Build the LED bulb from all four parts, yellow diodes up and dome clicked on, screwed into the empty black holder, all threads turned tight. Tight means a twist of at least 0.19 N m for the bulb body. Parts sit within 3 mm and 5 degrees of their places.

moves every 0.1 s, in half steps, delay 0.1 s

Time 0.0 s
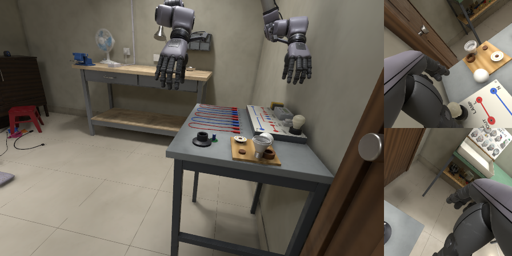C523 R492532409500600500481500402096t515488623i526605624m505606625r484606622l460602603e479464512 L601525443500600500519500598096t515512623i526395624m505394625r484394622l460398603e616471547

hold
B503498498
B512493492
B524486483
B535478475
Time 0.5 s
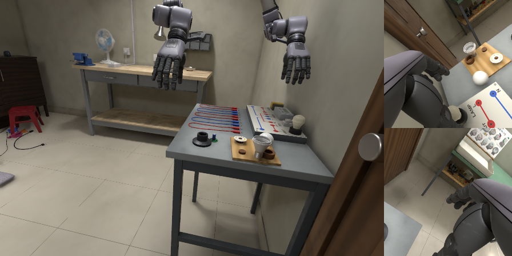C523 R486532407500600500479500402096t515488623i526605624m505606625r484606622l460602603e474464509 L594525438500600500521500598096t515512623i526395624m505394625r484394622l460398603e612471541

B542473469
B548469465
B552466461
B553465461
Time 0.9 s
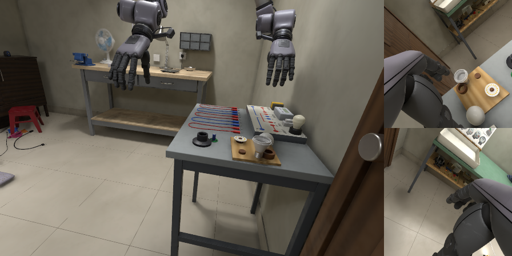C523 R453532394500600500469500405096t515488623i526605624m505606625r484606622l460602603e452464497 L564525414500600500531500595096t515512623i526395624m505394625r484394622l460398603e592471515

B550467463
B544472468
B536477474
B527483480
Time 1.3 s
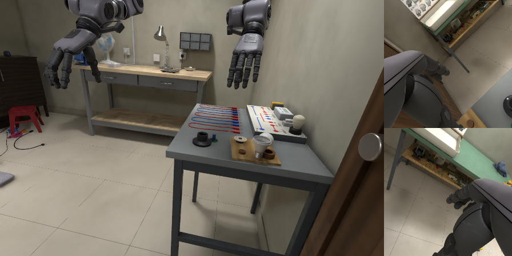C523 R420532385500600500460500409096t515488623i526605624m505606625r484606622l460602603e429464488 L532525394500600500540500591096t515512623i526395624m505394625r484394622l460398603e571471492

B515491489
hold
hold
hold
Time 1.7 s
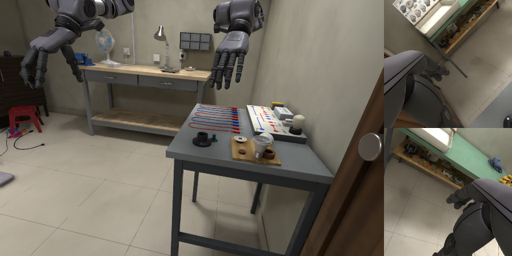C523 R414532384500600500458500409096t515488623i526605624m505606625r484606622l460602603e425464486 L526525390500600500542500591096t515512623i526395624m505394625r484394622l460398603e567471488

hold
hold
hold
hold
R500508500e500508500 L500508500e500508500
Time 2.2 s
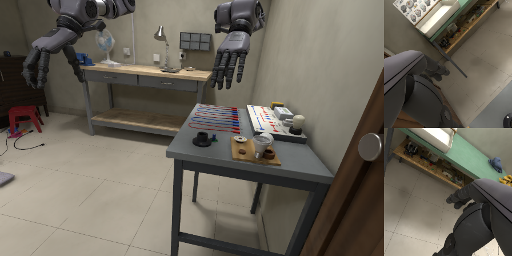C523 R413532384500600500458500409096t515488623i526605624m505606625r484606622l460602603e425464486 L526525390500600500542500591096t515512623i526395624m505394625r484394622l460398603e567471488

R500524500e500524500 L500524500e500524500
R500538500e500538500 L500538500e500538500
R500542500e500542500 L500542500e500542500
R500536500e500540502 L500536500e502538500
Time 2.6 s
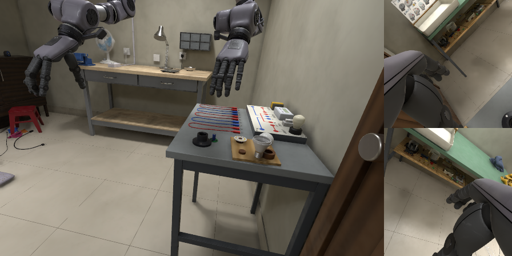C523 R413539384500600500458500409096t515488623i526605624m505606625r484606622l460602603e425470486 L526532390500600500542500591096t515512623i526395624m505394625r484394622l460398603e567478488

R500524500e500528502 L500522500e502526500
R500508500
hold
hold
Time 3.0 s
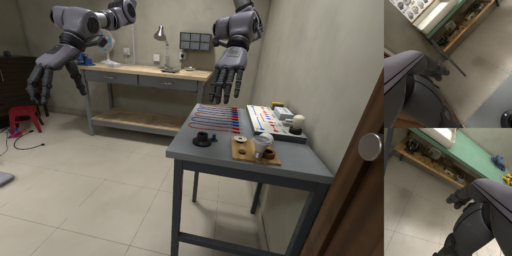C523 R413542384500600500458500409096t515488623i526605624m505606625r484606622l460602603e425474486 L527535390500600500542500591096t515512623i526395624m505394625r484394622l460398603e567481488

hold
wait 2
Lr501508501l500501501
Lr503538496l504520506
Lr505562470l511551497
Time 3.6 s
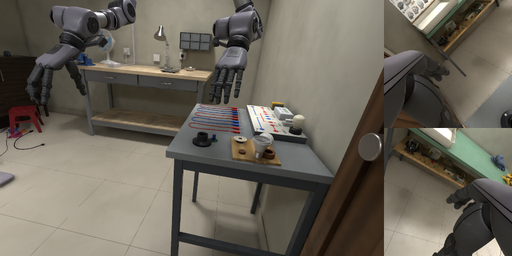C523 R413542384500600500458500409096t515488623i526605624m505606625r484606622l460602603e425474486 L526535390500600500542500591096t515512623i526395624m505394625r485408623l461403606e567481488

Lr504553450l512561470
Lr501527454l507540452
Lr500505474l502514463
Lr500500491
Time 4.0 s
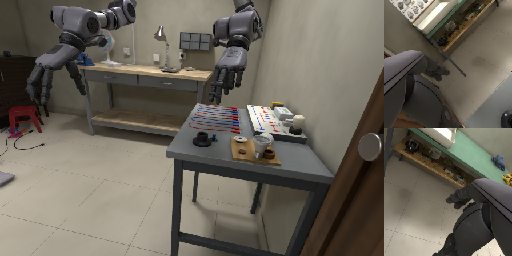C523 R413542384500600500458500409096t515488623i526605624m505606625r484606622l460602603e425474486 L526535390500600500542500591096t515512623i526395624m505394625r489461571l473463565e567481488

Lr500499496l500500495
L510508498500494500500t500497501i500503501m500503500l500499497
L530520495500486500500t500495501i500505501m500505500
L552534490500476500500m500505500r500500499
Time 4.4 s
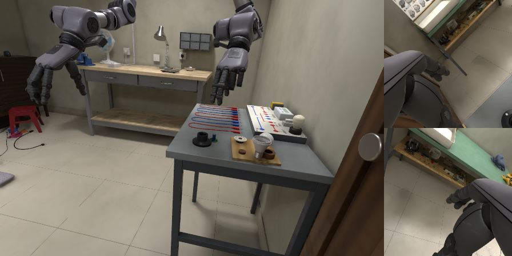C523 R413542384500600500458500409096t515488623i526605624m505606625r484606622l460602603e425474486 L529537390500600500538500593096t515510624i526398625m505396625r489460567l473463560e568481488

L570544486500466500500t500496501i500505500m500505500
L577550483500462500500t500493502i500503501
L583554483500460500500t500475502i499511502m500511500r500500498l500500498
L583554483498458500500t500498500i500499500m500501500r500501500l500500499
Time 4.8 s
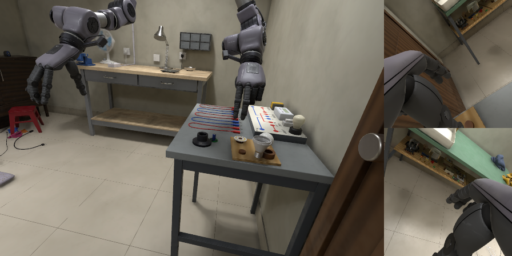C523 R413542384500600500458500409096t515488623i526605624m505606625r484606622l460602603e425474486 L545548387499600501512499599080t515499626i525404627m505403625r489460566l473462559e570480487

L581552483498460498500t500487501i500507500m500508500r500500499l500500499
L570546486500466498500t500512498i500495498m500496500r500500501l500500501
L552534488500474498500t500509498
L532520493498484498500
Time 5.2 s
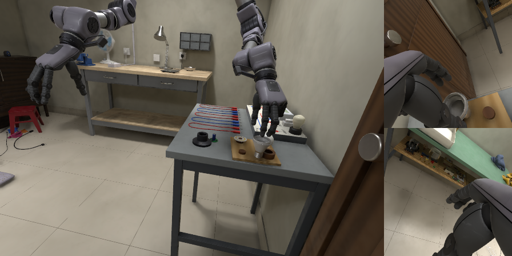C523 R413542384500600500458500409096t515488623i526605624m505606625r484606622l460602603e425474486 L560557384500600500487499599081t515499625i525404626m505404625r489460566l473462559e568480483

L514510498498492500500
L502502500500498500500
hold
hold
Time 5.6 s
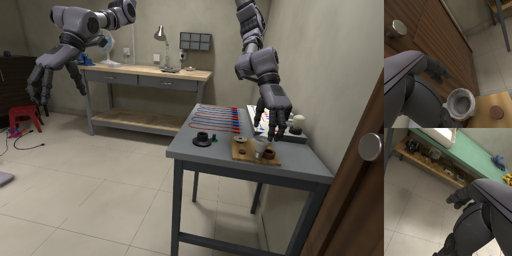C523 R413542384500600500458500409096t515488623i526605624m505606625r484606622l460602603e425474486 L562558383500600500484500599087t515504624i525402625m505403625r489460566l473462559e568480483

L500516498500498500500t500496500i500505500m500503500
L500532496t500495500i499506500m500505500
L496538496t500495500i499506500m500505500
L498538496t500495500i500505500m500505500
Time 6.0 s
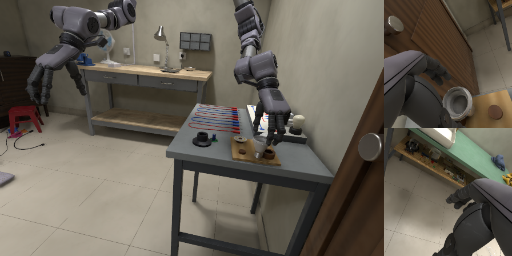C523 R413542384500600500458500409096t515488623i526605624m505606625r484606622l460602603e425474486 L562564383500600500483500599077t515499624i525408625m505407625r489460566l473462559e564482481

L500532498t500494501m500503500
L500522500t501475499i499513500m500512499r500500498l500500498
L500512500t500499500i500501500m500502500r500500501l500500501
L500504500r500500501l500500501
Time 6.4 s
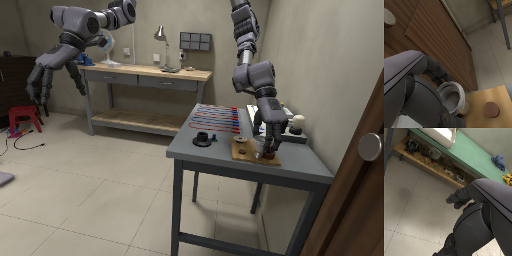C523 R413542384500600500458500409096t515488623i526605624m505606625r484606622l460602603e425474486 L561569382500600500483500599052t516484625i524417625m505416625r489460565l473462559e560484479

Lr500500501l500500501
hold
hold
hold
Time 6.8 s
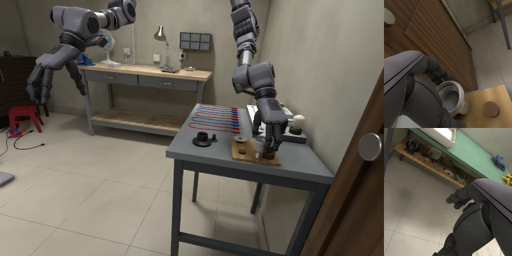C523 R413542384500600500458500409096t515488623i526605624m505606625r484606622l460602603e425474486 L562569382500600500483500599069t515495625i524412625m505412625r489460566l473462560e560484479

hold
L502500500
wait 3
L500500500500498500500t500497500i500505500m500503500
Lt500496500i499506500m500505500
Lt500496500i499506500m500505500
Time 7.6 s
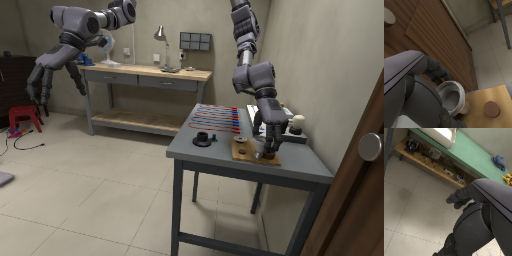C523 R413542384500600500458500409096t515488623i526605624m505606625r484606622l460602603e425474486 L562569382500600500482500598065t515494625i524414625m505413625r489460566l473462560e560484479

Lt500496500i499505500m500505500
Lt500496500i499505500m500505500
Lt500496500i500505500m500505500
Lt500496500i500505500m500505500
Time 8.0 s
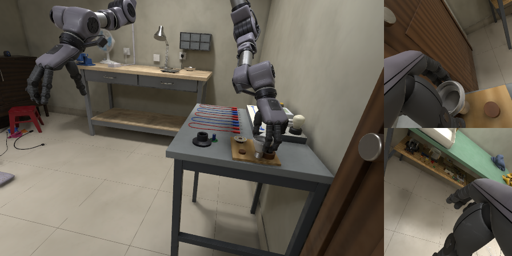C523 R413542384500600500458500409096t515488623i526605624m505606625r484606622l460602603e425474486 L562569382500600500482500598054t515489625i523421625m505419625r489460566l473462560e560484479

Lt500496500i500505500m500505500
Lt500496500i500504500m500505500
Lt500501500i500499500m500505500
Lt500501500i500499500m500505500
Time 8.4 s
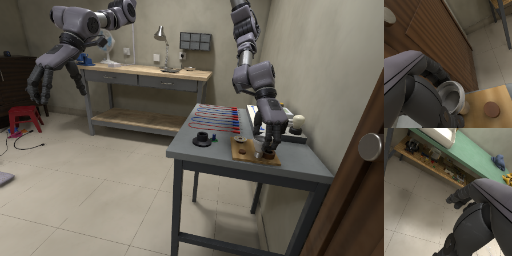C523 R413542384500600500458500409096t515488623i526605624m505606625r484606622l460602603e425474486 L562569382500600500482500598046t515486625i523425625m505425625r489460566l473462560e560484479

Lt500498500i500501500m500501500
L500496500t500489499i500505500m500502499r500500499l500500499
L496484502500494500500t501482497i499508499m500505498r500500497l500500497
L490472506500482500500t501480496i499509498m500509497
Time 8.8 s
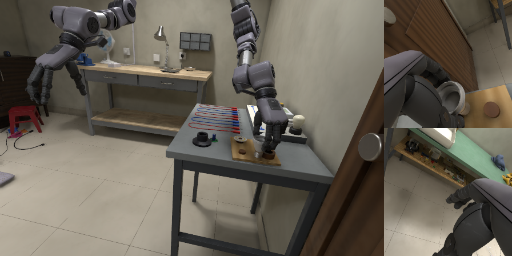C523 R413542384500600500458500409096t515488623i526605624m505606625r484606622l460602603e425474486 L562568383500600500481500598043t515484624i523426625m505427625r489460566l473462559e560484480

L474468513502458500500t501484497i499510498r500500497l500500497
L461472521504434498500t501484497i499512498m500511497r500500497l500500498
L451472524504420498500l500500498
L449476526502416498500i499511498r500500497l500500498
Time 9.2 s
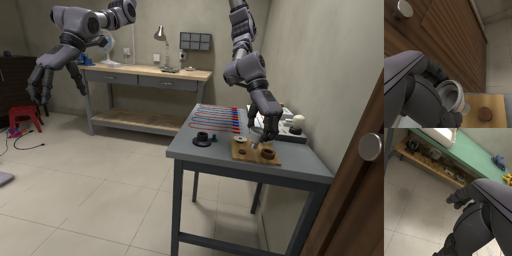C523 R413542384500600500458500409096t515488623i526605624m505606625r484606622l460602603e425474486 L556562386500600502447499585039t515481624i523427625m505428625r489460562l473462555e553487483

L447482526502416498500i499510498l500499498
L441488530504414496500t502483497r500499497l500499498
L439494530506412496500
L441500530506414496500r500499498l500499498
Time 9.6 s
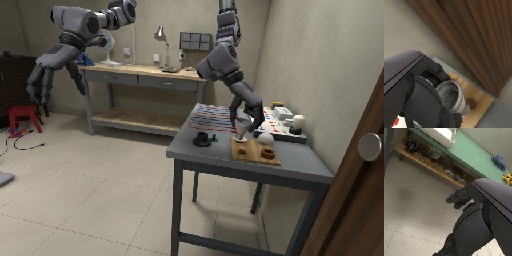C523 R413542384500600500458500409096t515488623i526605624m505606625r484606622l460602603e425474486 L544558392500600503407499538038t515482624i523428625m505429625r488459558l473462553e534490478

L443500528504416496500
L439500530504412494500r500499499
L439502530506414494500
L439502530506414494500
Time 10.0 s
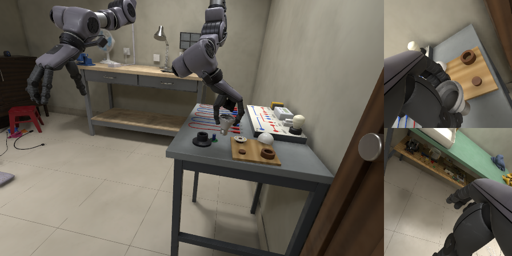C523 R413542384500600500458500409096t515488623i526605624m505606625r484606622l460602603e425474486 L532558399501600505403502475038t515482624i523428625m505429625r488458557l472461551e519488466

L443502530504416494500t501483497r500499499l500499499
L447504528504422494500
L459504521504438496500
L470502515504456498500
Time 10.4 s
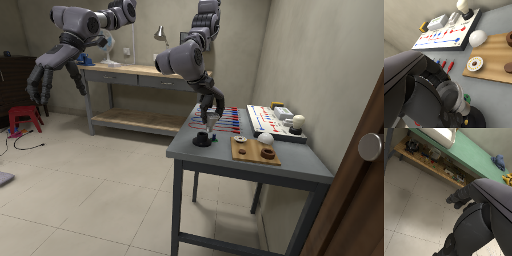C523 R413542384500600500458500409096t515488623i526605624m505606625r484606622l460602603e425474486 L520559405502600507433507426038t515482624i523428625m505429625r488457556l472460551e513483456

L484500509502476500500
hold
hold
hold
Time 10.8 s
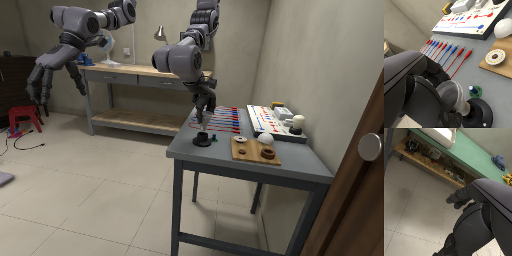C523 R413542384500600500458500409096t515488623i526605624m505606625r484606622l460602603e425474486 L517559407501600509445508417038t515482624i523428625m505429625r488457556l472460550e512482455

L500510502
L500518504498500498500
L500520504
L500520502
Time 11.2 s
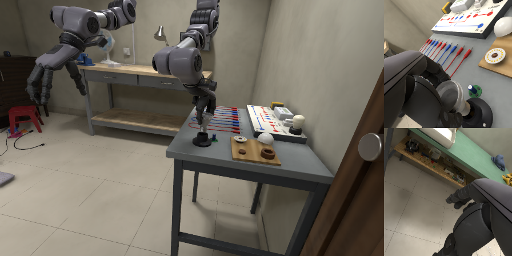C523 R413542384500600500458500409096t515488623i526605624m505606625r484606622l460602603e425474486 L518562407502600508445508417038t515482624i523428625m505429625r488457556l472460550e512482454

L500520498
L500516498
L500512500
L500510500
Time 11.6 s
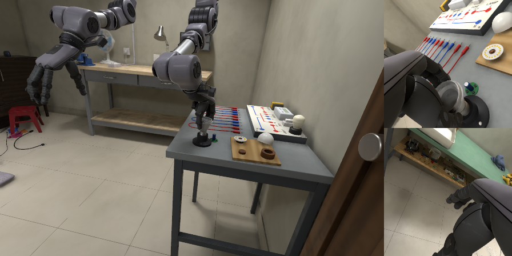C523 R413542384500600500458500409096t515488623i526605624m505606625r484606622l460602603e425474486 L518566407502600508445508417038t515482624i523428625m505429625r488457556l472460550e510480451

L500506500
hold
hold
L500502502498526500500
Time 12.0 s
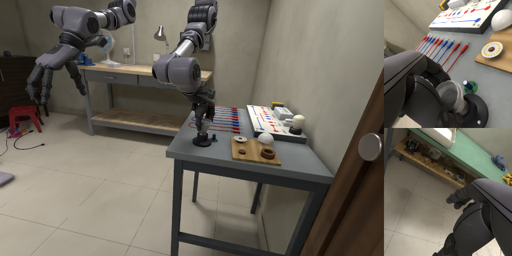C523 R413542384500600500458500409096t515488623i526605624m505606625r484606622l460602603e425474486 L517567407502600508445508417038t515482624i523428625m505429625r488457556l472460550e510480451

L502502502498558500500
L502502502500584500500
L502502502500602500500
L502502502498610500500
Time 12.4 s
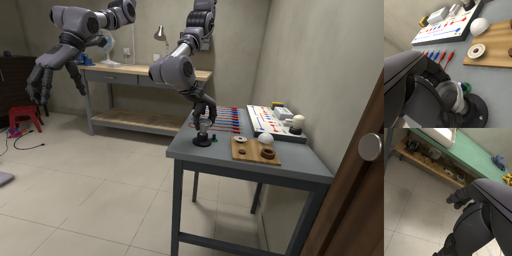C523 R413542384500600500458500409096t515488623i526605624m505606625r484606622l460602603e425474486 L518567407505600506414507449037t515482624i523429625m505430625r488457556l472460550e509486465

L502502504498610498500
L502502502498612498500
L502500502498614500500
L504500502498610500500
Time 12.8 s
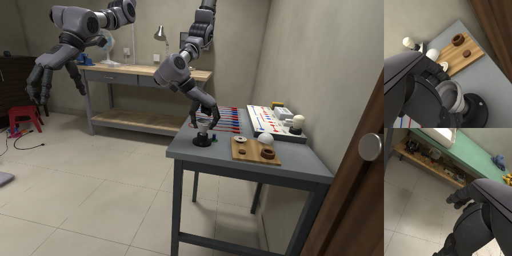C523 R413542384500600500458500409096t515488623i526605624m505606625r484606622l460602603e425474486 L518567407507600501404507529037t515481624i523429625m505430625r488457556l472460550e515491489

L504500502498610500500
L504500502498610500500
L504500502498612500500
L504500502498600500500
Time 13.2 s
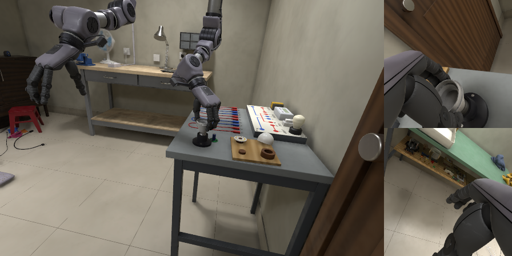C523 R413542384500600500458500409096t515488623i526605624m505606625r484606622l460602603e425474486 L518567407505600495455507589036t516481624i523429625m505430625r488457556l472460550e530491504

L504500502498588502500
L504500502500582502500
L504500502500580500500
L504500502500576500500
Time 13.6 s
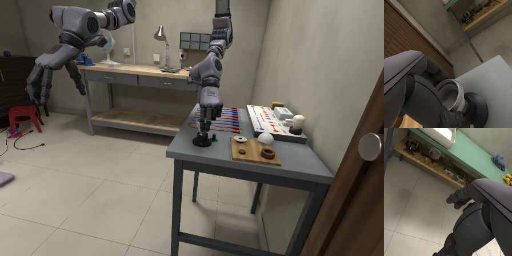C523 R413542384500600500458500409096t515488623i526605624m505606625r484606622l460602603e425474486 L518567406501600493518507598036t516480624i523428625m505430625r488457556l472460550e543489505

L504500502500578500500t498485497m500507498
L504500502500584500500
L504500502502588500500
L504500500502594500500
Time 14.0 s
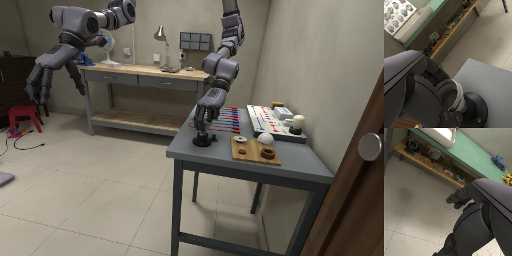C523 R413542384500600500458500409096t515488623i526605624m505606625r484606622l460602603e425474486 L518568406497600493570507572036t515479624i523428625m505430625r488457556l472460550e556487495

L504498500502604502500
L502498500502610502500
L502498500502610502500
L502498500502610502500t501487498i499511498m500509497
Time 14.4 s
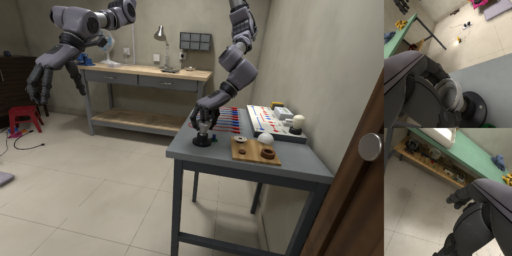C523 R413542384500600500458500409096t515488623i526605624m505606625r484606622l460602603e425474486 L517568406494600497600506503035t514479623i523427625m505429625r488457556l472460550e555484473

L502498500502610502500
L502498500502612500500
L502498500502612498500
L502496500502614498500
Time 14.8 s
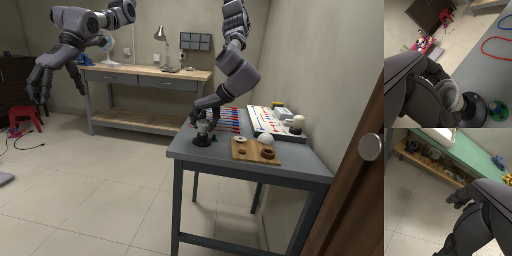C523 R413542384500600500458500409096t515488623i526605624m505606625r484606622l460602603e425474486 L517568407493600502571507430035t513479624i523428625m505429625r488457556l472460550e536482453

L502496502502610498500t503486498
L500496502502598498500
L500496500502580498500
L502496500500548498500
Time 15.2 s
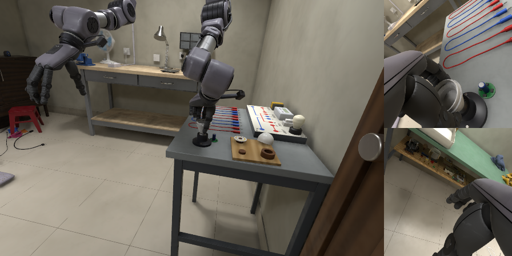C523 R413542384500600500458500409096t515488623i526605624m505606625r484606622l460602603e425474486 L517568407496600507505507400036t515480624i523429625m505431625r488457556l472460550e517476443

L502496500500518498500
L504496500500504498500
Li500509498m500506498
hold
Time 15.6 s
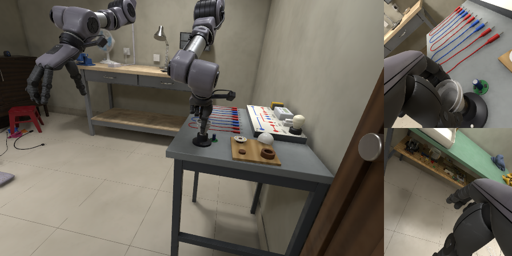C523 R413542384500600500458500409096t515488623i526605624m505606625r484606622l460602603e425474486 L517568407498600507490507401036t515481624i523429625m505431625r488457556l472460550e515477444

L502500500500500500500
hold
hold
hold
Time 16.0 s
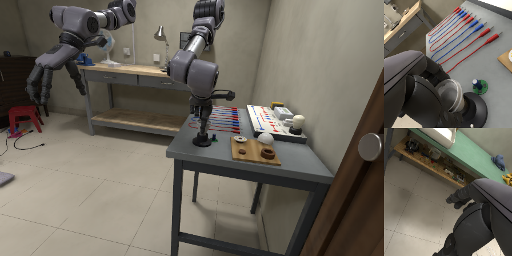C523 R413542384500600500458500409096t515488623i526605624m505606625r484606622l460602603e425474486 L517568407498600507489507401036t515481624i523429625m505431625r488457556l472460550e515476444

L502500500500500500500
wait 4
L502498500500496500500t501491499i500505499m500504499
L504496500500494498500t500499500i500501500m500501500
L504494500500494498500t500501500i500499500m500499500
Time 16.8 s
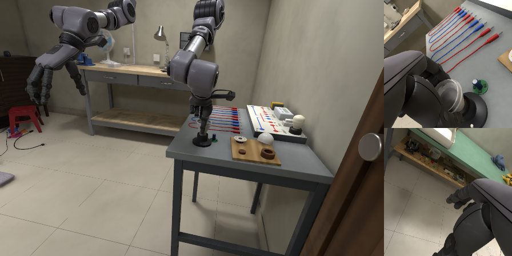C523 R413542384500600500458500409096t515488623i526605624m505606625r484606622l460602603e425474486 L517568407498600507491507401037t514482624i523428625m505430625r488457556l472460550e516477444

L504492500500492500500
L504492500498472498500t501500500i500499500m500499500
L502494500496448496500i500499500
L502494500494420494500t501502500i500496500m500496499
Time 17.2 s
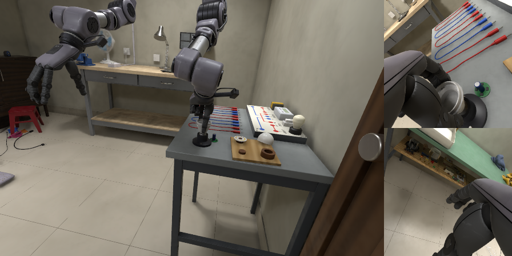C523 R413542384500600500458500409096t515488623i526605624m505606625r484606622l460602603e425474486 L517567407499600505511505401043t514485624i523426625m505427626r488457556l472460550e521479447

L502492498494400494500t501506500i501491500m500489499r500502504l500502504
L502490500494390498500t501510500i501487500m500485499r500501505l500501504
L502490500494388500500t500512500i501488500m500484499r500500506l500501504
L500494502496388502500t500507500m500492500r500501506l500501505
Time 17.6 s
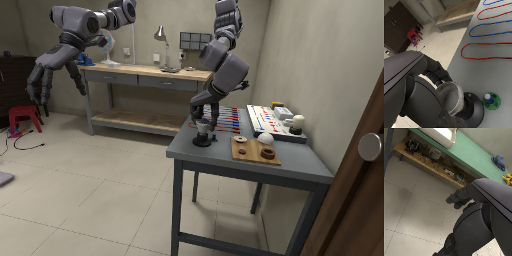C523 R413542384500600500458500409096t515488623i526605624m505606625r484606622l460602603e425474486 L518565407501600500577499436067t515494624i524414625m505412625r488458561l473461554e542484460

L498498502498390502500t500502500m500498500
L498498502500386502500t500499500m500502501r500501503l500501504
L498500502500388504500
L498500500498388504500m500501500
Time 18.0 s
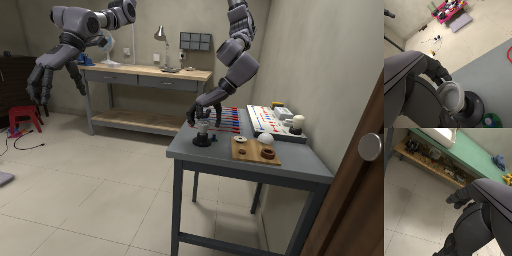C523 R413542384500600500458500409096t515488623i526605624m505606625r484606622l460602603e425474486 L518565407501600501599498513071t515496624i524411625m505410625r489460565l473462559e557485479

L496500500498390502500
L496498500498394502500
L496498502496396500500
L498498502496400500500
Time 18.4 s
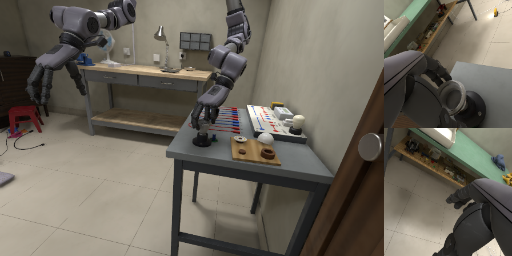C523 R413542384500600500458500409096t515488623i526605624m505606625r484606622l460602603e425474486 L518565407501600501562499579070t515496624i524411625m505411625r489459565l473462560e553487497

L496498500498400500500
L498500500498402500500
L496500498498400500500
L496500500498400498500
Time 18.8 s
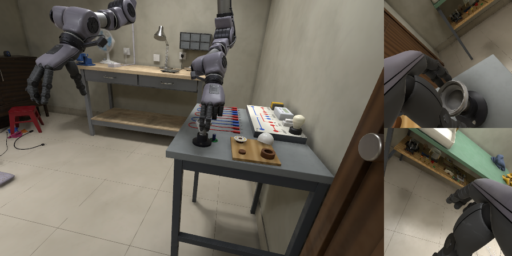C523 R413542384500600500458500409096t515488623i526605624m505606625r484606622l460602603e425474486 L518565407499600501493499600070t515496624i524411625m505411625r489459565l473462560e538490505

L496500498498394498500
L498500498498388498500
L498500498500388500500
L498498498500390500500
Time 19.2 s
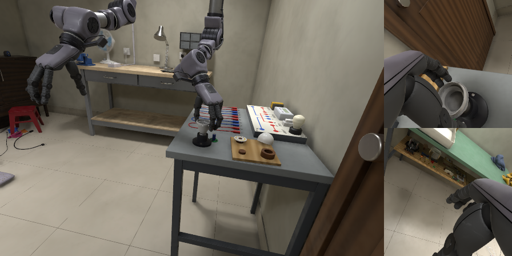C523 R413542384500600500458500409096t515488623i526605624m505606625r484606622l460602603e425474486 L518565407499600500424499565070t515496624i524411625m505411625r489459565l473462560e522492498

L498498500500390498500
L498500500502388498500
L498500498502388500500
L500498498502388500500
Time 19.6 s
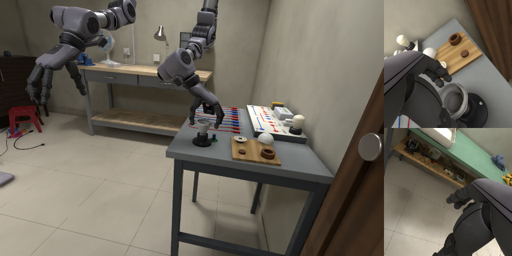C523 R413542384500600500458500409096t515488623i526605624m505606625r484606622l460602603e425474486 L518565407499600499401499490070t515496624i524411625m505411625r489459565l473462560e513490479

L500498500502388498500
L498498500502396500500
L498498500502412500500
L500500500502436500500
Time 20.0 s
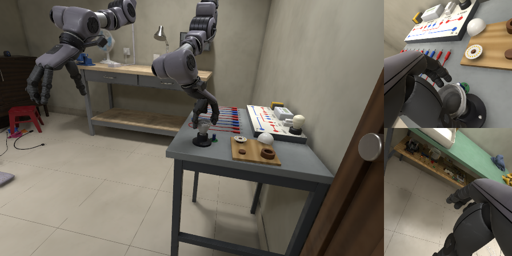C523 R413542384500600500458500409096t515488623i526605624m505606625r484606622l460602603e425474486 L518565407500600499434500425070t515496624i524411625m505411625r489459565l473462560e513485461

L500500502502468500500
hold
L498500500
hold
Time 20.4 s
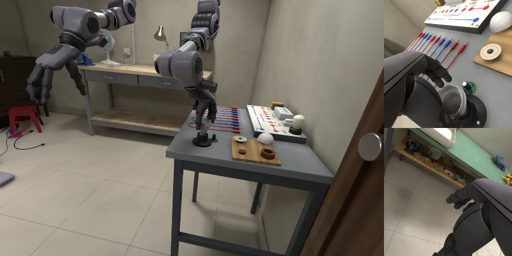C523 R413542384500600500458500409096t515488623i526605624m505606625r484606622l460602603e425474486 L518565407501600500445500416070t515496624i524411625m505411625r489459565l473462560e514484458

Lt500497500i500503500m500503500
L500500500500502502500t500495500i499505500m500505500
Li499505500m500505500
L500500500500504500500t500495500i499505500m500505500
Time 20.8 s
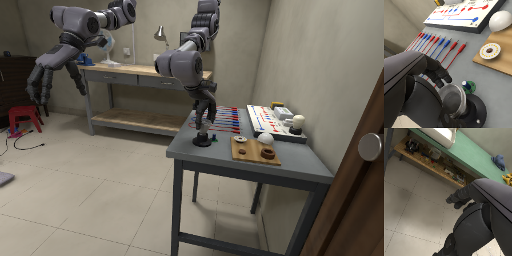C523 R413542384500600500458500409096t515488623i526605624m505606625r484606622l460602603e425474486 L518565407500600500445500417062t515492624i524415625m505415625r489459565l473462560e514484458

L500500500t500496500i500505500m500505500
L500500500500504500500t500496500i500505500m500505500
L500500500t500501500i500505500m500505500
L500500502500502500500t500501500i500505500m500505500
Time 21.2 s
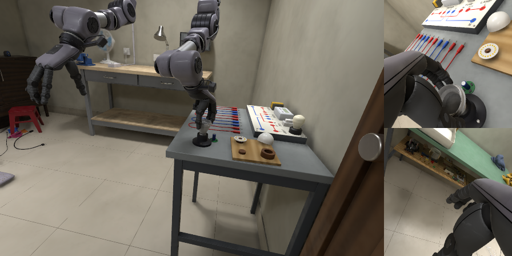C523 R413542384500600500458500409096t515488623i526605624m505606625r484606622l460602603e425474486 L518565407500600500442500418054t515490624i523421625m505421625r489459565l473462560e513484459

L500500502500504500500i500505500m500505500
Li500505500m500505500
L498500500500512500500t500497500i500501500m500501500
L500500498500536500500t500489499i500503499m500503499r500500499l500500499
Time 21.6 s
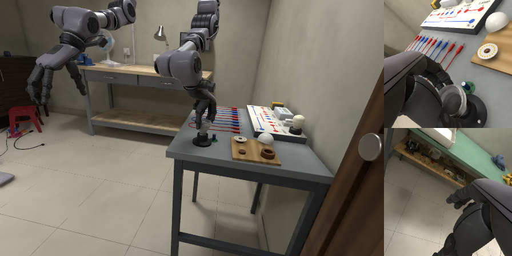C523 R414542384500600500458500409096t515488623i526605624m505606625r484606622l460602603e425474486 L518565407500600500439500421052t515491624i523425625m505425626r489459565l473462560e513485460

L500502498500564500500t501482498i500506499m500506498r500500497l500500497
L500500500500588500500t501481498i499509499m500509498
L500500500498600500500i499509499m500509498r500500497l500500497
L500500502498608500500t500481497i499512498m500511497r500500497l500500498
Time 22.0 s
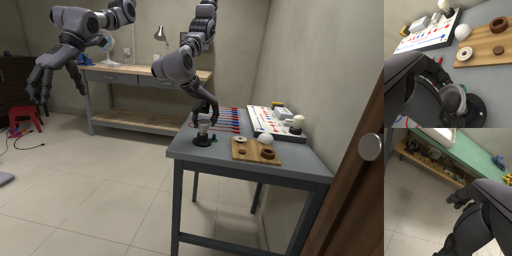C523 R413542384500600500458500409096t515488623i526605624m505606625r484606622l460602603e425474486 L518565407499600500405499468048t516487624i523425625m505425625r489459562l473462556e512489473

L500500502498612498500i499511498l500500498
L500500502498612498500r500500497l500500498
L500498504498610500500
L502498504500610500500r500499497l500499498
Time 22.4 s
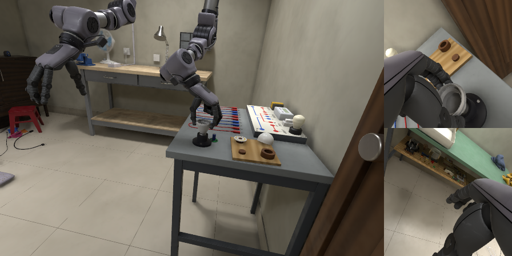C523 R413542384500600500458500409096t515488623i526605624m505606625r484606622l460602603e425474486 L518565406500600500412500547047t516487624i523425625m505425625r488459559l473462554e518492493

L502500504500610500500
L502498504498612502500
L502498504498606502500t498482497r500499499l500499498
L502498504498602502500
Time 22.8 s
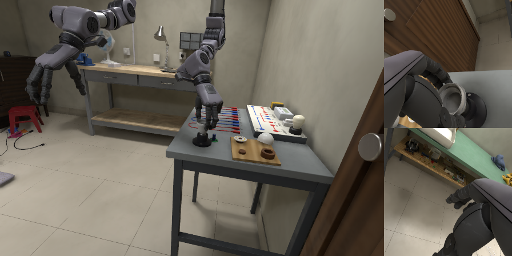C523 R413542384500600500458500409096t515488623i526605624m505606625r484606622l460602603e425474486 L517565406501600500473500596047t516486624i523424625m505425625r488458557l473461552e532491504

L504498504500596502500
L504498504500596502500
L504498504500596500500
L506498504500598500500
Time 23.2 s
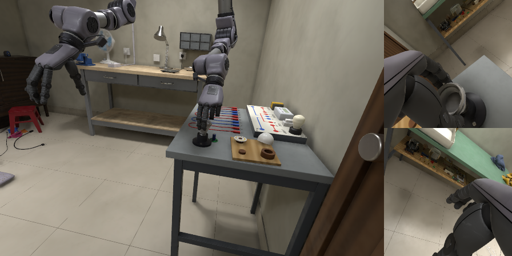C523 R413542384500600500458500409096t515488623i526605624m505606625r484606622l460602603e425474486 L517565407501600500542500591047t515486624i523424625m505424625r488458556l472461551e547489502

L506498502502600502500
L506498502502606502500
L506498502502610502500
L506496502502610502500
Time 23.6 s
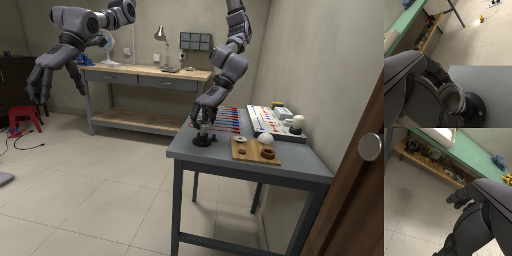C523 R413542384500600500458500409096t515488623i526605624m505606625r484606622l460602603e425474486 L517566407501600499593500536046t514485624i523424625m505424625r488458556l472461551e557486486

L506496500502610500500
L506496500502610500500t501484498i499512498m500513497r500499499l500499500
L504496498504610500500
L504496498504610500500
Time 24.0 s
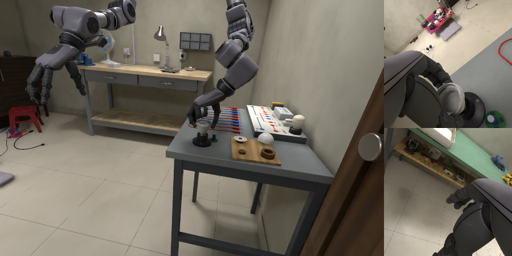C523 R413542384500600500458500409096t515488623i526605624m505606625r484606622l460602603e425474486 L517566407500600499590500457046t514486624i523425625m505424625r488457556l472460551e548485466

L504496498502608498500
L504496498502612498500
L504496498502608498500
L502496498502596498500t502482498m500511497
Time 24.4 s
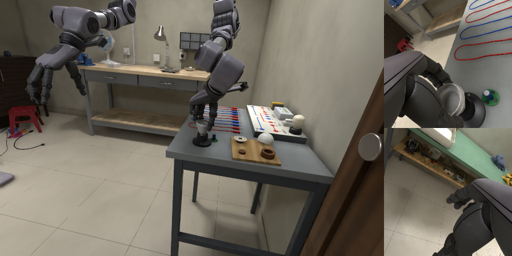C523 R413542384500600500458500409096t515488623i526605624m505606625r484606622l460602603e425474486 L518566407499600500532500405046t514486624i523425625m505425625r488457555l472460551e528483453

L502496498500580498500
L502496498500556498500
hold
hold
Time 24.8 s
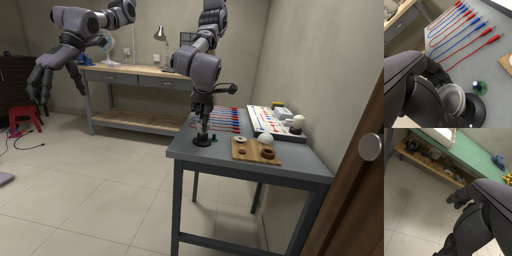C523 R413542384500600500458500409096t515488623i526605624m505606625r484606622l460602603e425474486 L518566407499600500492500400047t515487624i523426625m505425625r488457555l472460551e520482452

L500496498500500498500
hold
Lt501487499i499507499m500507498
Lt500496500i500502500m500502500
L502496498500498500500t500501500i500499500m500499500
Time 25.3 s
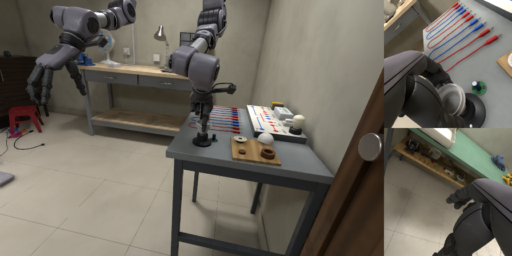C523 R413542384500600500458500409096t515488623i526605624m505606625r484606622l460602603e425474486 L518566407500600500492500400048t515488624i523425626m505425625r488457555l472460551e519482452

L502496498500496500500
L500498500500490500500
L500498500500472500500t500501500i500500499m500500499
L500498498500448500500t500503500i500497500m500497500
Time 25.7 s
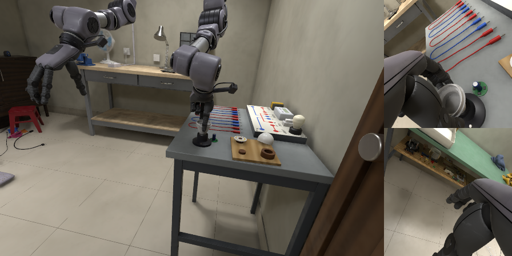C523 R413542384500600500458500409096t515488623i526605624m505606625r484606622l460602603e425474486 L518566407500600500502500400052t514490624i523423625m505423625r488457555l472460551e522482452

L502498498500420500500t501506500i501491500m500491500r500502503l500501503
L500500498500400500500t501508500i501486500m500487500r500503506l501502505
L502500502500392502500i501488499r500502507l501502506
L500500502500390502500t500502500i500495500m500496500r500501506
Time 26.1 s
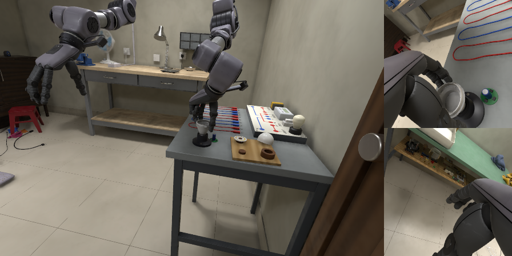C523 R413542384500600500458500409096t515488623i526605624m505606625r484606622l460602603e425474486 L518565406501600500564499424072t515497624i524410625m505410625r489459561l473462556e537484458

L500500502500388502500t500499500i500501500r500500505l500500503
L500500502500390504500l500500502
L500500504500388504500r500500502
L500500502498390502500
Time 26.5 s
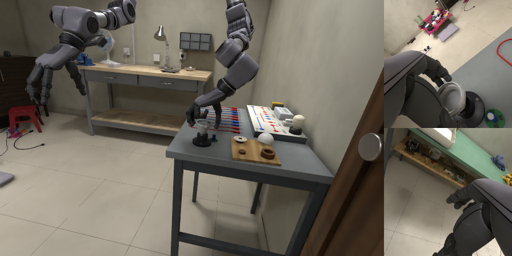C523 R414542384500600500458500409096t515488623i526605624m505606625r484606622l460602603e425474486 L518565407501600501600499494071t515496624i524411625m505410626r489460566l473462559e555485474

L498502502498388500500l500500501
L498502502498390502500
L500500502498392502500
L500500500498398500500
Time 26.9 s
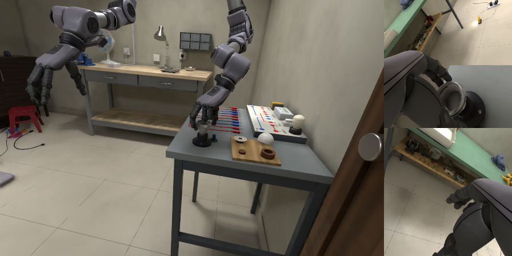C523 R413542384500600500458500409096t515488623i526605624m505606625r484606622l460602603e425474486 L518565407500600502574499568071t515496624i524411625m505410626r489460566l473462560e556487494

L498500500498400498500
L496500502498406498500
L498500502498408498500
L498502502498406498500
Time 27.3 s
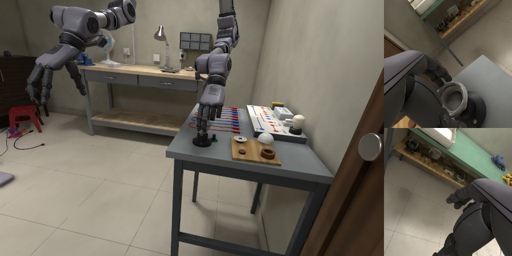C523 R413542384500600500458500409096t515488623i526605624m505606625r484606622l460602603e425474486 L518565407499600501511499599071t515496624i524411625m505410626r489460566l473462560e541490504

L498502500498402496500
L498500498500396496500
L498500498500392498500
L498500500500392498500
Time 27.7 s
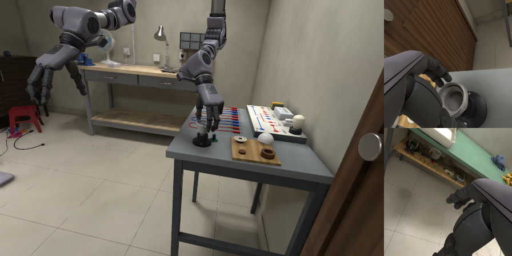C523 R413542384500600500458500409096t515488623i526605624m505606625r484606622l460602603e425474486 L518565407499600500440499580071t515496624i524411625m505410626r489460566l473462560e526492501

L500500500500390498500
L500498500500388496500
L498498500502388498500
L498498500502388498500
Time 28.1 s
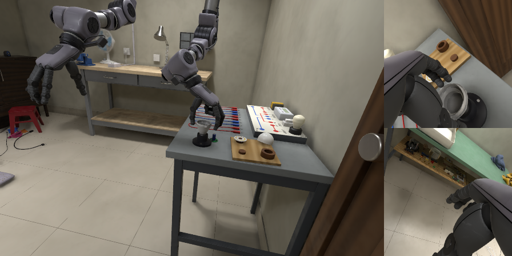C523 R413542384500600500458500409096t515488623i526605624m505606625r484606622l460602603e425474486 L518565407499600499401499512071t515496624i524411625m505410626r489460566l473462560e515491485

L500500500504390498500
L500500500504390500500
L500498500504396500500
L500498502504414500500
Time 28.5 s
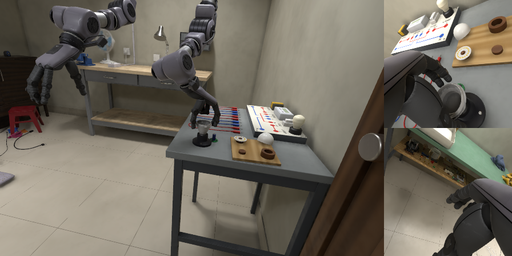C523 R413542384500600500458500409096t515488623i526605624m505606625r484606622l460602603e425474486 L518566407500600499423499436071t515496624i524411625m505410626r489460566l473462560e512486464

L500498502502436500500
L500498502502466500500
L500500502502488500500
L498500500
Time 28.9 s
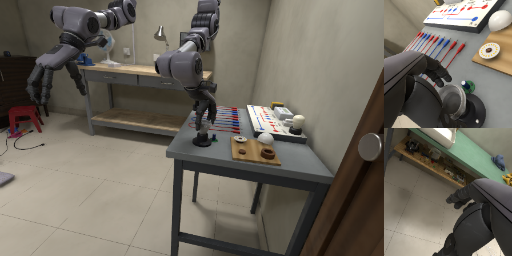C523 R413542384500600500458500409096t515488623i526605624m505606625r484606622l460602603e425474486 L518565407500600500445500416071t515496624i524411625m505410626r489460566l473462560e513484458

hold
hold
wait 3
L500502500500502500500t500497500i500503500m500502500
Lt500495500i499506500m500505500
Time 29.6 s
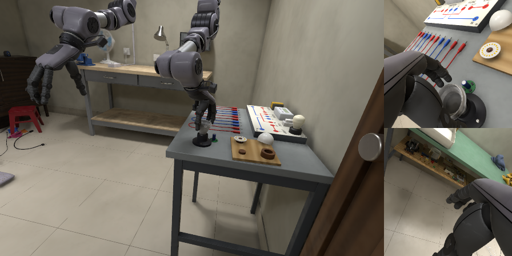C523 R413542384500600500458500409096t515488623i526605624m505606625r484606622l460602603e425474486 L518565407500600500445500416070t515496624i524411625m505410626r489460566l473462560e513484458

L498500500500504500500t500495500
Lt500495500i499505500m500505500
L500500500500504500500t500495500i500505500m500505500
Lt500496500i500505500m500505500
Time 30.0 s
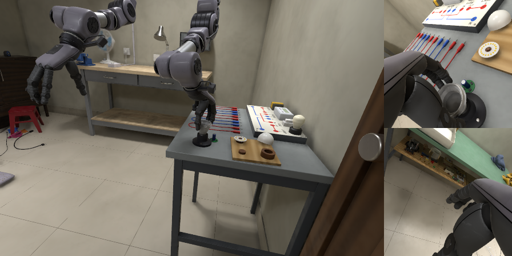C523 R413542384500600500458500409096t515488623i526605624m505606625r484606622l460602603e425474486 L517565407500600500443500418058t515490624i524418625m505416626r489460566l473462560e513484458

L500500502500502500500t500496500i500505500m500505500
L500500502500504500500t500501500i500505500m500505500
Li500499500m500506500
L500500500500510500500i500499500m500506500
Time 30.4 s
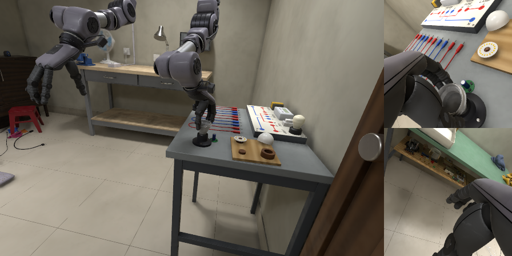C523 R413542384500600500458500409096t515488623i526605624m505606625r484606622l460602603e425474486 L518566407500600500441500419052t515489624i523423625m505422626r489460566l473462560e513484459

L500500498500546500500t500499500i500501500m500501500
L500500500500584500500t500489499i500506499m500505498r500500499l500500499
L500500500498606500500t501479498i499511499m500509497r500500497l500500497
L500500498498606500500t501473495i499513498m500513496
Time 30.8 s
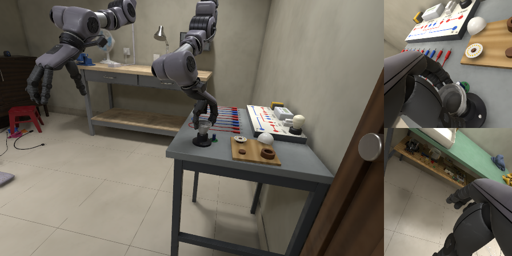C523 R413542384500600500458500409096t515488623i526605624m505606625r484606622l460602603e425474486 L518566407499600500413500451049t516488624i523423625m505424626r489460566l473462559e511488470

L500500500498608498500r500500497
L502498500498608498500t501474495i499514498m500515496r500500497l500500498
L502498500498608500500i499515497l500500498
L502498500498608500500r500500497l500500498
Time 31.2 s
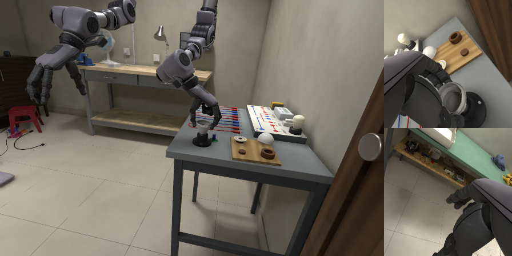C523 R413542384500600500458500409096t515488623i526605624m505606625r484606622l460602603e425474486 L517566407500600501404500527046t516485624i523424625m505425625r489460561l473462556e517492490

L502498500498610500500l500500498
L502498500498608502500r500499497l500499498
L502498502500608502500
L502498502500608502500r500499498l500499498
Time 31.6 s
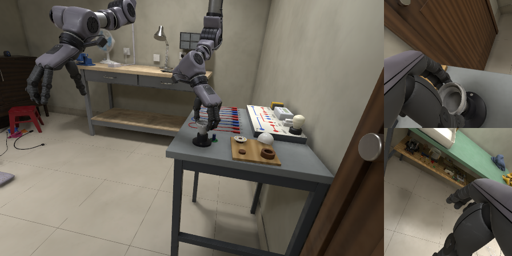C523 R413542384500600500458500409096t515488623i526605624m505606625r484606622l460602603e425474486 L517566407500600501453500588046t516485624i523424625m505425626r488459558l473462553e530491503

L502496502498602502500
L502496502498598502500r500499498l500499498
L502498502500596502500
L502498502500594502500
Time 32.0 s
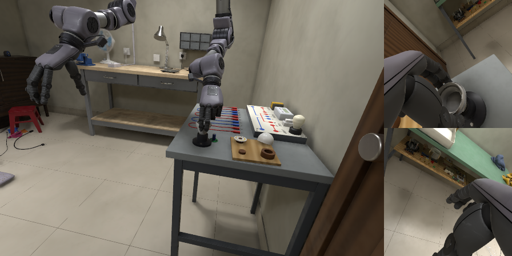C523 R413542384500600500458500409096t515488623i526605624m505606625r484606622l460602603e425474486 L517566407501600500526500597046t516485624i523424625m505425626r488458556l472461551e545489502

L502496502502598502500
L502496502502602502500
L502496502502596502500
L502496502502570502500
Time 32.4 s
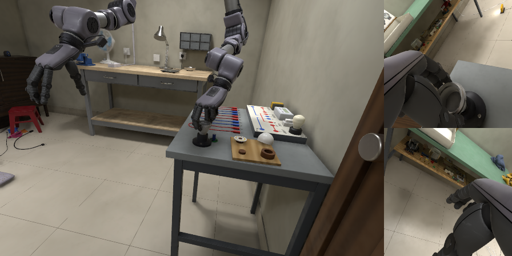C523 R413542384500600500458500409096t515488623i526605624m505606625r484606622l460602603e425474486 L517566407501600499583500555045t516485624i523424625m505425626r488458555l472460551e556486489

L502496502504552502500
L504494502504544502500
L504494500502542500500
L502496500502544500500
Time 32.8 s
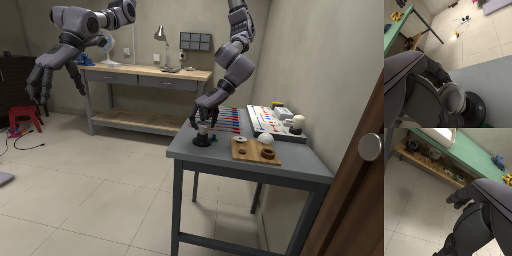C523 R413542384500600500458500409096t515488623i526605624m505606625r484606622l460602603e425474486 L517566407500600499598500519045t515485624i523424625m505425626r488458555l472460551e557485480

L502496500502544500500
L504494500502542500500
L502494500502542500500
L502496500502544498500
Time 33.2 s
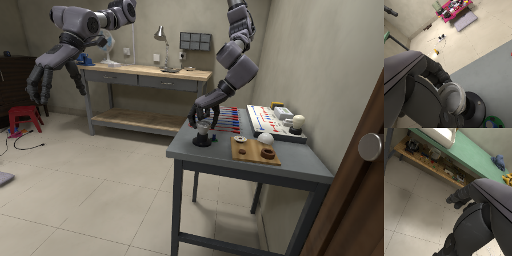C523 R413542384500600500458500409096t515488623i526605624m505606625r484606622l460602603e425474486 L517567407499600499599501488045t515485624i523424625m505425626r488458555l472460551e553485472

L502496500502544498500
L504494500502544498500
L504494500502538498500t499475495r500499500
L504496500502528498500
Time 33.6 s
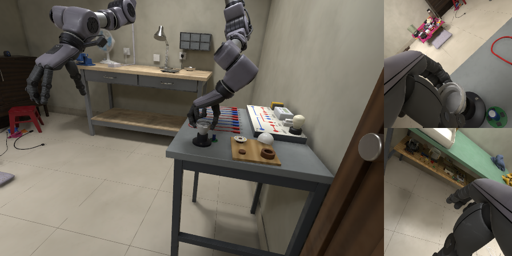C523 R413542384500600500458500409096t515488623i526605624m505606625r484606622l460602603e425474486 L517567407500600500590500457045t517485624i523424625m505425626r488458555l472460551e546485464

L502500500500492500500
Lt497475495
hold
hold
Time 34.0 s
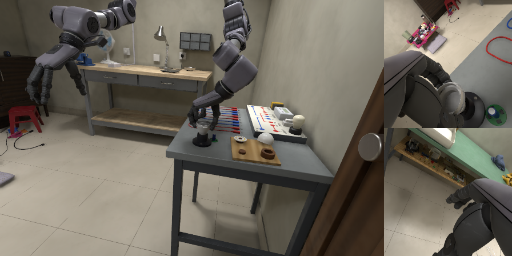C523 R414542384500600500458500409096t515488623i526605624m505606625r484606622l460602603e425474486 L517567407499600500591501458044t514485624i523425625m505425626r488457555l472460551e547485465

hold
Lt501484498i499509499m500509498
L502496498500498500500t500496500i500502500m500502500
Lt500501500i500499500m500499500
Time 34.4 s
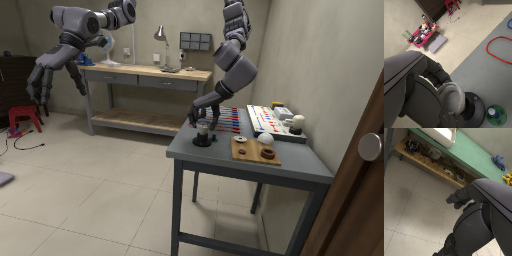C523 R413542384500600500458500409096t515488623i526605624m505606625r484606622l460602603e425474486 L517567407499600500591501458046t514485624i523424625m505425626r488457555l472460551e547485465

L502494498500502498500
L502476498500502498500
L502456500500494500500t500501500i500501500m500500499
L506446500498470500500t500502500i500499500m500499499
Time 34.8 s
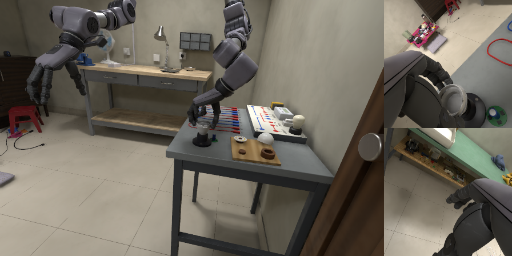C523 R413542384500600500458500409096t515488623i526605624m505606625r484606622l460602603e425474486 L517562407500600500591500460050t514487624i523422625m505422626r488457555l472460551e550485467

L508452504500446500500t500506500i501493500m500493499r500502504l500501503
L508452508502426500500t500508500i501490500m500490500r500503506l500501504
L508450506500416500500t501507500i501491500m500491500r500503506l500501504
L512452508500414502500t501503500r500501506l500501505
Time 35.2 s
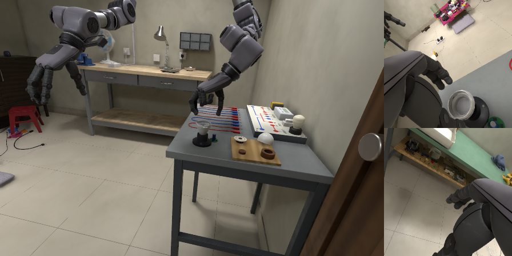C523 R413542384500600500458500409096t515488623i526605624m505606625r484606622l460602603e425474486 L519551407501600500600499509067t514495624i524413625m505413626r489460561l473461555e566481481

L514456512500412502500l500501504
L524472513500410502500r500500503l500501503
L531492517498412502500r500500502l500500502
L529518515498412500500l500500501
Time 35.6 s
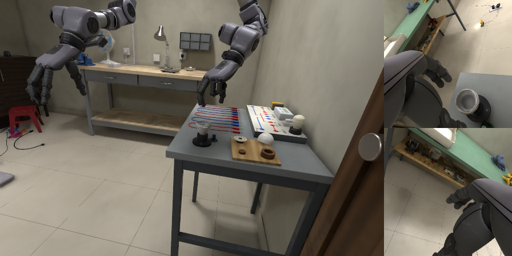C523 R413542384500600500458500409096t515488623i526605624m505606625r484606622l460602603e425474486 L524545410500600501573500568070t515496624i524411625m505411625r489460565l473462559e574477497

L520536511500414498500
L510550508500410498500
L508556506500410498500
L506558504500412498500
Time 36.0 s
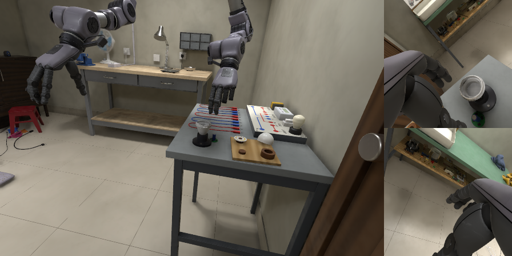C523 R413542384500600500458500409096t515488623i526605624m505606625r484606622l460602603e425474486 L528554412499600501517499598070t515496624i524411625m505411625r489460566l473462559e557484510

L504556504500412498500
L504556504500414498500
L504554504500418496500
L504542504500438496500
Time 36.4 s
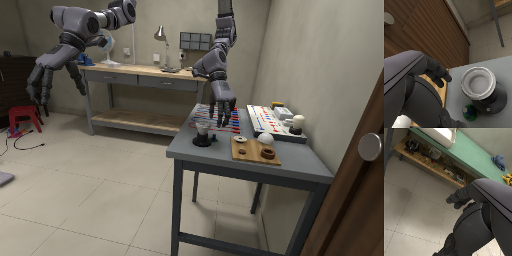C523 R413542384500600500458500409096t515488623i526605624m505606625r484606622l460602603e425474486 L529565412499600501456499590070t515496624i524411625m505411625r489460566l473462559e540489508

L502530504500456498500
L500516502500476498500
hold
hold
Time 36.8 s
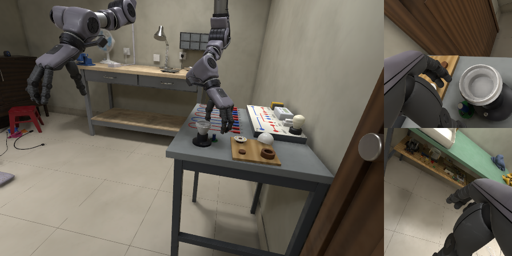C523 R413542384500600500458500409096t515488623i526605624m505606625r484606622l460602603e425474486 L529569413500600500438500579070t515496624i524411625m505411625r489460566l473462559e535491505

hold
L500506500t500498500i500502500m500502500
L500512500500498500500t500495500i500505500m500505500
L500514500t500491500i499508500m500508500
L500514500500502500500t500489500i499510500m500510500
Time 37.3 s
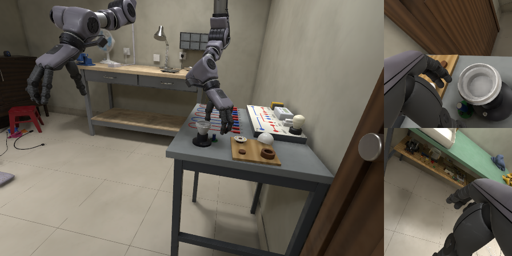C523 R413542384500600500458500409096t515488623i526605624m505606625r484606622l460602603e425474486 L529571413500600500438500578064t515493624i524414625m505414626r489460566l473462559e534491504

L500516500t500489500i499511500m500511500
L500514498500498500500t500490500i499511500m500511500
L500514498500498500500t500491500i500505500m500505500
L500514500t500498500i500505500m500505500
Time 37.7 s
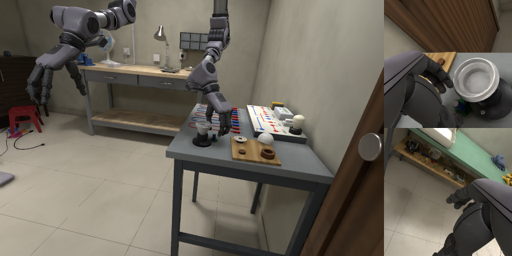C523 R413542384500600500458500409096t515488623i526605624m505606625r484606622l460602603e425474486 L529574412500600500438500578037t515480624i523428626m505427626r489460566l473462559e534491503

L500512502t500497500i500503500m500504500
L500508500t500498499m500503499
L500506500t501489498i500506499m500506498r500500498l500500498
L500506500500502500500t500498500i500501500m500501500r500501500l500500501
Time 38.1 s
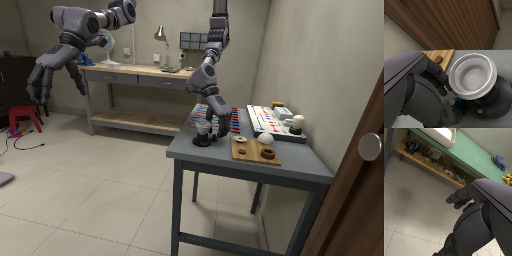C523 R413542384500600500458500409096t515488623i526605624m505606625r484606622l460602603e425474486 L529576413500600500438500578029t515475624i522431625m505432625r489460566l473462559e533491502

Lt500495499i500504499m500503499r500500499l500500499
Lt499504501i500498500m500497501r500500501l500500501
hold
hold
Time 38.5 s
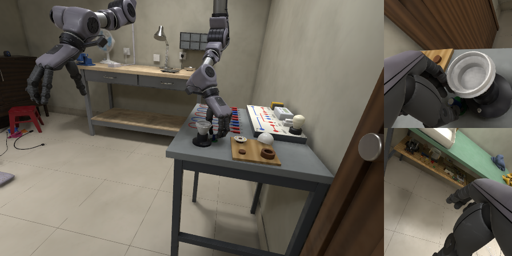C523 R413542384500600500458500409096t515488623i526605624m505606625r484606622l460602603e425474486 L529577413500600500439500579027t515474624i522432625m505432625r489460566l473462559e533491502

L500502500500498500500t500498500i500503500m500503500
Lt500495500m500505500
L498502500i500504500m500505500
L498500502500502500500t500496500i500504500m500505500
L500500500500500500500t500496500m500505500
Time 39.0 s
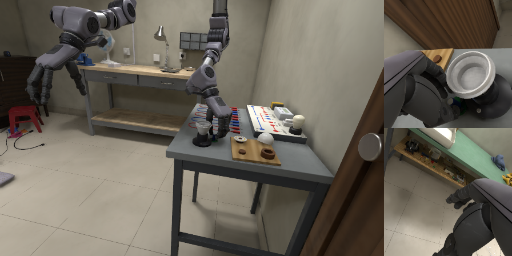C523 R413542384500600500458500409096t515488623i526605624m505606625r484606622l460602603e425474486 L529577413500600500438500578019t515470624i522436625m505436625r489460566l473462559e533491502

Lt500496500i500504500m500505500
Lt500496500i500504500m500505500
L500500500500502500500t500496500i500504500m500505500
Lt500496500i500504500m500505500
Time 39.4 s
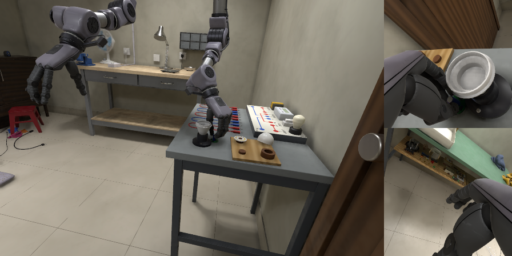C523 R413542384500600500458500409096t515488623i526605624m505606625r484606622l460602603e425474486 L529577412500600500438500578009t515465624i522441625m505443625r489460566l473462559e533491502

Lt500501500m500501500
Lt500496499i500501500m500502499
Lt501491497i500502499m500503498r500500498l500500498
L500498502t501487496i500503498m500505497r500500497
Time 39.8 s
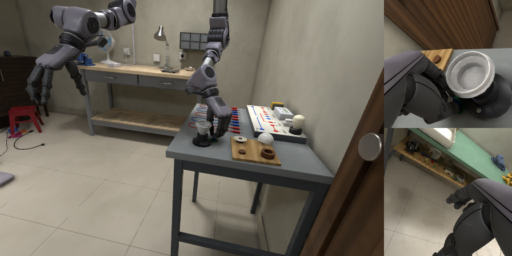C523 R413542384500600500458500409096t515488623i526605624m505606625r484606622l460602603e425474486 L529577413500600500439500579007t515465625i521442625m505444626r489460566l473462559e533491502

L500480502i500505498l500500497
L498460500i499507498m500505498r500500497
L496438498500506500500r500500497l500500498
L494420496500512500500l500500498
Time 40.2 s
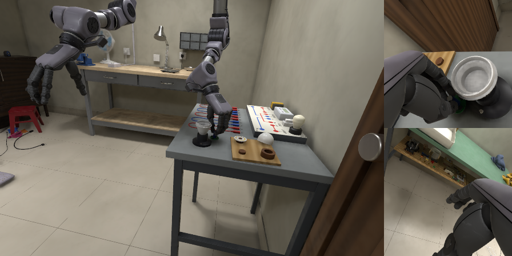C523 R413542384500600500458500409096t515488623i526605624m505606625r484606622l460602603e425474486 L529571413500600500439500579005t515463624i521442625m505445625r489460562l473462556e535491506

L490412494500518500500r500500497l500500498
L482414489502524500500
L463440481502528500500r500499497l500499498
L449474472500526500500
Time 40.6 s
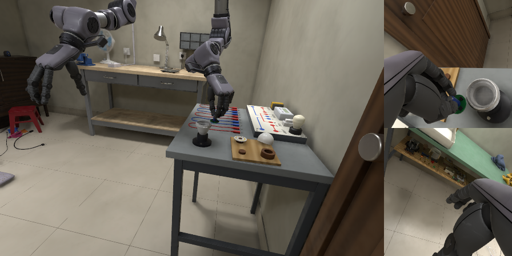C523 R414542384500600500458500409096t515488623i526605624m505606625r484606622l460602603e425474486 L526553411500600501452500588004t515463624i521442625m505445625r489460559l473462554e536490509

L453504476500520500500
L469520483500514500500r500499499l500499498
L486516492500508502500
L496506498
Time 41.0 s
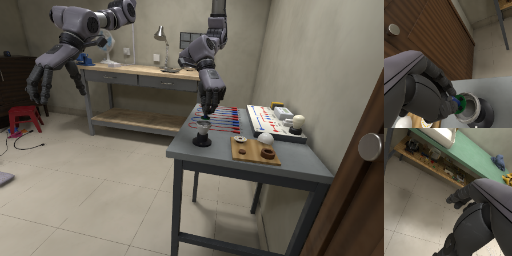C523 R413542384500600500458500409096t515488623i526605624m505606625r484606622l460602603e425474486 L517554406500600501464499593004t515463624i521442625m505445625r488459557l472461552e531491506

Lr500499499l500499499
hold
L500502502
L502510502498500500500
L502520504
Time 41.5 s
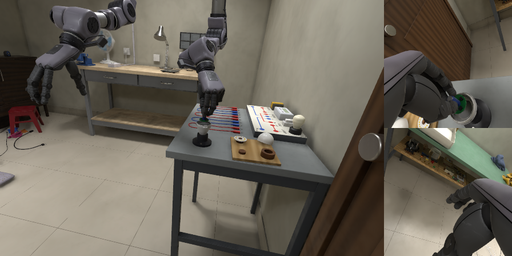C523 R413542384500600500458500409096t515488623i526605624m505606625r484606622l460602603e425474486 L517555406499600501465499594004t515463624i521442625m505445625r488457556l472460550e531491506

L502524504498500500500
L500524502
L500522500
L500520500
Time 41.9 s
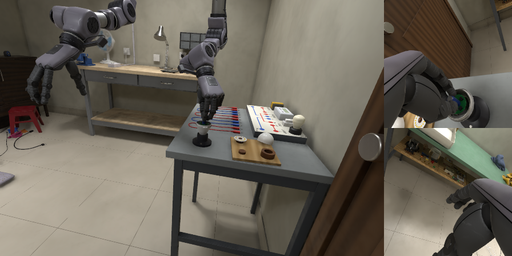C523 R413542384500600500458500409096t515488623i526605624m505606625r484606622l460602603e425474486 L517560407500600499465500594004t515463624i521442625m505445625r488457556l472460550e531491506

L500516500
L500512500
L500506500
L500502500
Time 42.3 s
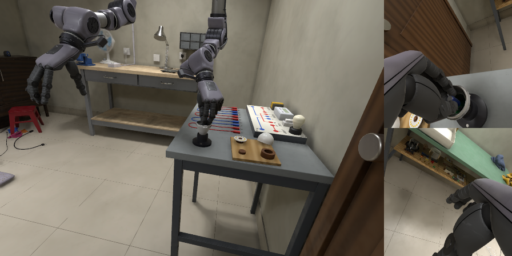C523 R413542384500600500458500409096t515488623i526605624m505606625r484606622l460602603e425474486 L517563407499600499465500594004t515463624i521442625m505445625r488457556l472460550e531491505

hold
hold
L500500500500498500500t501495499i500503499m500502499
Lt500501500i500501500m500501500
Li500499500m500499500
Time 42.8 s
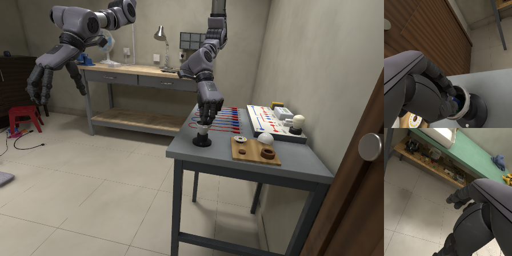C523 R413542384500600500458500409096t515488623i526605624m505606625r484606622l460602603e425474486 L517563407500600499464500593006t515464624i521442625m505445625r488457556l472460550e531491505

L500496500i500499500
L500490500t500500499i500498500m500498500
L500482500t500501500
L500472500t500505500i500495500m500495500
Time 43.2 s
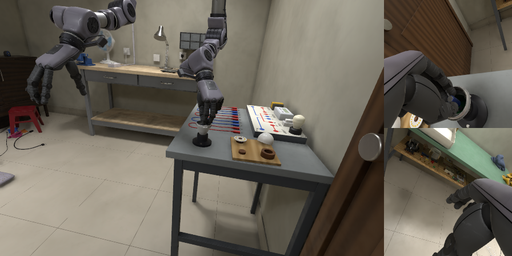C523 R413542384500600500458500409096t515488623i526605624m505606625r484606622l460602603e425474486 L517561407499600499464500593009t515465624i522440626m505443625r488457556l472460550e531491506

L500466500t500504500i500496500
L500468500t500502500i500498500m500495500r500501503l500501503
L500474500r500501505l501502505
L500484500r500501505l501502506
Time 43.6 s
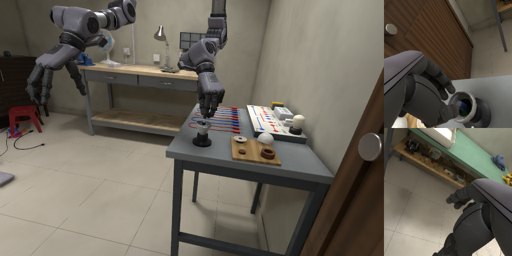C523 R413542384500600500458500409096t515488623i526605624m505606625r484606622l460602603e425474486 L517554407499600499464501593017t515469624i522437626m505438625r488458558l473461553e531491507

Lr500501506l500501505
Lt500501500r500501505l500501504
L500500500500498500500r500501504
hold
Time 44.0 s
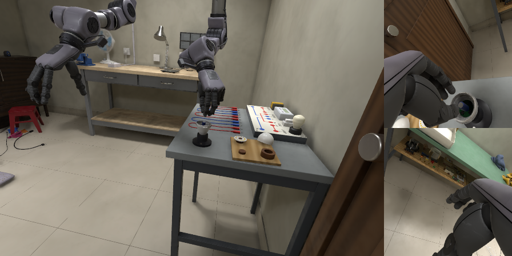C523 R413542384500600500458500409096t515488623i526605624m505606625r484606622l460602603e425474486 L517554407499600499463500593017t515469624i522437626m505437625r489460565l473463559e531491507

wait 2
Lt500504501i500494501m500503497
Lt500517503i502480503m500514485
Lt500532501i503467501m500520467
Lt500536498i503467498m500515457
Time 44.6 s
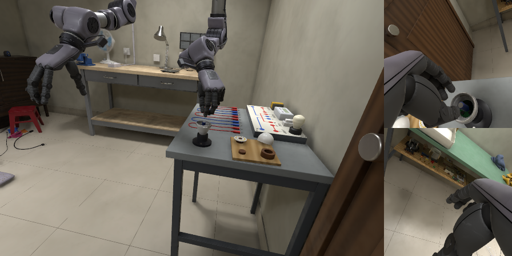C523 R413542384500600500458500409096t515488623i526605624m505606625r484606622l460602603e425474486 L517554407499600499463501593029t515480626i523423628m505447615r489460566l473463559e531491507

Lt500527496i502478496m500503469
Lt501514497m500499483
Lm500499494
hold
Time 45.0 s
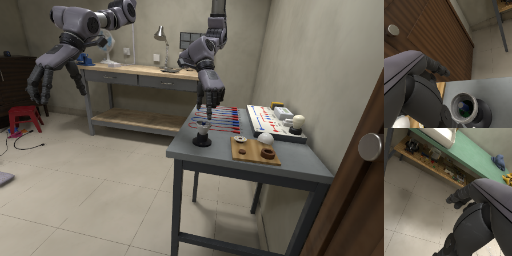C523 R413542384500600500458500409096t515488623i526605624m505606625r484606622l460602603e425474486 L517554407499600499463501593071t515512623i526395625m505456576r489460566l473463559e531491507

L502500500500504500500t500499500i500502500
L514506500500522500500t500495501i500505501
L530514501500544500500t499492501i499508501
L546522500500566498500t499490501i499509501
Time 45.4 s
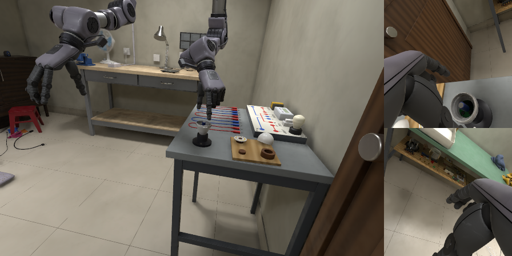C523 R413542384500600500458500409096t515488623i526605624m505606625r484606622l460602603e425474486 L519555407499600499474500597066t515509624i525399625m505456575r489460566l473463559e538490508

L552524500500580498500t500489500i499510500
L556524498500586500500t500489496i499510496
L554524498500584502500t500489491i499510491
L552526500500584500500t500495494i500505494
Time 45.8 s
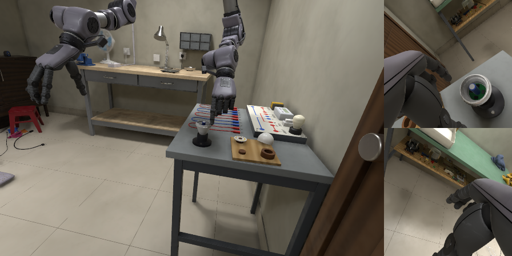C523 R414542384500600500458500409096t515488623i526605624m505606625r484606622l460602603e425474486 L530560407501600500531500595045t515494623i524413624m505456575r489460566l473463559e561484502

L552524500500582500500t500497493i500504493
L552526500502582500500t500498500i500502500m500500499
L552528496502584500500t500494500i499506499m500500497r500500498l500499498
L548530496502586502500t500499500i500500499m500501500r500500501l500500501
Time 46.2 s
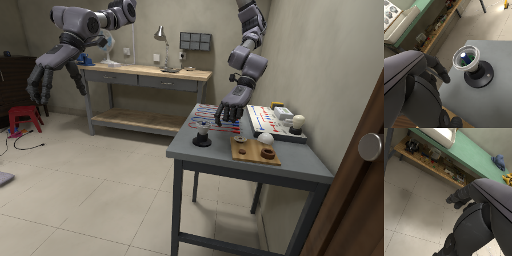C523 R414542384500600500458500409096t515488623i526605624m505606625r484606622l460602603e425474486 L541566407502600500580499560037t515489616i524419617m505456574r489460566l473463559e575476486

L546530498502584502500t500497498i500503498m500501500r500500499l500499500
L542528499502578502500t501495498i500504498m500500498r500499498l500500498
L530524499502562502500t500502500i500498500m500499501r500500501l500500501
L516516501502540500500t500504499i500496500
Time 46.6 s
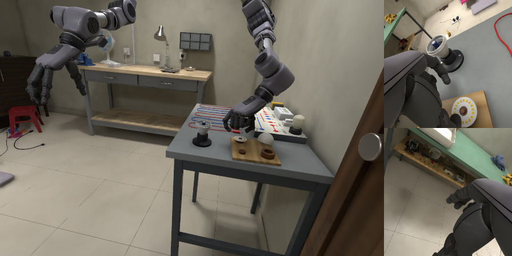C523 R413542384500600500458500409096t515488623i526605624m505606625r484606622l460602603e425474486 L551572407501600499600499506029t516484615i523423615m505457572r489459564l473462558e569476468

L506508502502518500500l500500502
Li500499499
L500500500i500500499
hold
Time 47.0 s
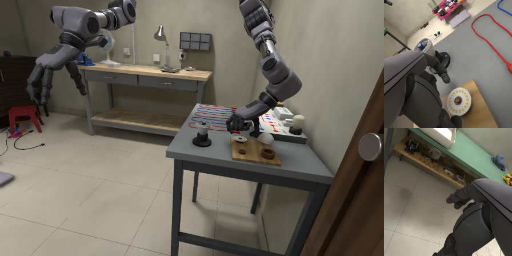C523 R413542384500600500458500409096t515488623i526605624m505606625r484606622l460602603e425474486 L553574407500600499600500494036t515489614i524419615m505456574r489460566l473462560e567476465

L500504500
L502514502
L500520502
L500524502
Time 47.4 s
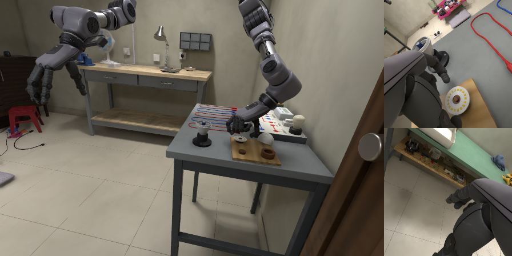C523 R413542384500600500458500409096t515488623i526605624m505606625r484606622l460602603e425474486 L553576407500600500600500494037t515489614i524419615m505456574r489460566l473462560e565477463

L500522500
L500516500
L500510502
hold
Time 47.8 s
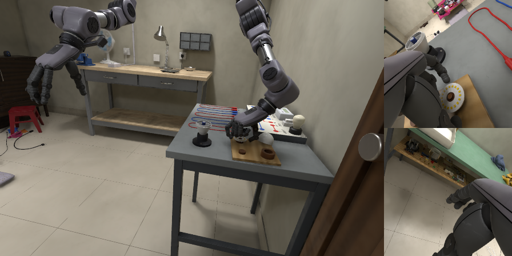C523 R413542384500600500458500409096t515488623i526605624m505606625r484606622l460602603e425474486 L553580407500600500600500494037t515489614i524419615m505456574r489460566l473462560e561477459

L500502500
hold
hold
Lt500497496i500503496
Lt500495494i500505495
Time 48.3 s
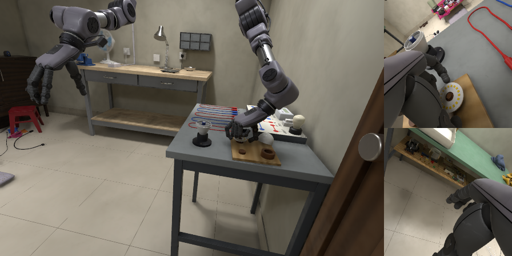C523 R413542384500600500458500409096t515488623i526605624m505606625r484606622l460602603e425474486 L553580407500600500600500494035t515488613i524420614m505456574r489460566l473462560e560477459

Lt500495495i500505496
Lt500495498i500504499
Lt500496500i500504500
Lt500494500i500505500
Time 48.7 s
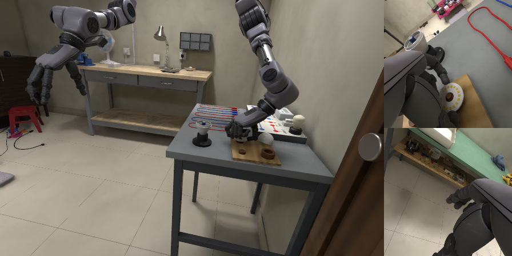C523 R413542384500600500458500409096t515488623i526605624m505606625r484606622l460602603e425474486 L553580407500600500600500494027t515482609i523425610m505456574r489460566l473462560e560477459

Lt500497500i500502499r500500499
Lt501496499i500503498m500500497r500500497l500500498
hold
Li500504499m500500497r500500497l500500497
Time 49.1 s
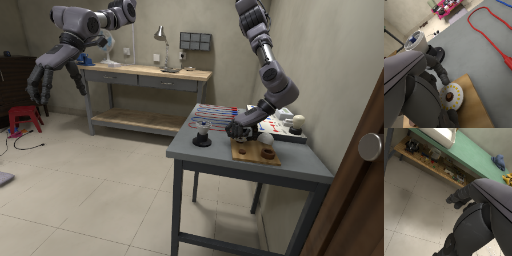C523 R413542384500600500458500409096t515488623i526605624m505606625r484606622l460602603e425474486 L553580407500600500600500494024t516481608i523427609m505456572r489460564l473462558e560477459

Lt500497500i500503500m500500497r500500497
hold
L500500500m500500497r500499497l500500498
L500490500
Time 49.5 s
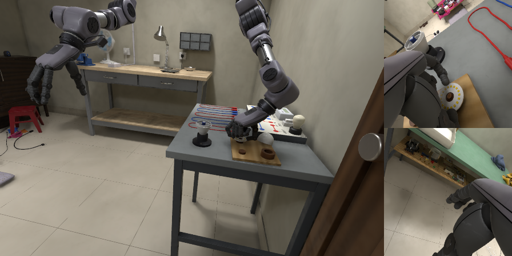C523 R413542384500600500458500409096t515488623i526605624m505606625r484606622l460602603e425474486 L553580407500600500600500494024t515480609i523427609m505456569r489460561l473462556e561477459

L498476500t500497499m500500497l500499498
L488460500
L476448499
L462434497
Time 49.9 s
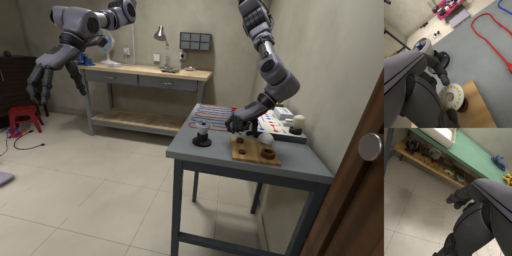C523 R413542384500600500458500409096t515488623i526605624m505606625r484606622l460602603e425474486 L550572407501600500600499494024t515480608i523427610m505456566r488459559l473461554e568477467

L446426498
L426444497
L406468495
L396490496
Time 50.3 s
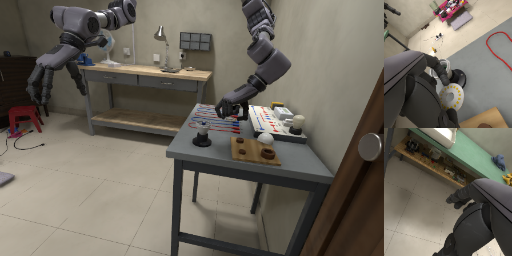C523 R414542384500600500458500409096t515488623i526605624m505606625r484606622l460602603e425474486 L535560406501600500600499494024t515480608i523427610m505456566r488459559l473461554e570477474

L402502493
L426510497
L446510496
L474506499
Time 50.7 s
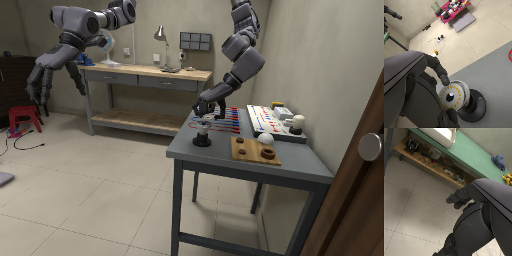C523 R413542384500600500458500409096t515488623i526605624m505606625r484606622l460602603e425474486 L518561405500600500600500494024t515480608i523427610m505456566r488459559l473461554e557484474

L494502500500502500500
hold
L500500500
hold
L500506500506498500500
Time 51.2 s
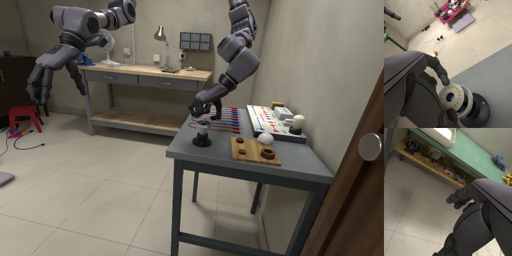C523 R413542384500600500458500409096t515488623i526605624m505606625r484606622l460602603e425474486 L517562405500600500600500493024t515480608i523427610m505456566r488459559l473461554e556484474

L498514500510498502500
L496514498510500502500
L498512500
L500510500502500500500
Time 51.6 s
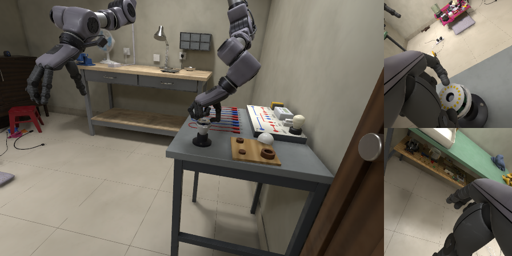C523 R413542384500600500458500409096t515488623i526605624m505606625r484606622l460602603e425474486 L517564406500600506600501494024t515480608i523427610m505456566r488459559l473461554e553485471

L502510500
hold
hold
hold
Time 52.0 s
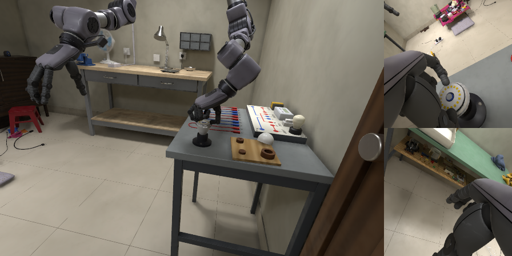C523 R413542384500600500458500409096t515488623i526605624m505606625r484606622l460602603e425474486 L517565406500600506600501494024t515480608i523427610m505456566r488459559l473461554e552485470

L500500500500498500500
L500498500t500499500i500501500
Lt500501500i500499500
L500496500
L500492502t500502500i500498500
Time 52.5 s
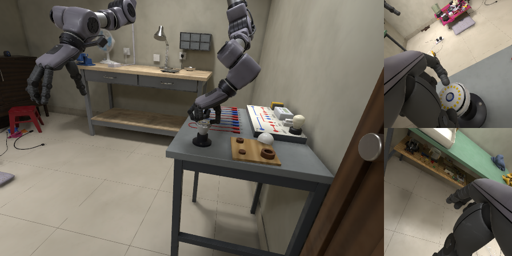C523 R413542384500600500458500409096t515488623i526605624m505606625r484606622l460602603e425474486 L517565406500600506600501495024t515480608i523426610m505456566r488459559l473461554e553485470

L500490502t500502500
L500484500t500504500i500497500m500500502r500500501l500500501
L500474498t500506505i500494505m500500505r500501504l500501503
L500470500t500506505i500494505m500500506r500501505l500501504
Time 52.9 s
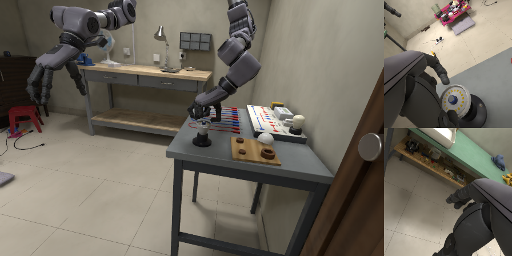C523 R413542384500600500458500409096t515488623i526605624m505606625r484606622l460602603e425474486 L517562406500600506600501495029t515483608i524424610m505456567r488459560l473461555e555484472

L500474500m500500505r500501505l500501504
L500484500t500502502m500500503
Lm500500502
hold
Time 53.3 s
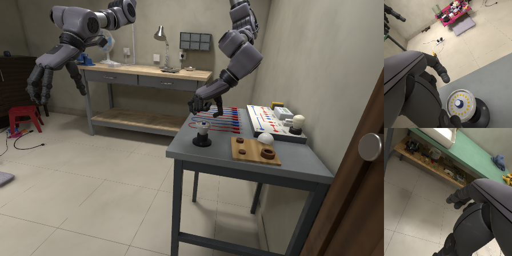C523 R413542384500600500458500409096t515488623i526605624m505606625r484606622l460602603e425474486 L517557406500600506600501494036t515489613i524419615m505456573r489460565l473463559e557484472

hold
Li500499502m500500501
Lt500504505i500494507m500499512
Lt500512509i501485510m500490532
Lt500518509i502480507m500461547
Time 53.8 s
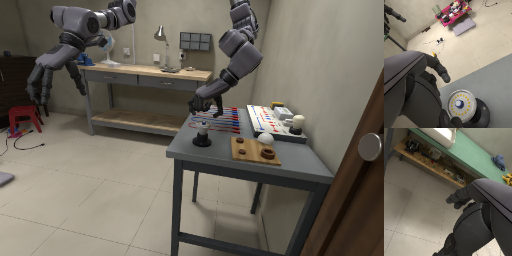C523 R413542384500600500458500409096t515488623i526605624m505606625r484606622l460602603e425474486 L517558406500600506600501494046t515494619i524410622m505456589r489460566l473463559e557484472

Lt501518504i501484502m500441537
Lm500453518
Lt500505499m500472502
hold
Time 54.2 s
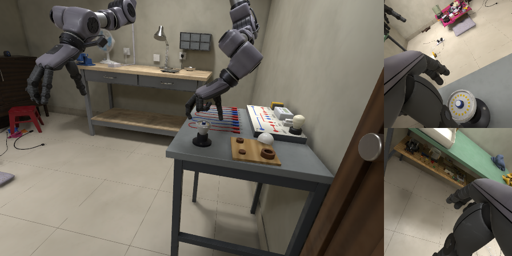C523 R413542384500600500458500409096t515488623i526605624m505606625r484606622l460602603e425474486 L517558406500600506600501494096t515511623i526394624m505398626r489460566l473463559e557484472

hold
hold
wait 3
L516500501500478500500t500493501i499507501m500503500
L534500503500456500500t500491501i499509501m500505500
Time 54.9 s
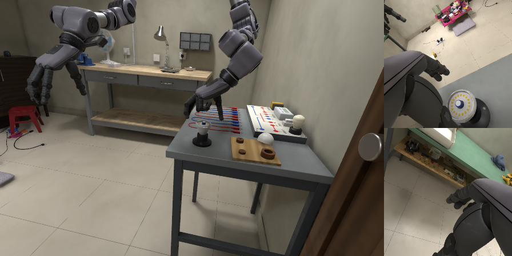C523 R413542384500600500458500409096t515488623i526605624m505606625r484606622l460602603e425474486 L517557405499600506600501496096t515512623i526395624m505394625r489460566l473463559e559483474

L556500508500436498500
L564500506500422500500i500503500m500505500
L568500506502414500500m500505500
L568500506502414500500
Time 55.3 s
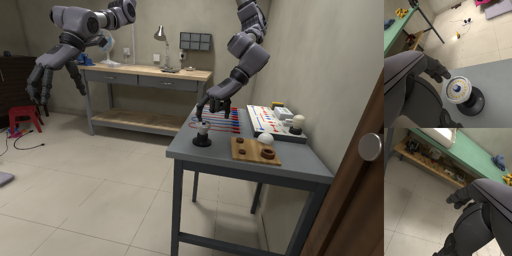C523 R414542384500600500458500409096t515488623i526605624m505606625r484606622l460602603e425474486 L529558407497600506589500545086t515503624i525404625m505400625r489460566l473463559e574477486

L570500508502412500500
L570500508502414500500m500501500
L568500506502414500500
L566502506502414500500
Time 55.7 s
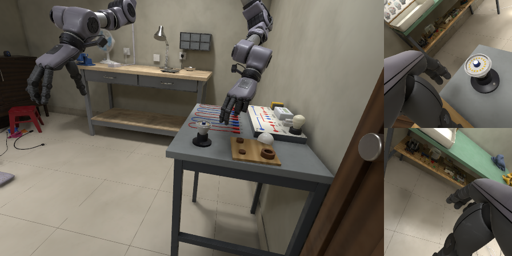C523 R414542384500600500458500409096t515488623i526605624m505606625r484606622l460602603e425474486 L544557408493600506545498589085t515503624i525404625m505403625r489460566l473463559e579473498

L568506506504412500500
L568508506506414500500
L568512504508414500500
L566516506508412502500
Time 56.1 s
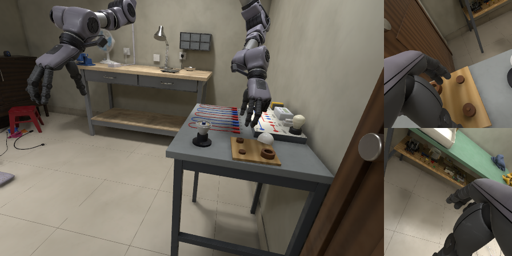C523 R413542384500600500458500409096t515488623i526605624m505606625r484606622l460602603e425474486 L558558409489599505482494598085t515503624i525404625m505403625r489460566l473463559e578474502

L564520504508412502500
L564522504510414500500
L560526504512416500500
L556528504512420500500
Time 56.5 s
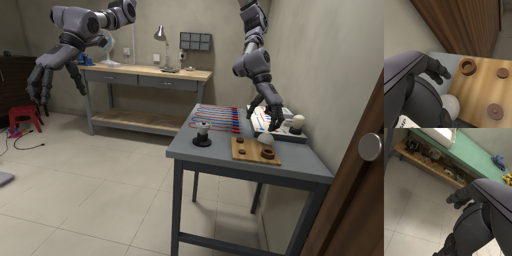C523 R413542384500600500458500409096t515488623i526605624m505606625r484606622l460602603e425474486 L572563410484599503428487568085t515503624i525404625m505403625r489460566l473463559e574477498

L544526504510436500500
L530520503508454500500
L516510503504476500500
hold
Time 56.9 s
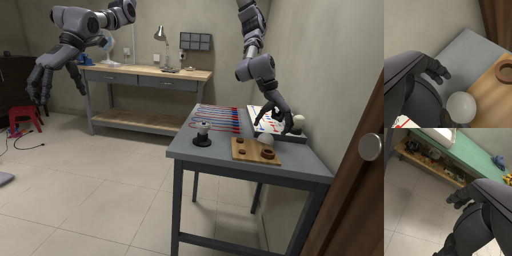C523 R413542384500600500458500409096t515488623i526605624m505606625r484606622l460602603e425474486 L580567410482598501407483532085t515503624i525404625m505403625r489460566l473463559e571479492

hold
hold
hold
hold
L500516506484498503500t500495500i500504500m500503500
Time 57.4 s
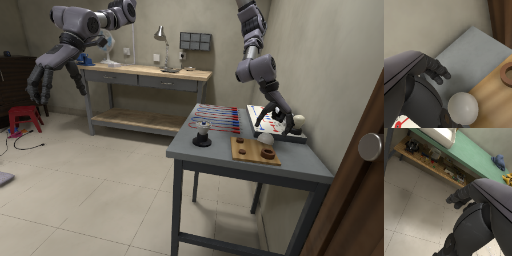C523 R413542384500600500458500409096t515488623i526605624m505606625r484606622l460602603e425474486 L580567411482598501406483531085t515503624i525404625m505403625r489460566l473463559e571479492

L500532512466496505500t500493500i499506500m500505500
L499540518466496507500m500505500
L496536510476498505500t500498500i500501500m500501500
L494528500486498502500t500494501i500503501m500503500r500500499l500500499
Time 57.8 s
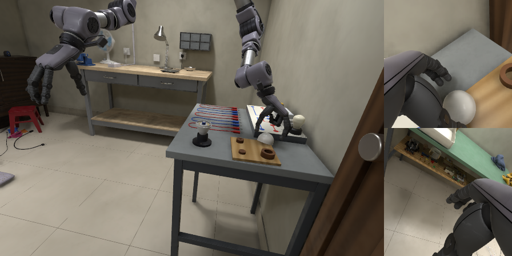C523 R413542384500600500458500409096t515488623i526605624m505606625r484606622l460602603e425474486 L580573412479596482406485532073t515497624i524409625m505408625r489460566l473463559e569480498

L494520498t500499500i500501500r500500501l500500501
L498510498500498500500
Lr500500501l500500501
Lt500501500
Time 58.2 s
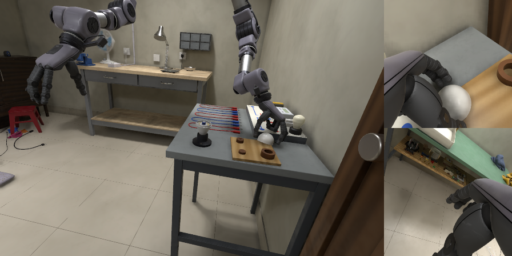C523 R413542384500600500458500409096t515488623i526605624m505606625r484606622l460602603e425474486 L579577411479595478406486531070t515495624i524411625m505411625r489460566l473463560e566482497

L500502502
hold
Lt500497500i500502500m500502500
L500498500500498500500t500494500i499505500m500505500
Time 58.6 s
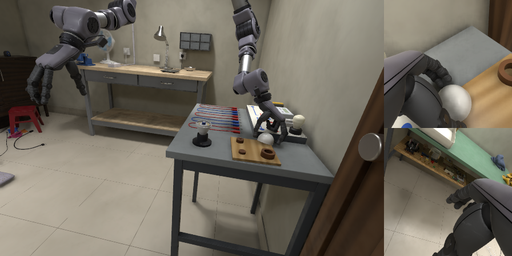C523 R413542384500600500458500409096t515488623i526605624m505606625r484606622l460602603e425474486 L579577412479595479406486531070t515496624i524410625m505411625r489460566l473463560e566482497

Li499505500m500505500
L500500500t500495500i499505500m500505500
L500502500500502500500t500495500i500505500m500505500
L500500500500500500500i500505500m500505500
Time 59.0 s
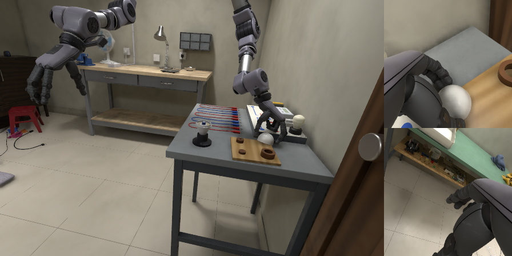C523 R413542384500600500458500409096t515488623i526605624m505606625r484606622l460602603e425474486 L579577412479595478406486530058t515489624i524416625m505417625r489460566l473463560e566482497

Lt500496500i500505500m500505500
Lt500496500i500505500m500505500
Lt500501500i500505500m500501500
Lt500497500i500501500m500501500l500500499
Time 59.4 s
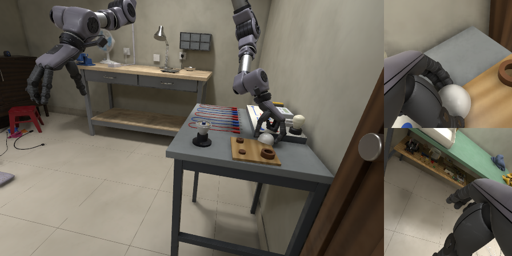C523 R413542384500600500458500409096t515488623i526605624m505606625r484606622l460602603e425474486 L579577412479595478406486530051t515487624i523422625m505421626r489460566l473463560e566482497

Lt501491499i500502500m500503499r500499498l500500498
L500498500t501486499i500503500m500505499r500500497l500500497
L502480502t501488499i500504500r500500497
L500460502t500488499i499507499m500507498r500500497l500500497
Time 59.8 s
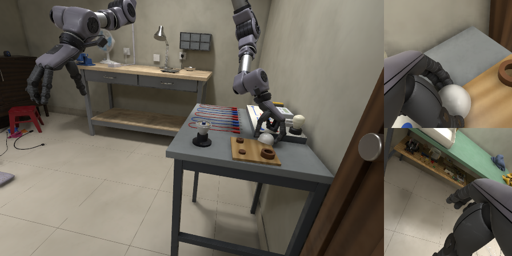C523 R413542384500600500458500409096t515488623i526605624m505606625r484606622l460602603e425474486 L579577412479595478406486530049t515485624i523421626m505421626r489460564l473463557e567481498

L482444501500508496500m500508498r500500497
L456438496500520492500r500500497l500500498
L430446492502530486500m500507499r500500497l500500498
L412458491503538484500
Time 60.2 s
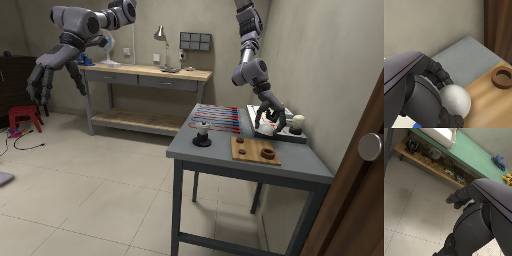C523 R414542384500600500458500409096t515488623i526605624m505606625r484606622l460602603e425474486 L573564411481596480409490539049t515486624i523422625m505422625r489460560l473463555e570479503

L404472489503540484500t501488499r500499497l500499498
L400480487504542486500
L400486489506542486500
L398488488506542486500r500499499l500499499
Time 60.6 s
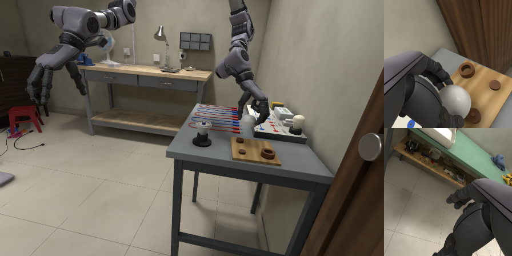C523 R413542384500600500458500409096t515488623i526605624m505606625r484606622l460602603e425474486 L553559409488599488423499564049t515486625i523422625m505422625r488459557l473462553e557485507

L400490489506542488500
L402490489508540490500
L402490489508540490500t502487498r500499499l500499499
L410492489508538490500
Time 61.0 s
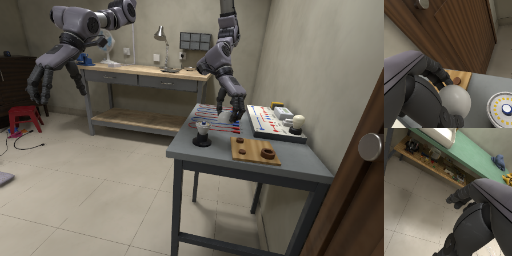C523 R414542384500600500458500409096t515488623i526605624m505606625r484606622l460602603e425474486 L531556408495600495446501584049t515486625i523422625m505422625r488458556l472461552e540490507

L430494492508530494500
L452496496506520496500
L474498499502512498500
L492500500
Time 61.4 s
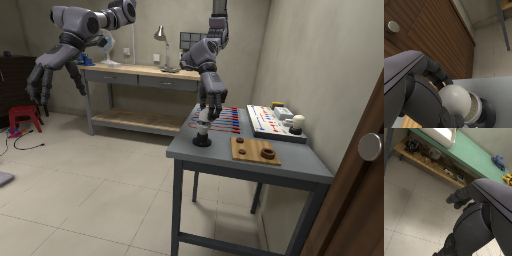C523 R413542384500600500458500409096t515488623i526605624m505606625r484606622l460602603e425474486 L518555406500600500464500593049t515486624i523422625m505422625r488457556l472460551e531491506

L502500500500500502500
hold
L500500500
hold
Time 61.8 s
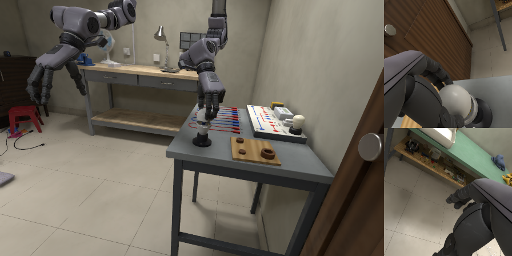C523 R413542384500600500458500409096t515488623i526605624m505606625r484606622l460602603e425474486 L517555406500600500465499594049t515486624i523422625m505422625r488457556l472460551e532491506

L498508500
L498518500500500498500
L496522500t500487499m500506499
L498520500
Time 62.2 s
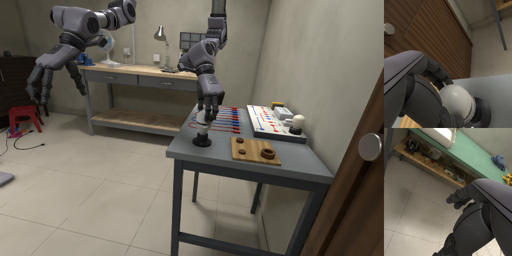C523 R413542384500600500458500409096t515488623i526605624m505606625r484606622l460602603e425474486 L517558406501600500465500594049t515486624i523422625m505422626r488457556l472460551e531491505

L500516500
L502512500498498500500
hold
L500502500500500500500
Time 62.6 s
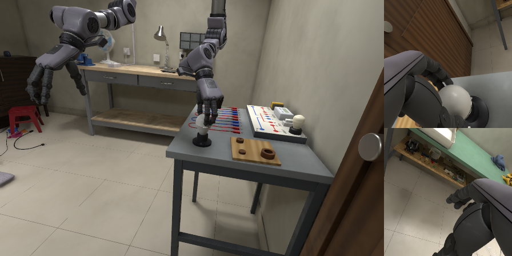C523 R413542384500600500458500409096t515488623i526605624m505606625r484606622l460602603e425474486 L517561406501600500464500593049t514486625i523423625m505422626r488457556l472460551e531491505

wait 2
Lt502478496i499509499m500510498r500500501
L500504500500498500500t503467492i499515498m500515496
Lt504465491i499516497m500516495
L500504500500500500500t504464490i499517497m500517495
L500506500r500500499
L502510500
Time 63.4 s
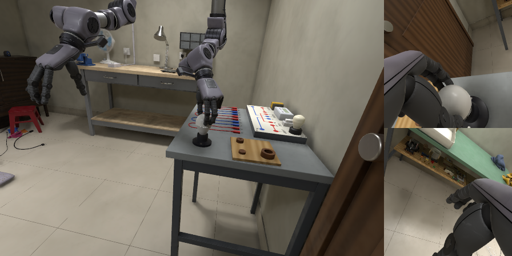C523 R414542384500600500458500409096t515488623i526605624m505606625r484606622l460602603e425474486 L517561406501600500464501593047t514485624i523423625m505423625r488457556l472460551e530491505

L500514500
L500518502
L500520502
L500524504502498500500
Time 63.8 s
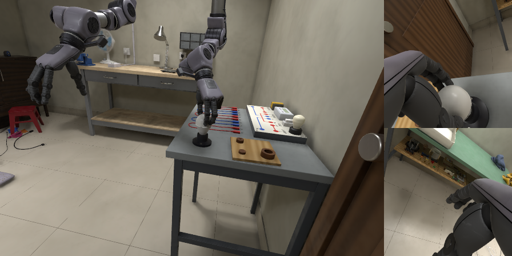C523 R414542384500600500458500409096t515488623i526605624m505606625r484606622l460602603e425474486 L517561406501600499464501593048t513487624i523425625m505424624r488457556l472460551e530491505

hold
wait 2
L500514504
L500508504
L500502504
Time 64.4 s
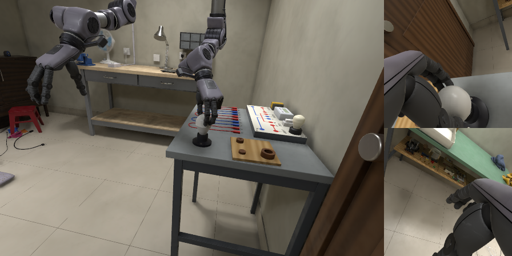C523 R413542384500600500458500409096t515488623i526605624m505606625r484606622l460602603e425474486 L517561406501600499463501593047t513487624i523425625m505425624r488457556l472460551e530491505

L500498502
L502498502t504464491i499516496m500516495
hold
hold
L500498500
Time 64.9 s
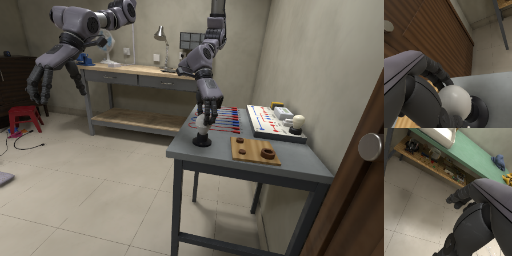C523 R413542384500600500458500409096t515488623i526605624m505606625r484606622l460602603e425474486 L517561406501600500463501593047t513486624i523424625m505424625r488457556l472460551e530491505

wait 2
Lt502482498i499509499m500509498
L502498500500498500500t500501500i500501500m500501500
Li500499500m500499500
L500500500500500500500
Lt500499500i500499500m500499500
L500498500t500500499i500499500m500499500
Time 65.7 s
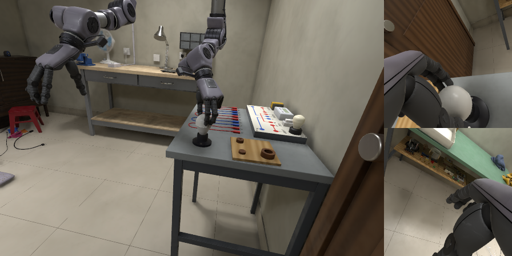C523 R413542384500600500458500409096t515488623i526605624m505606625r484606622l460602603e425474486 L517561406501600500463501593051t513488624i523422625m505422625r488457556l472460551e530491505

L500482500t500504500i500495500m500495500r500500501
L500464502t501507500i501492500m500492500r500502505l500501504
L500452502t501508500i501490500m500490500r500503506
L500450502t501508500i501490500m500489500r500502507l500501505
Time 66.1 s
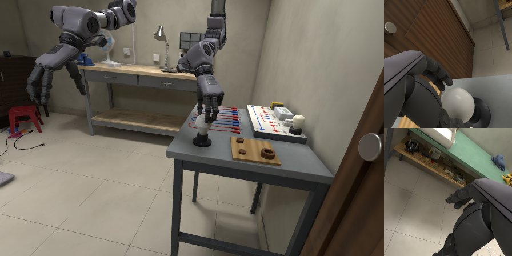C523 R413542384500600500458500409096t515488623i526605624m505606625r484606622l460602603e425474486 L517555407501600500463501593062t514493624i524416626m505416625r488459559l472461553e530491507

L502448506t501507500i501491500m500491500r500501505l500501504
L506446512i500495500m500495500r500500504l500501504
L511440522t501502500
L513434528
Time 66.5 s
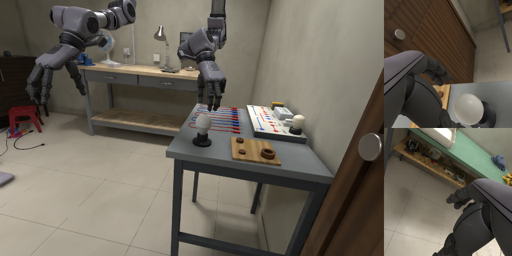C523 R413542384500600500458500409096t515488623i526605624m505606625r484606622l460602603e425474486 L518544408501600500463501593080t515501624i525406626m505406625r489460565l473462558e531490511

L511446526
L509462518
L504480508
L502494502502502500500
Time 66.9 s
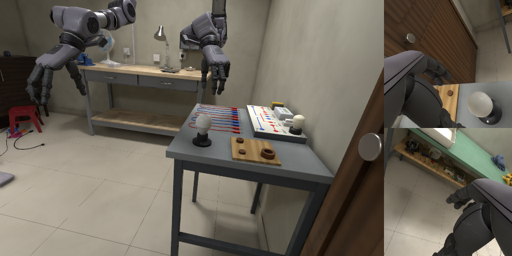C523 R413542384500600500458500409096t515488623i526605624m505606625r484606622l460602603e425474486 L520533413501600499462501593080t515501624i525406626m505406625r489460566l473462559e533489515

hold
L500500500500500500500
hold
hold
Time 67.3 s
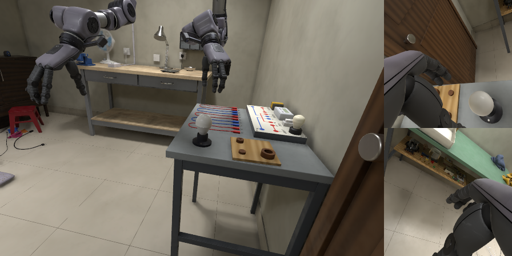C523 R413542384500600500458500409096t515488623i526605624m505606625r484606622l460602603e425474486 L520533413501600500463500593080t515501624i525406626m505406625r489460566l473462559e533489515

hold
hold
hold
hold
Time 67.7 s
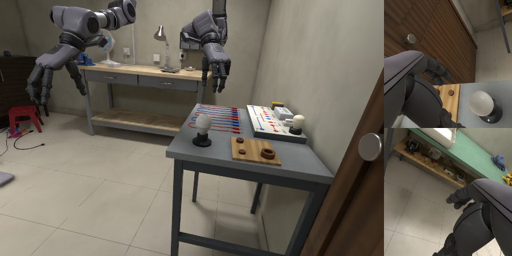C523 R413542384500600500458500409096t515488623i526605624m505606625r484606622l460602603e425474486 L520533413501600500463500593080t515501624i525406626m505406625r489460566l473462559e533489515

hold
hold
hold
hold
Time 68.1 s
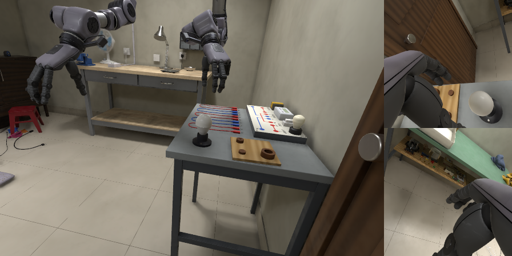C523 R413542384500600500458500409096t515488623i526605624m505606625r484606622l460602603e425474486 L520533413501600500463500593080t515501624i525406626m505406625r489460566l473462559e533489515

done
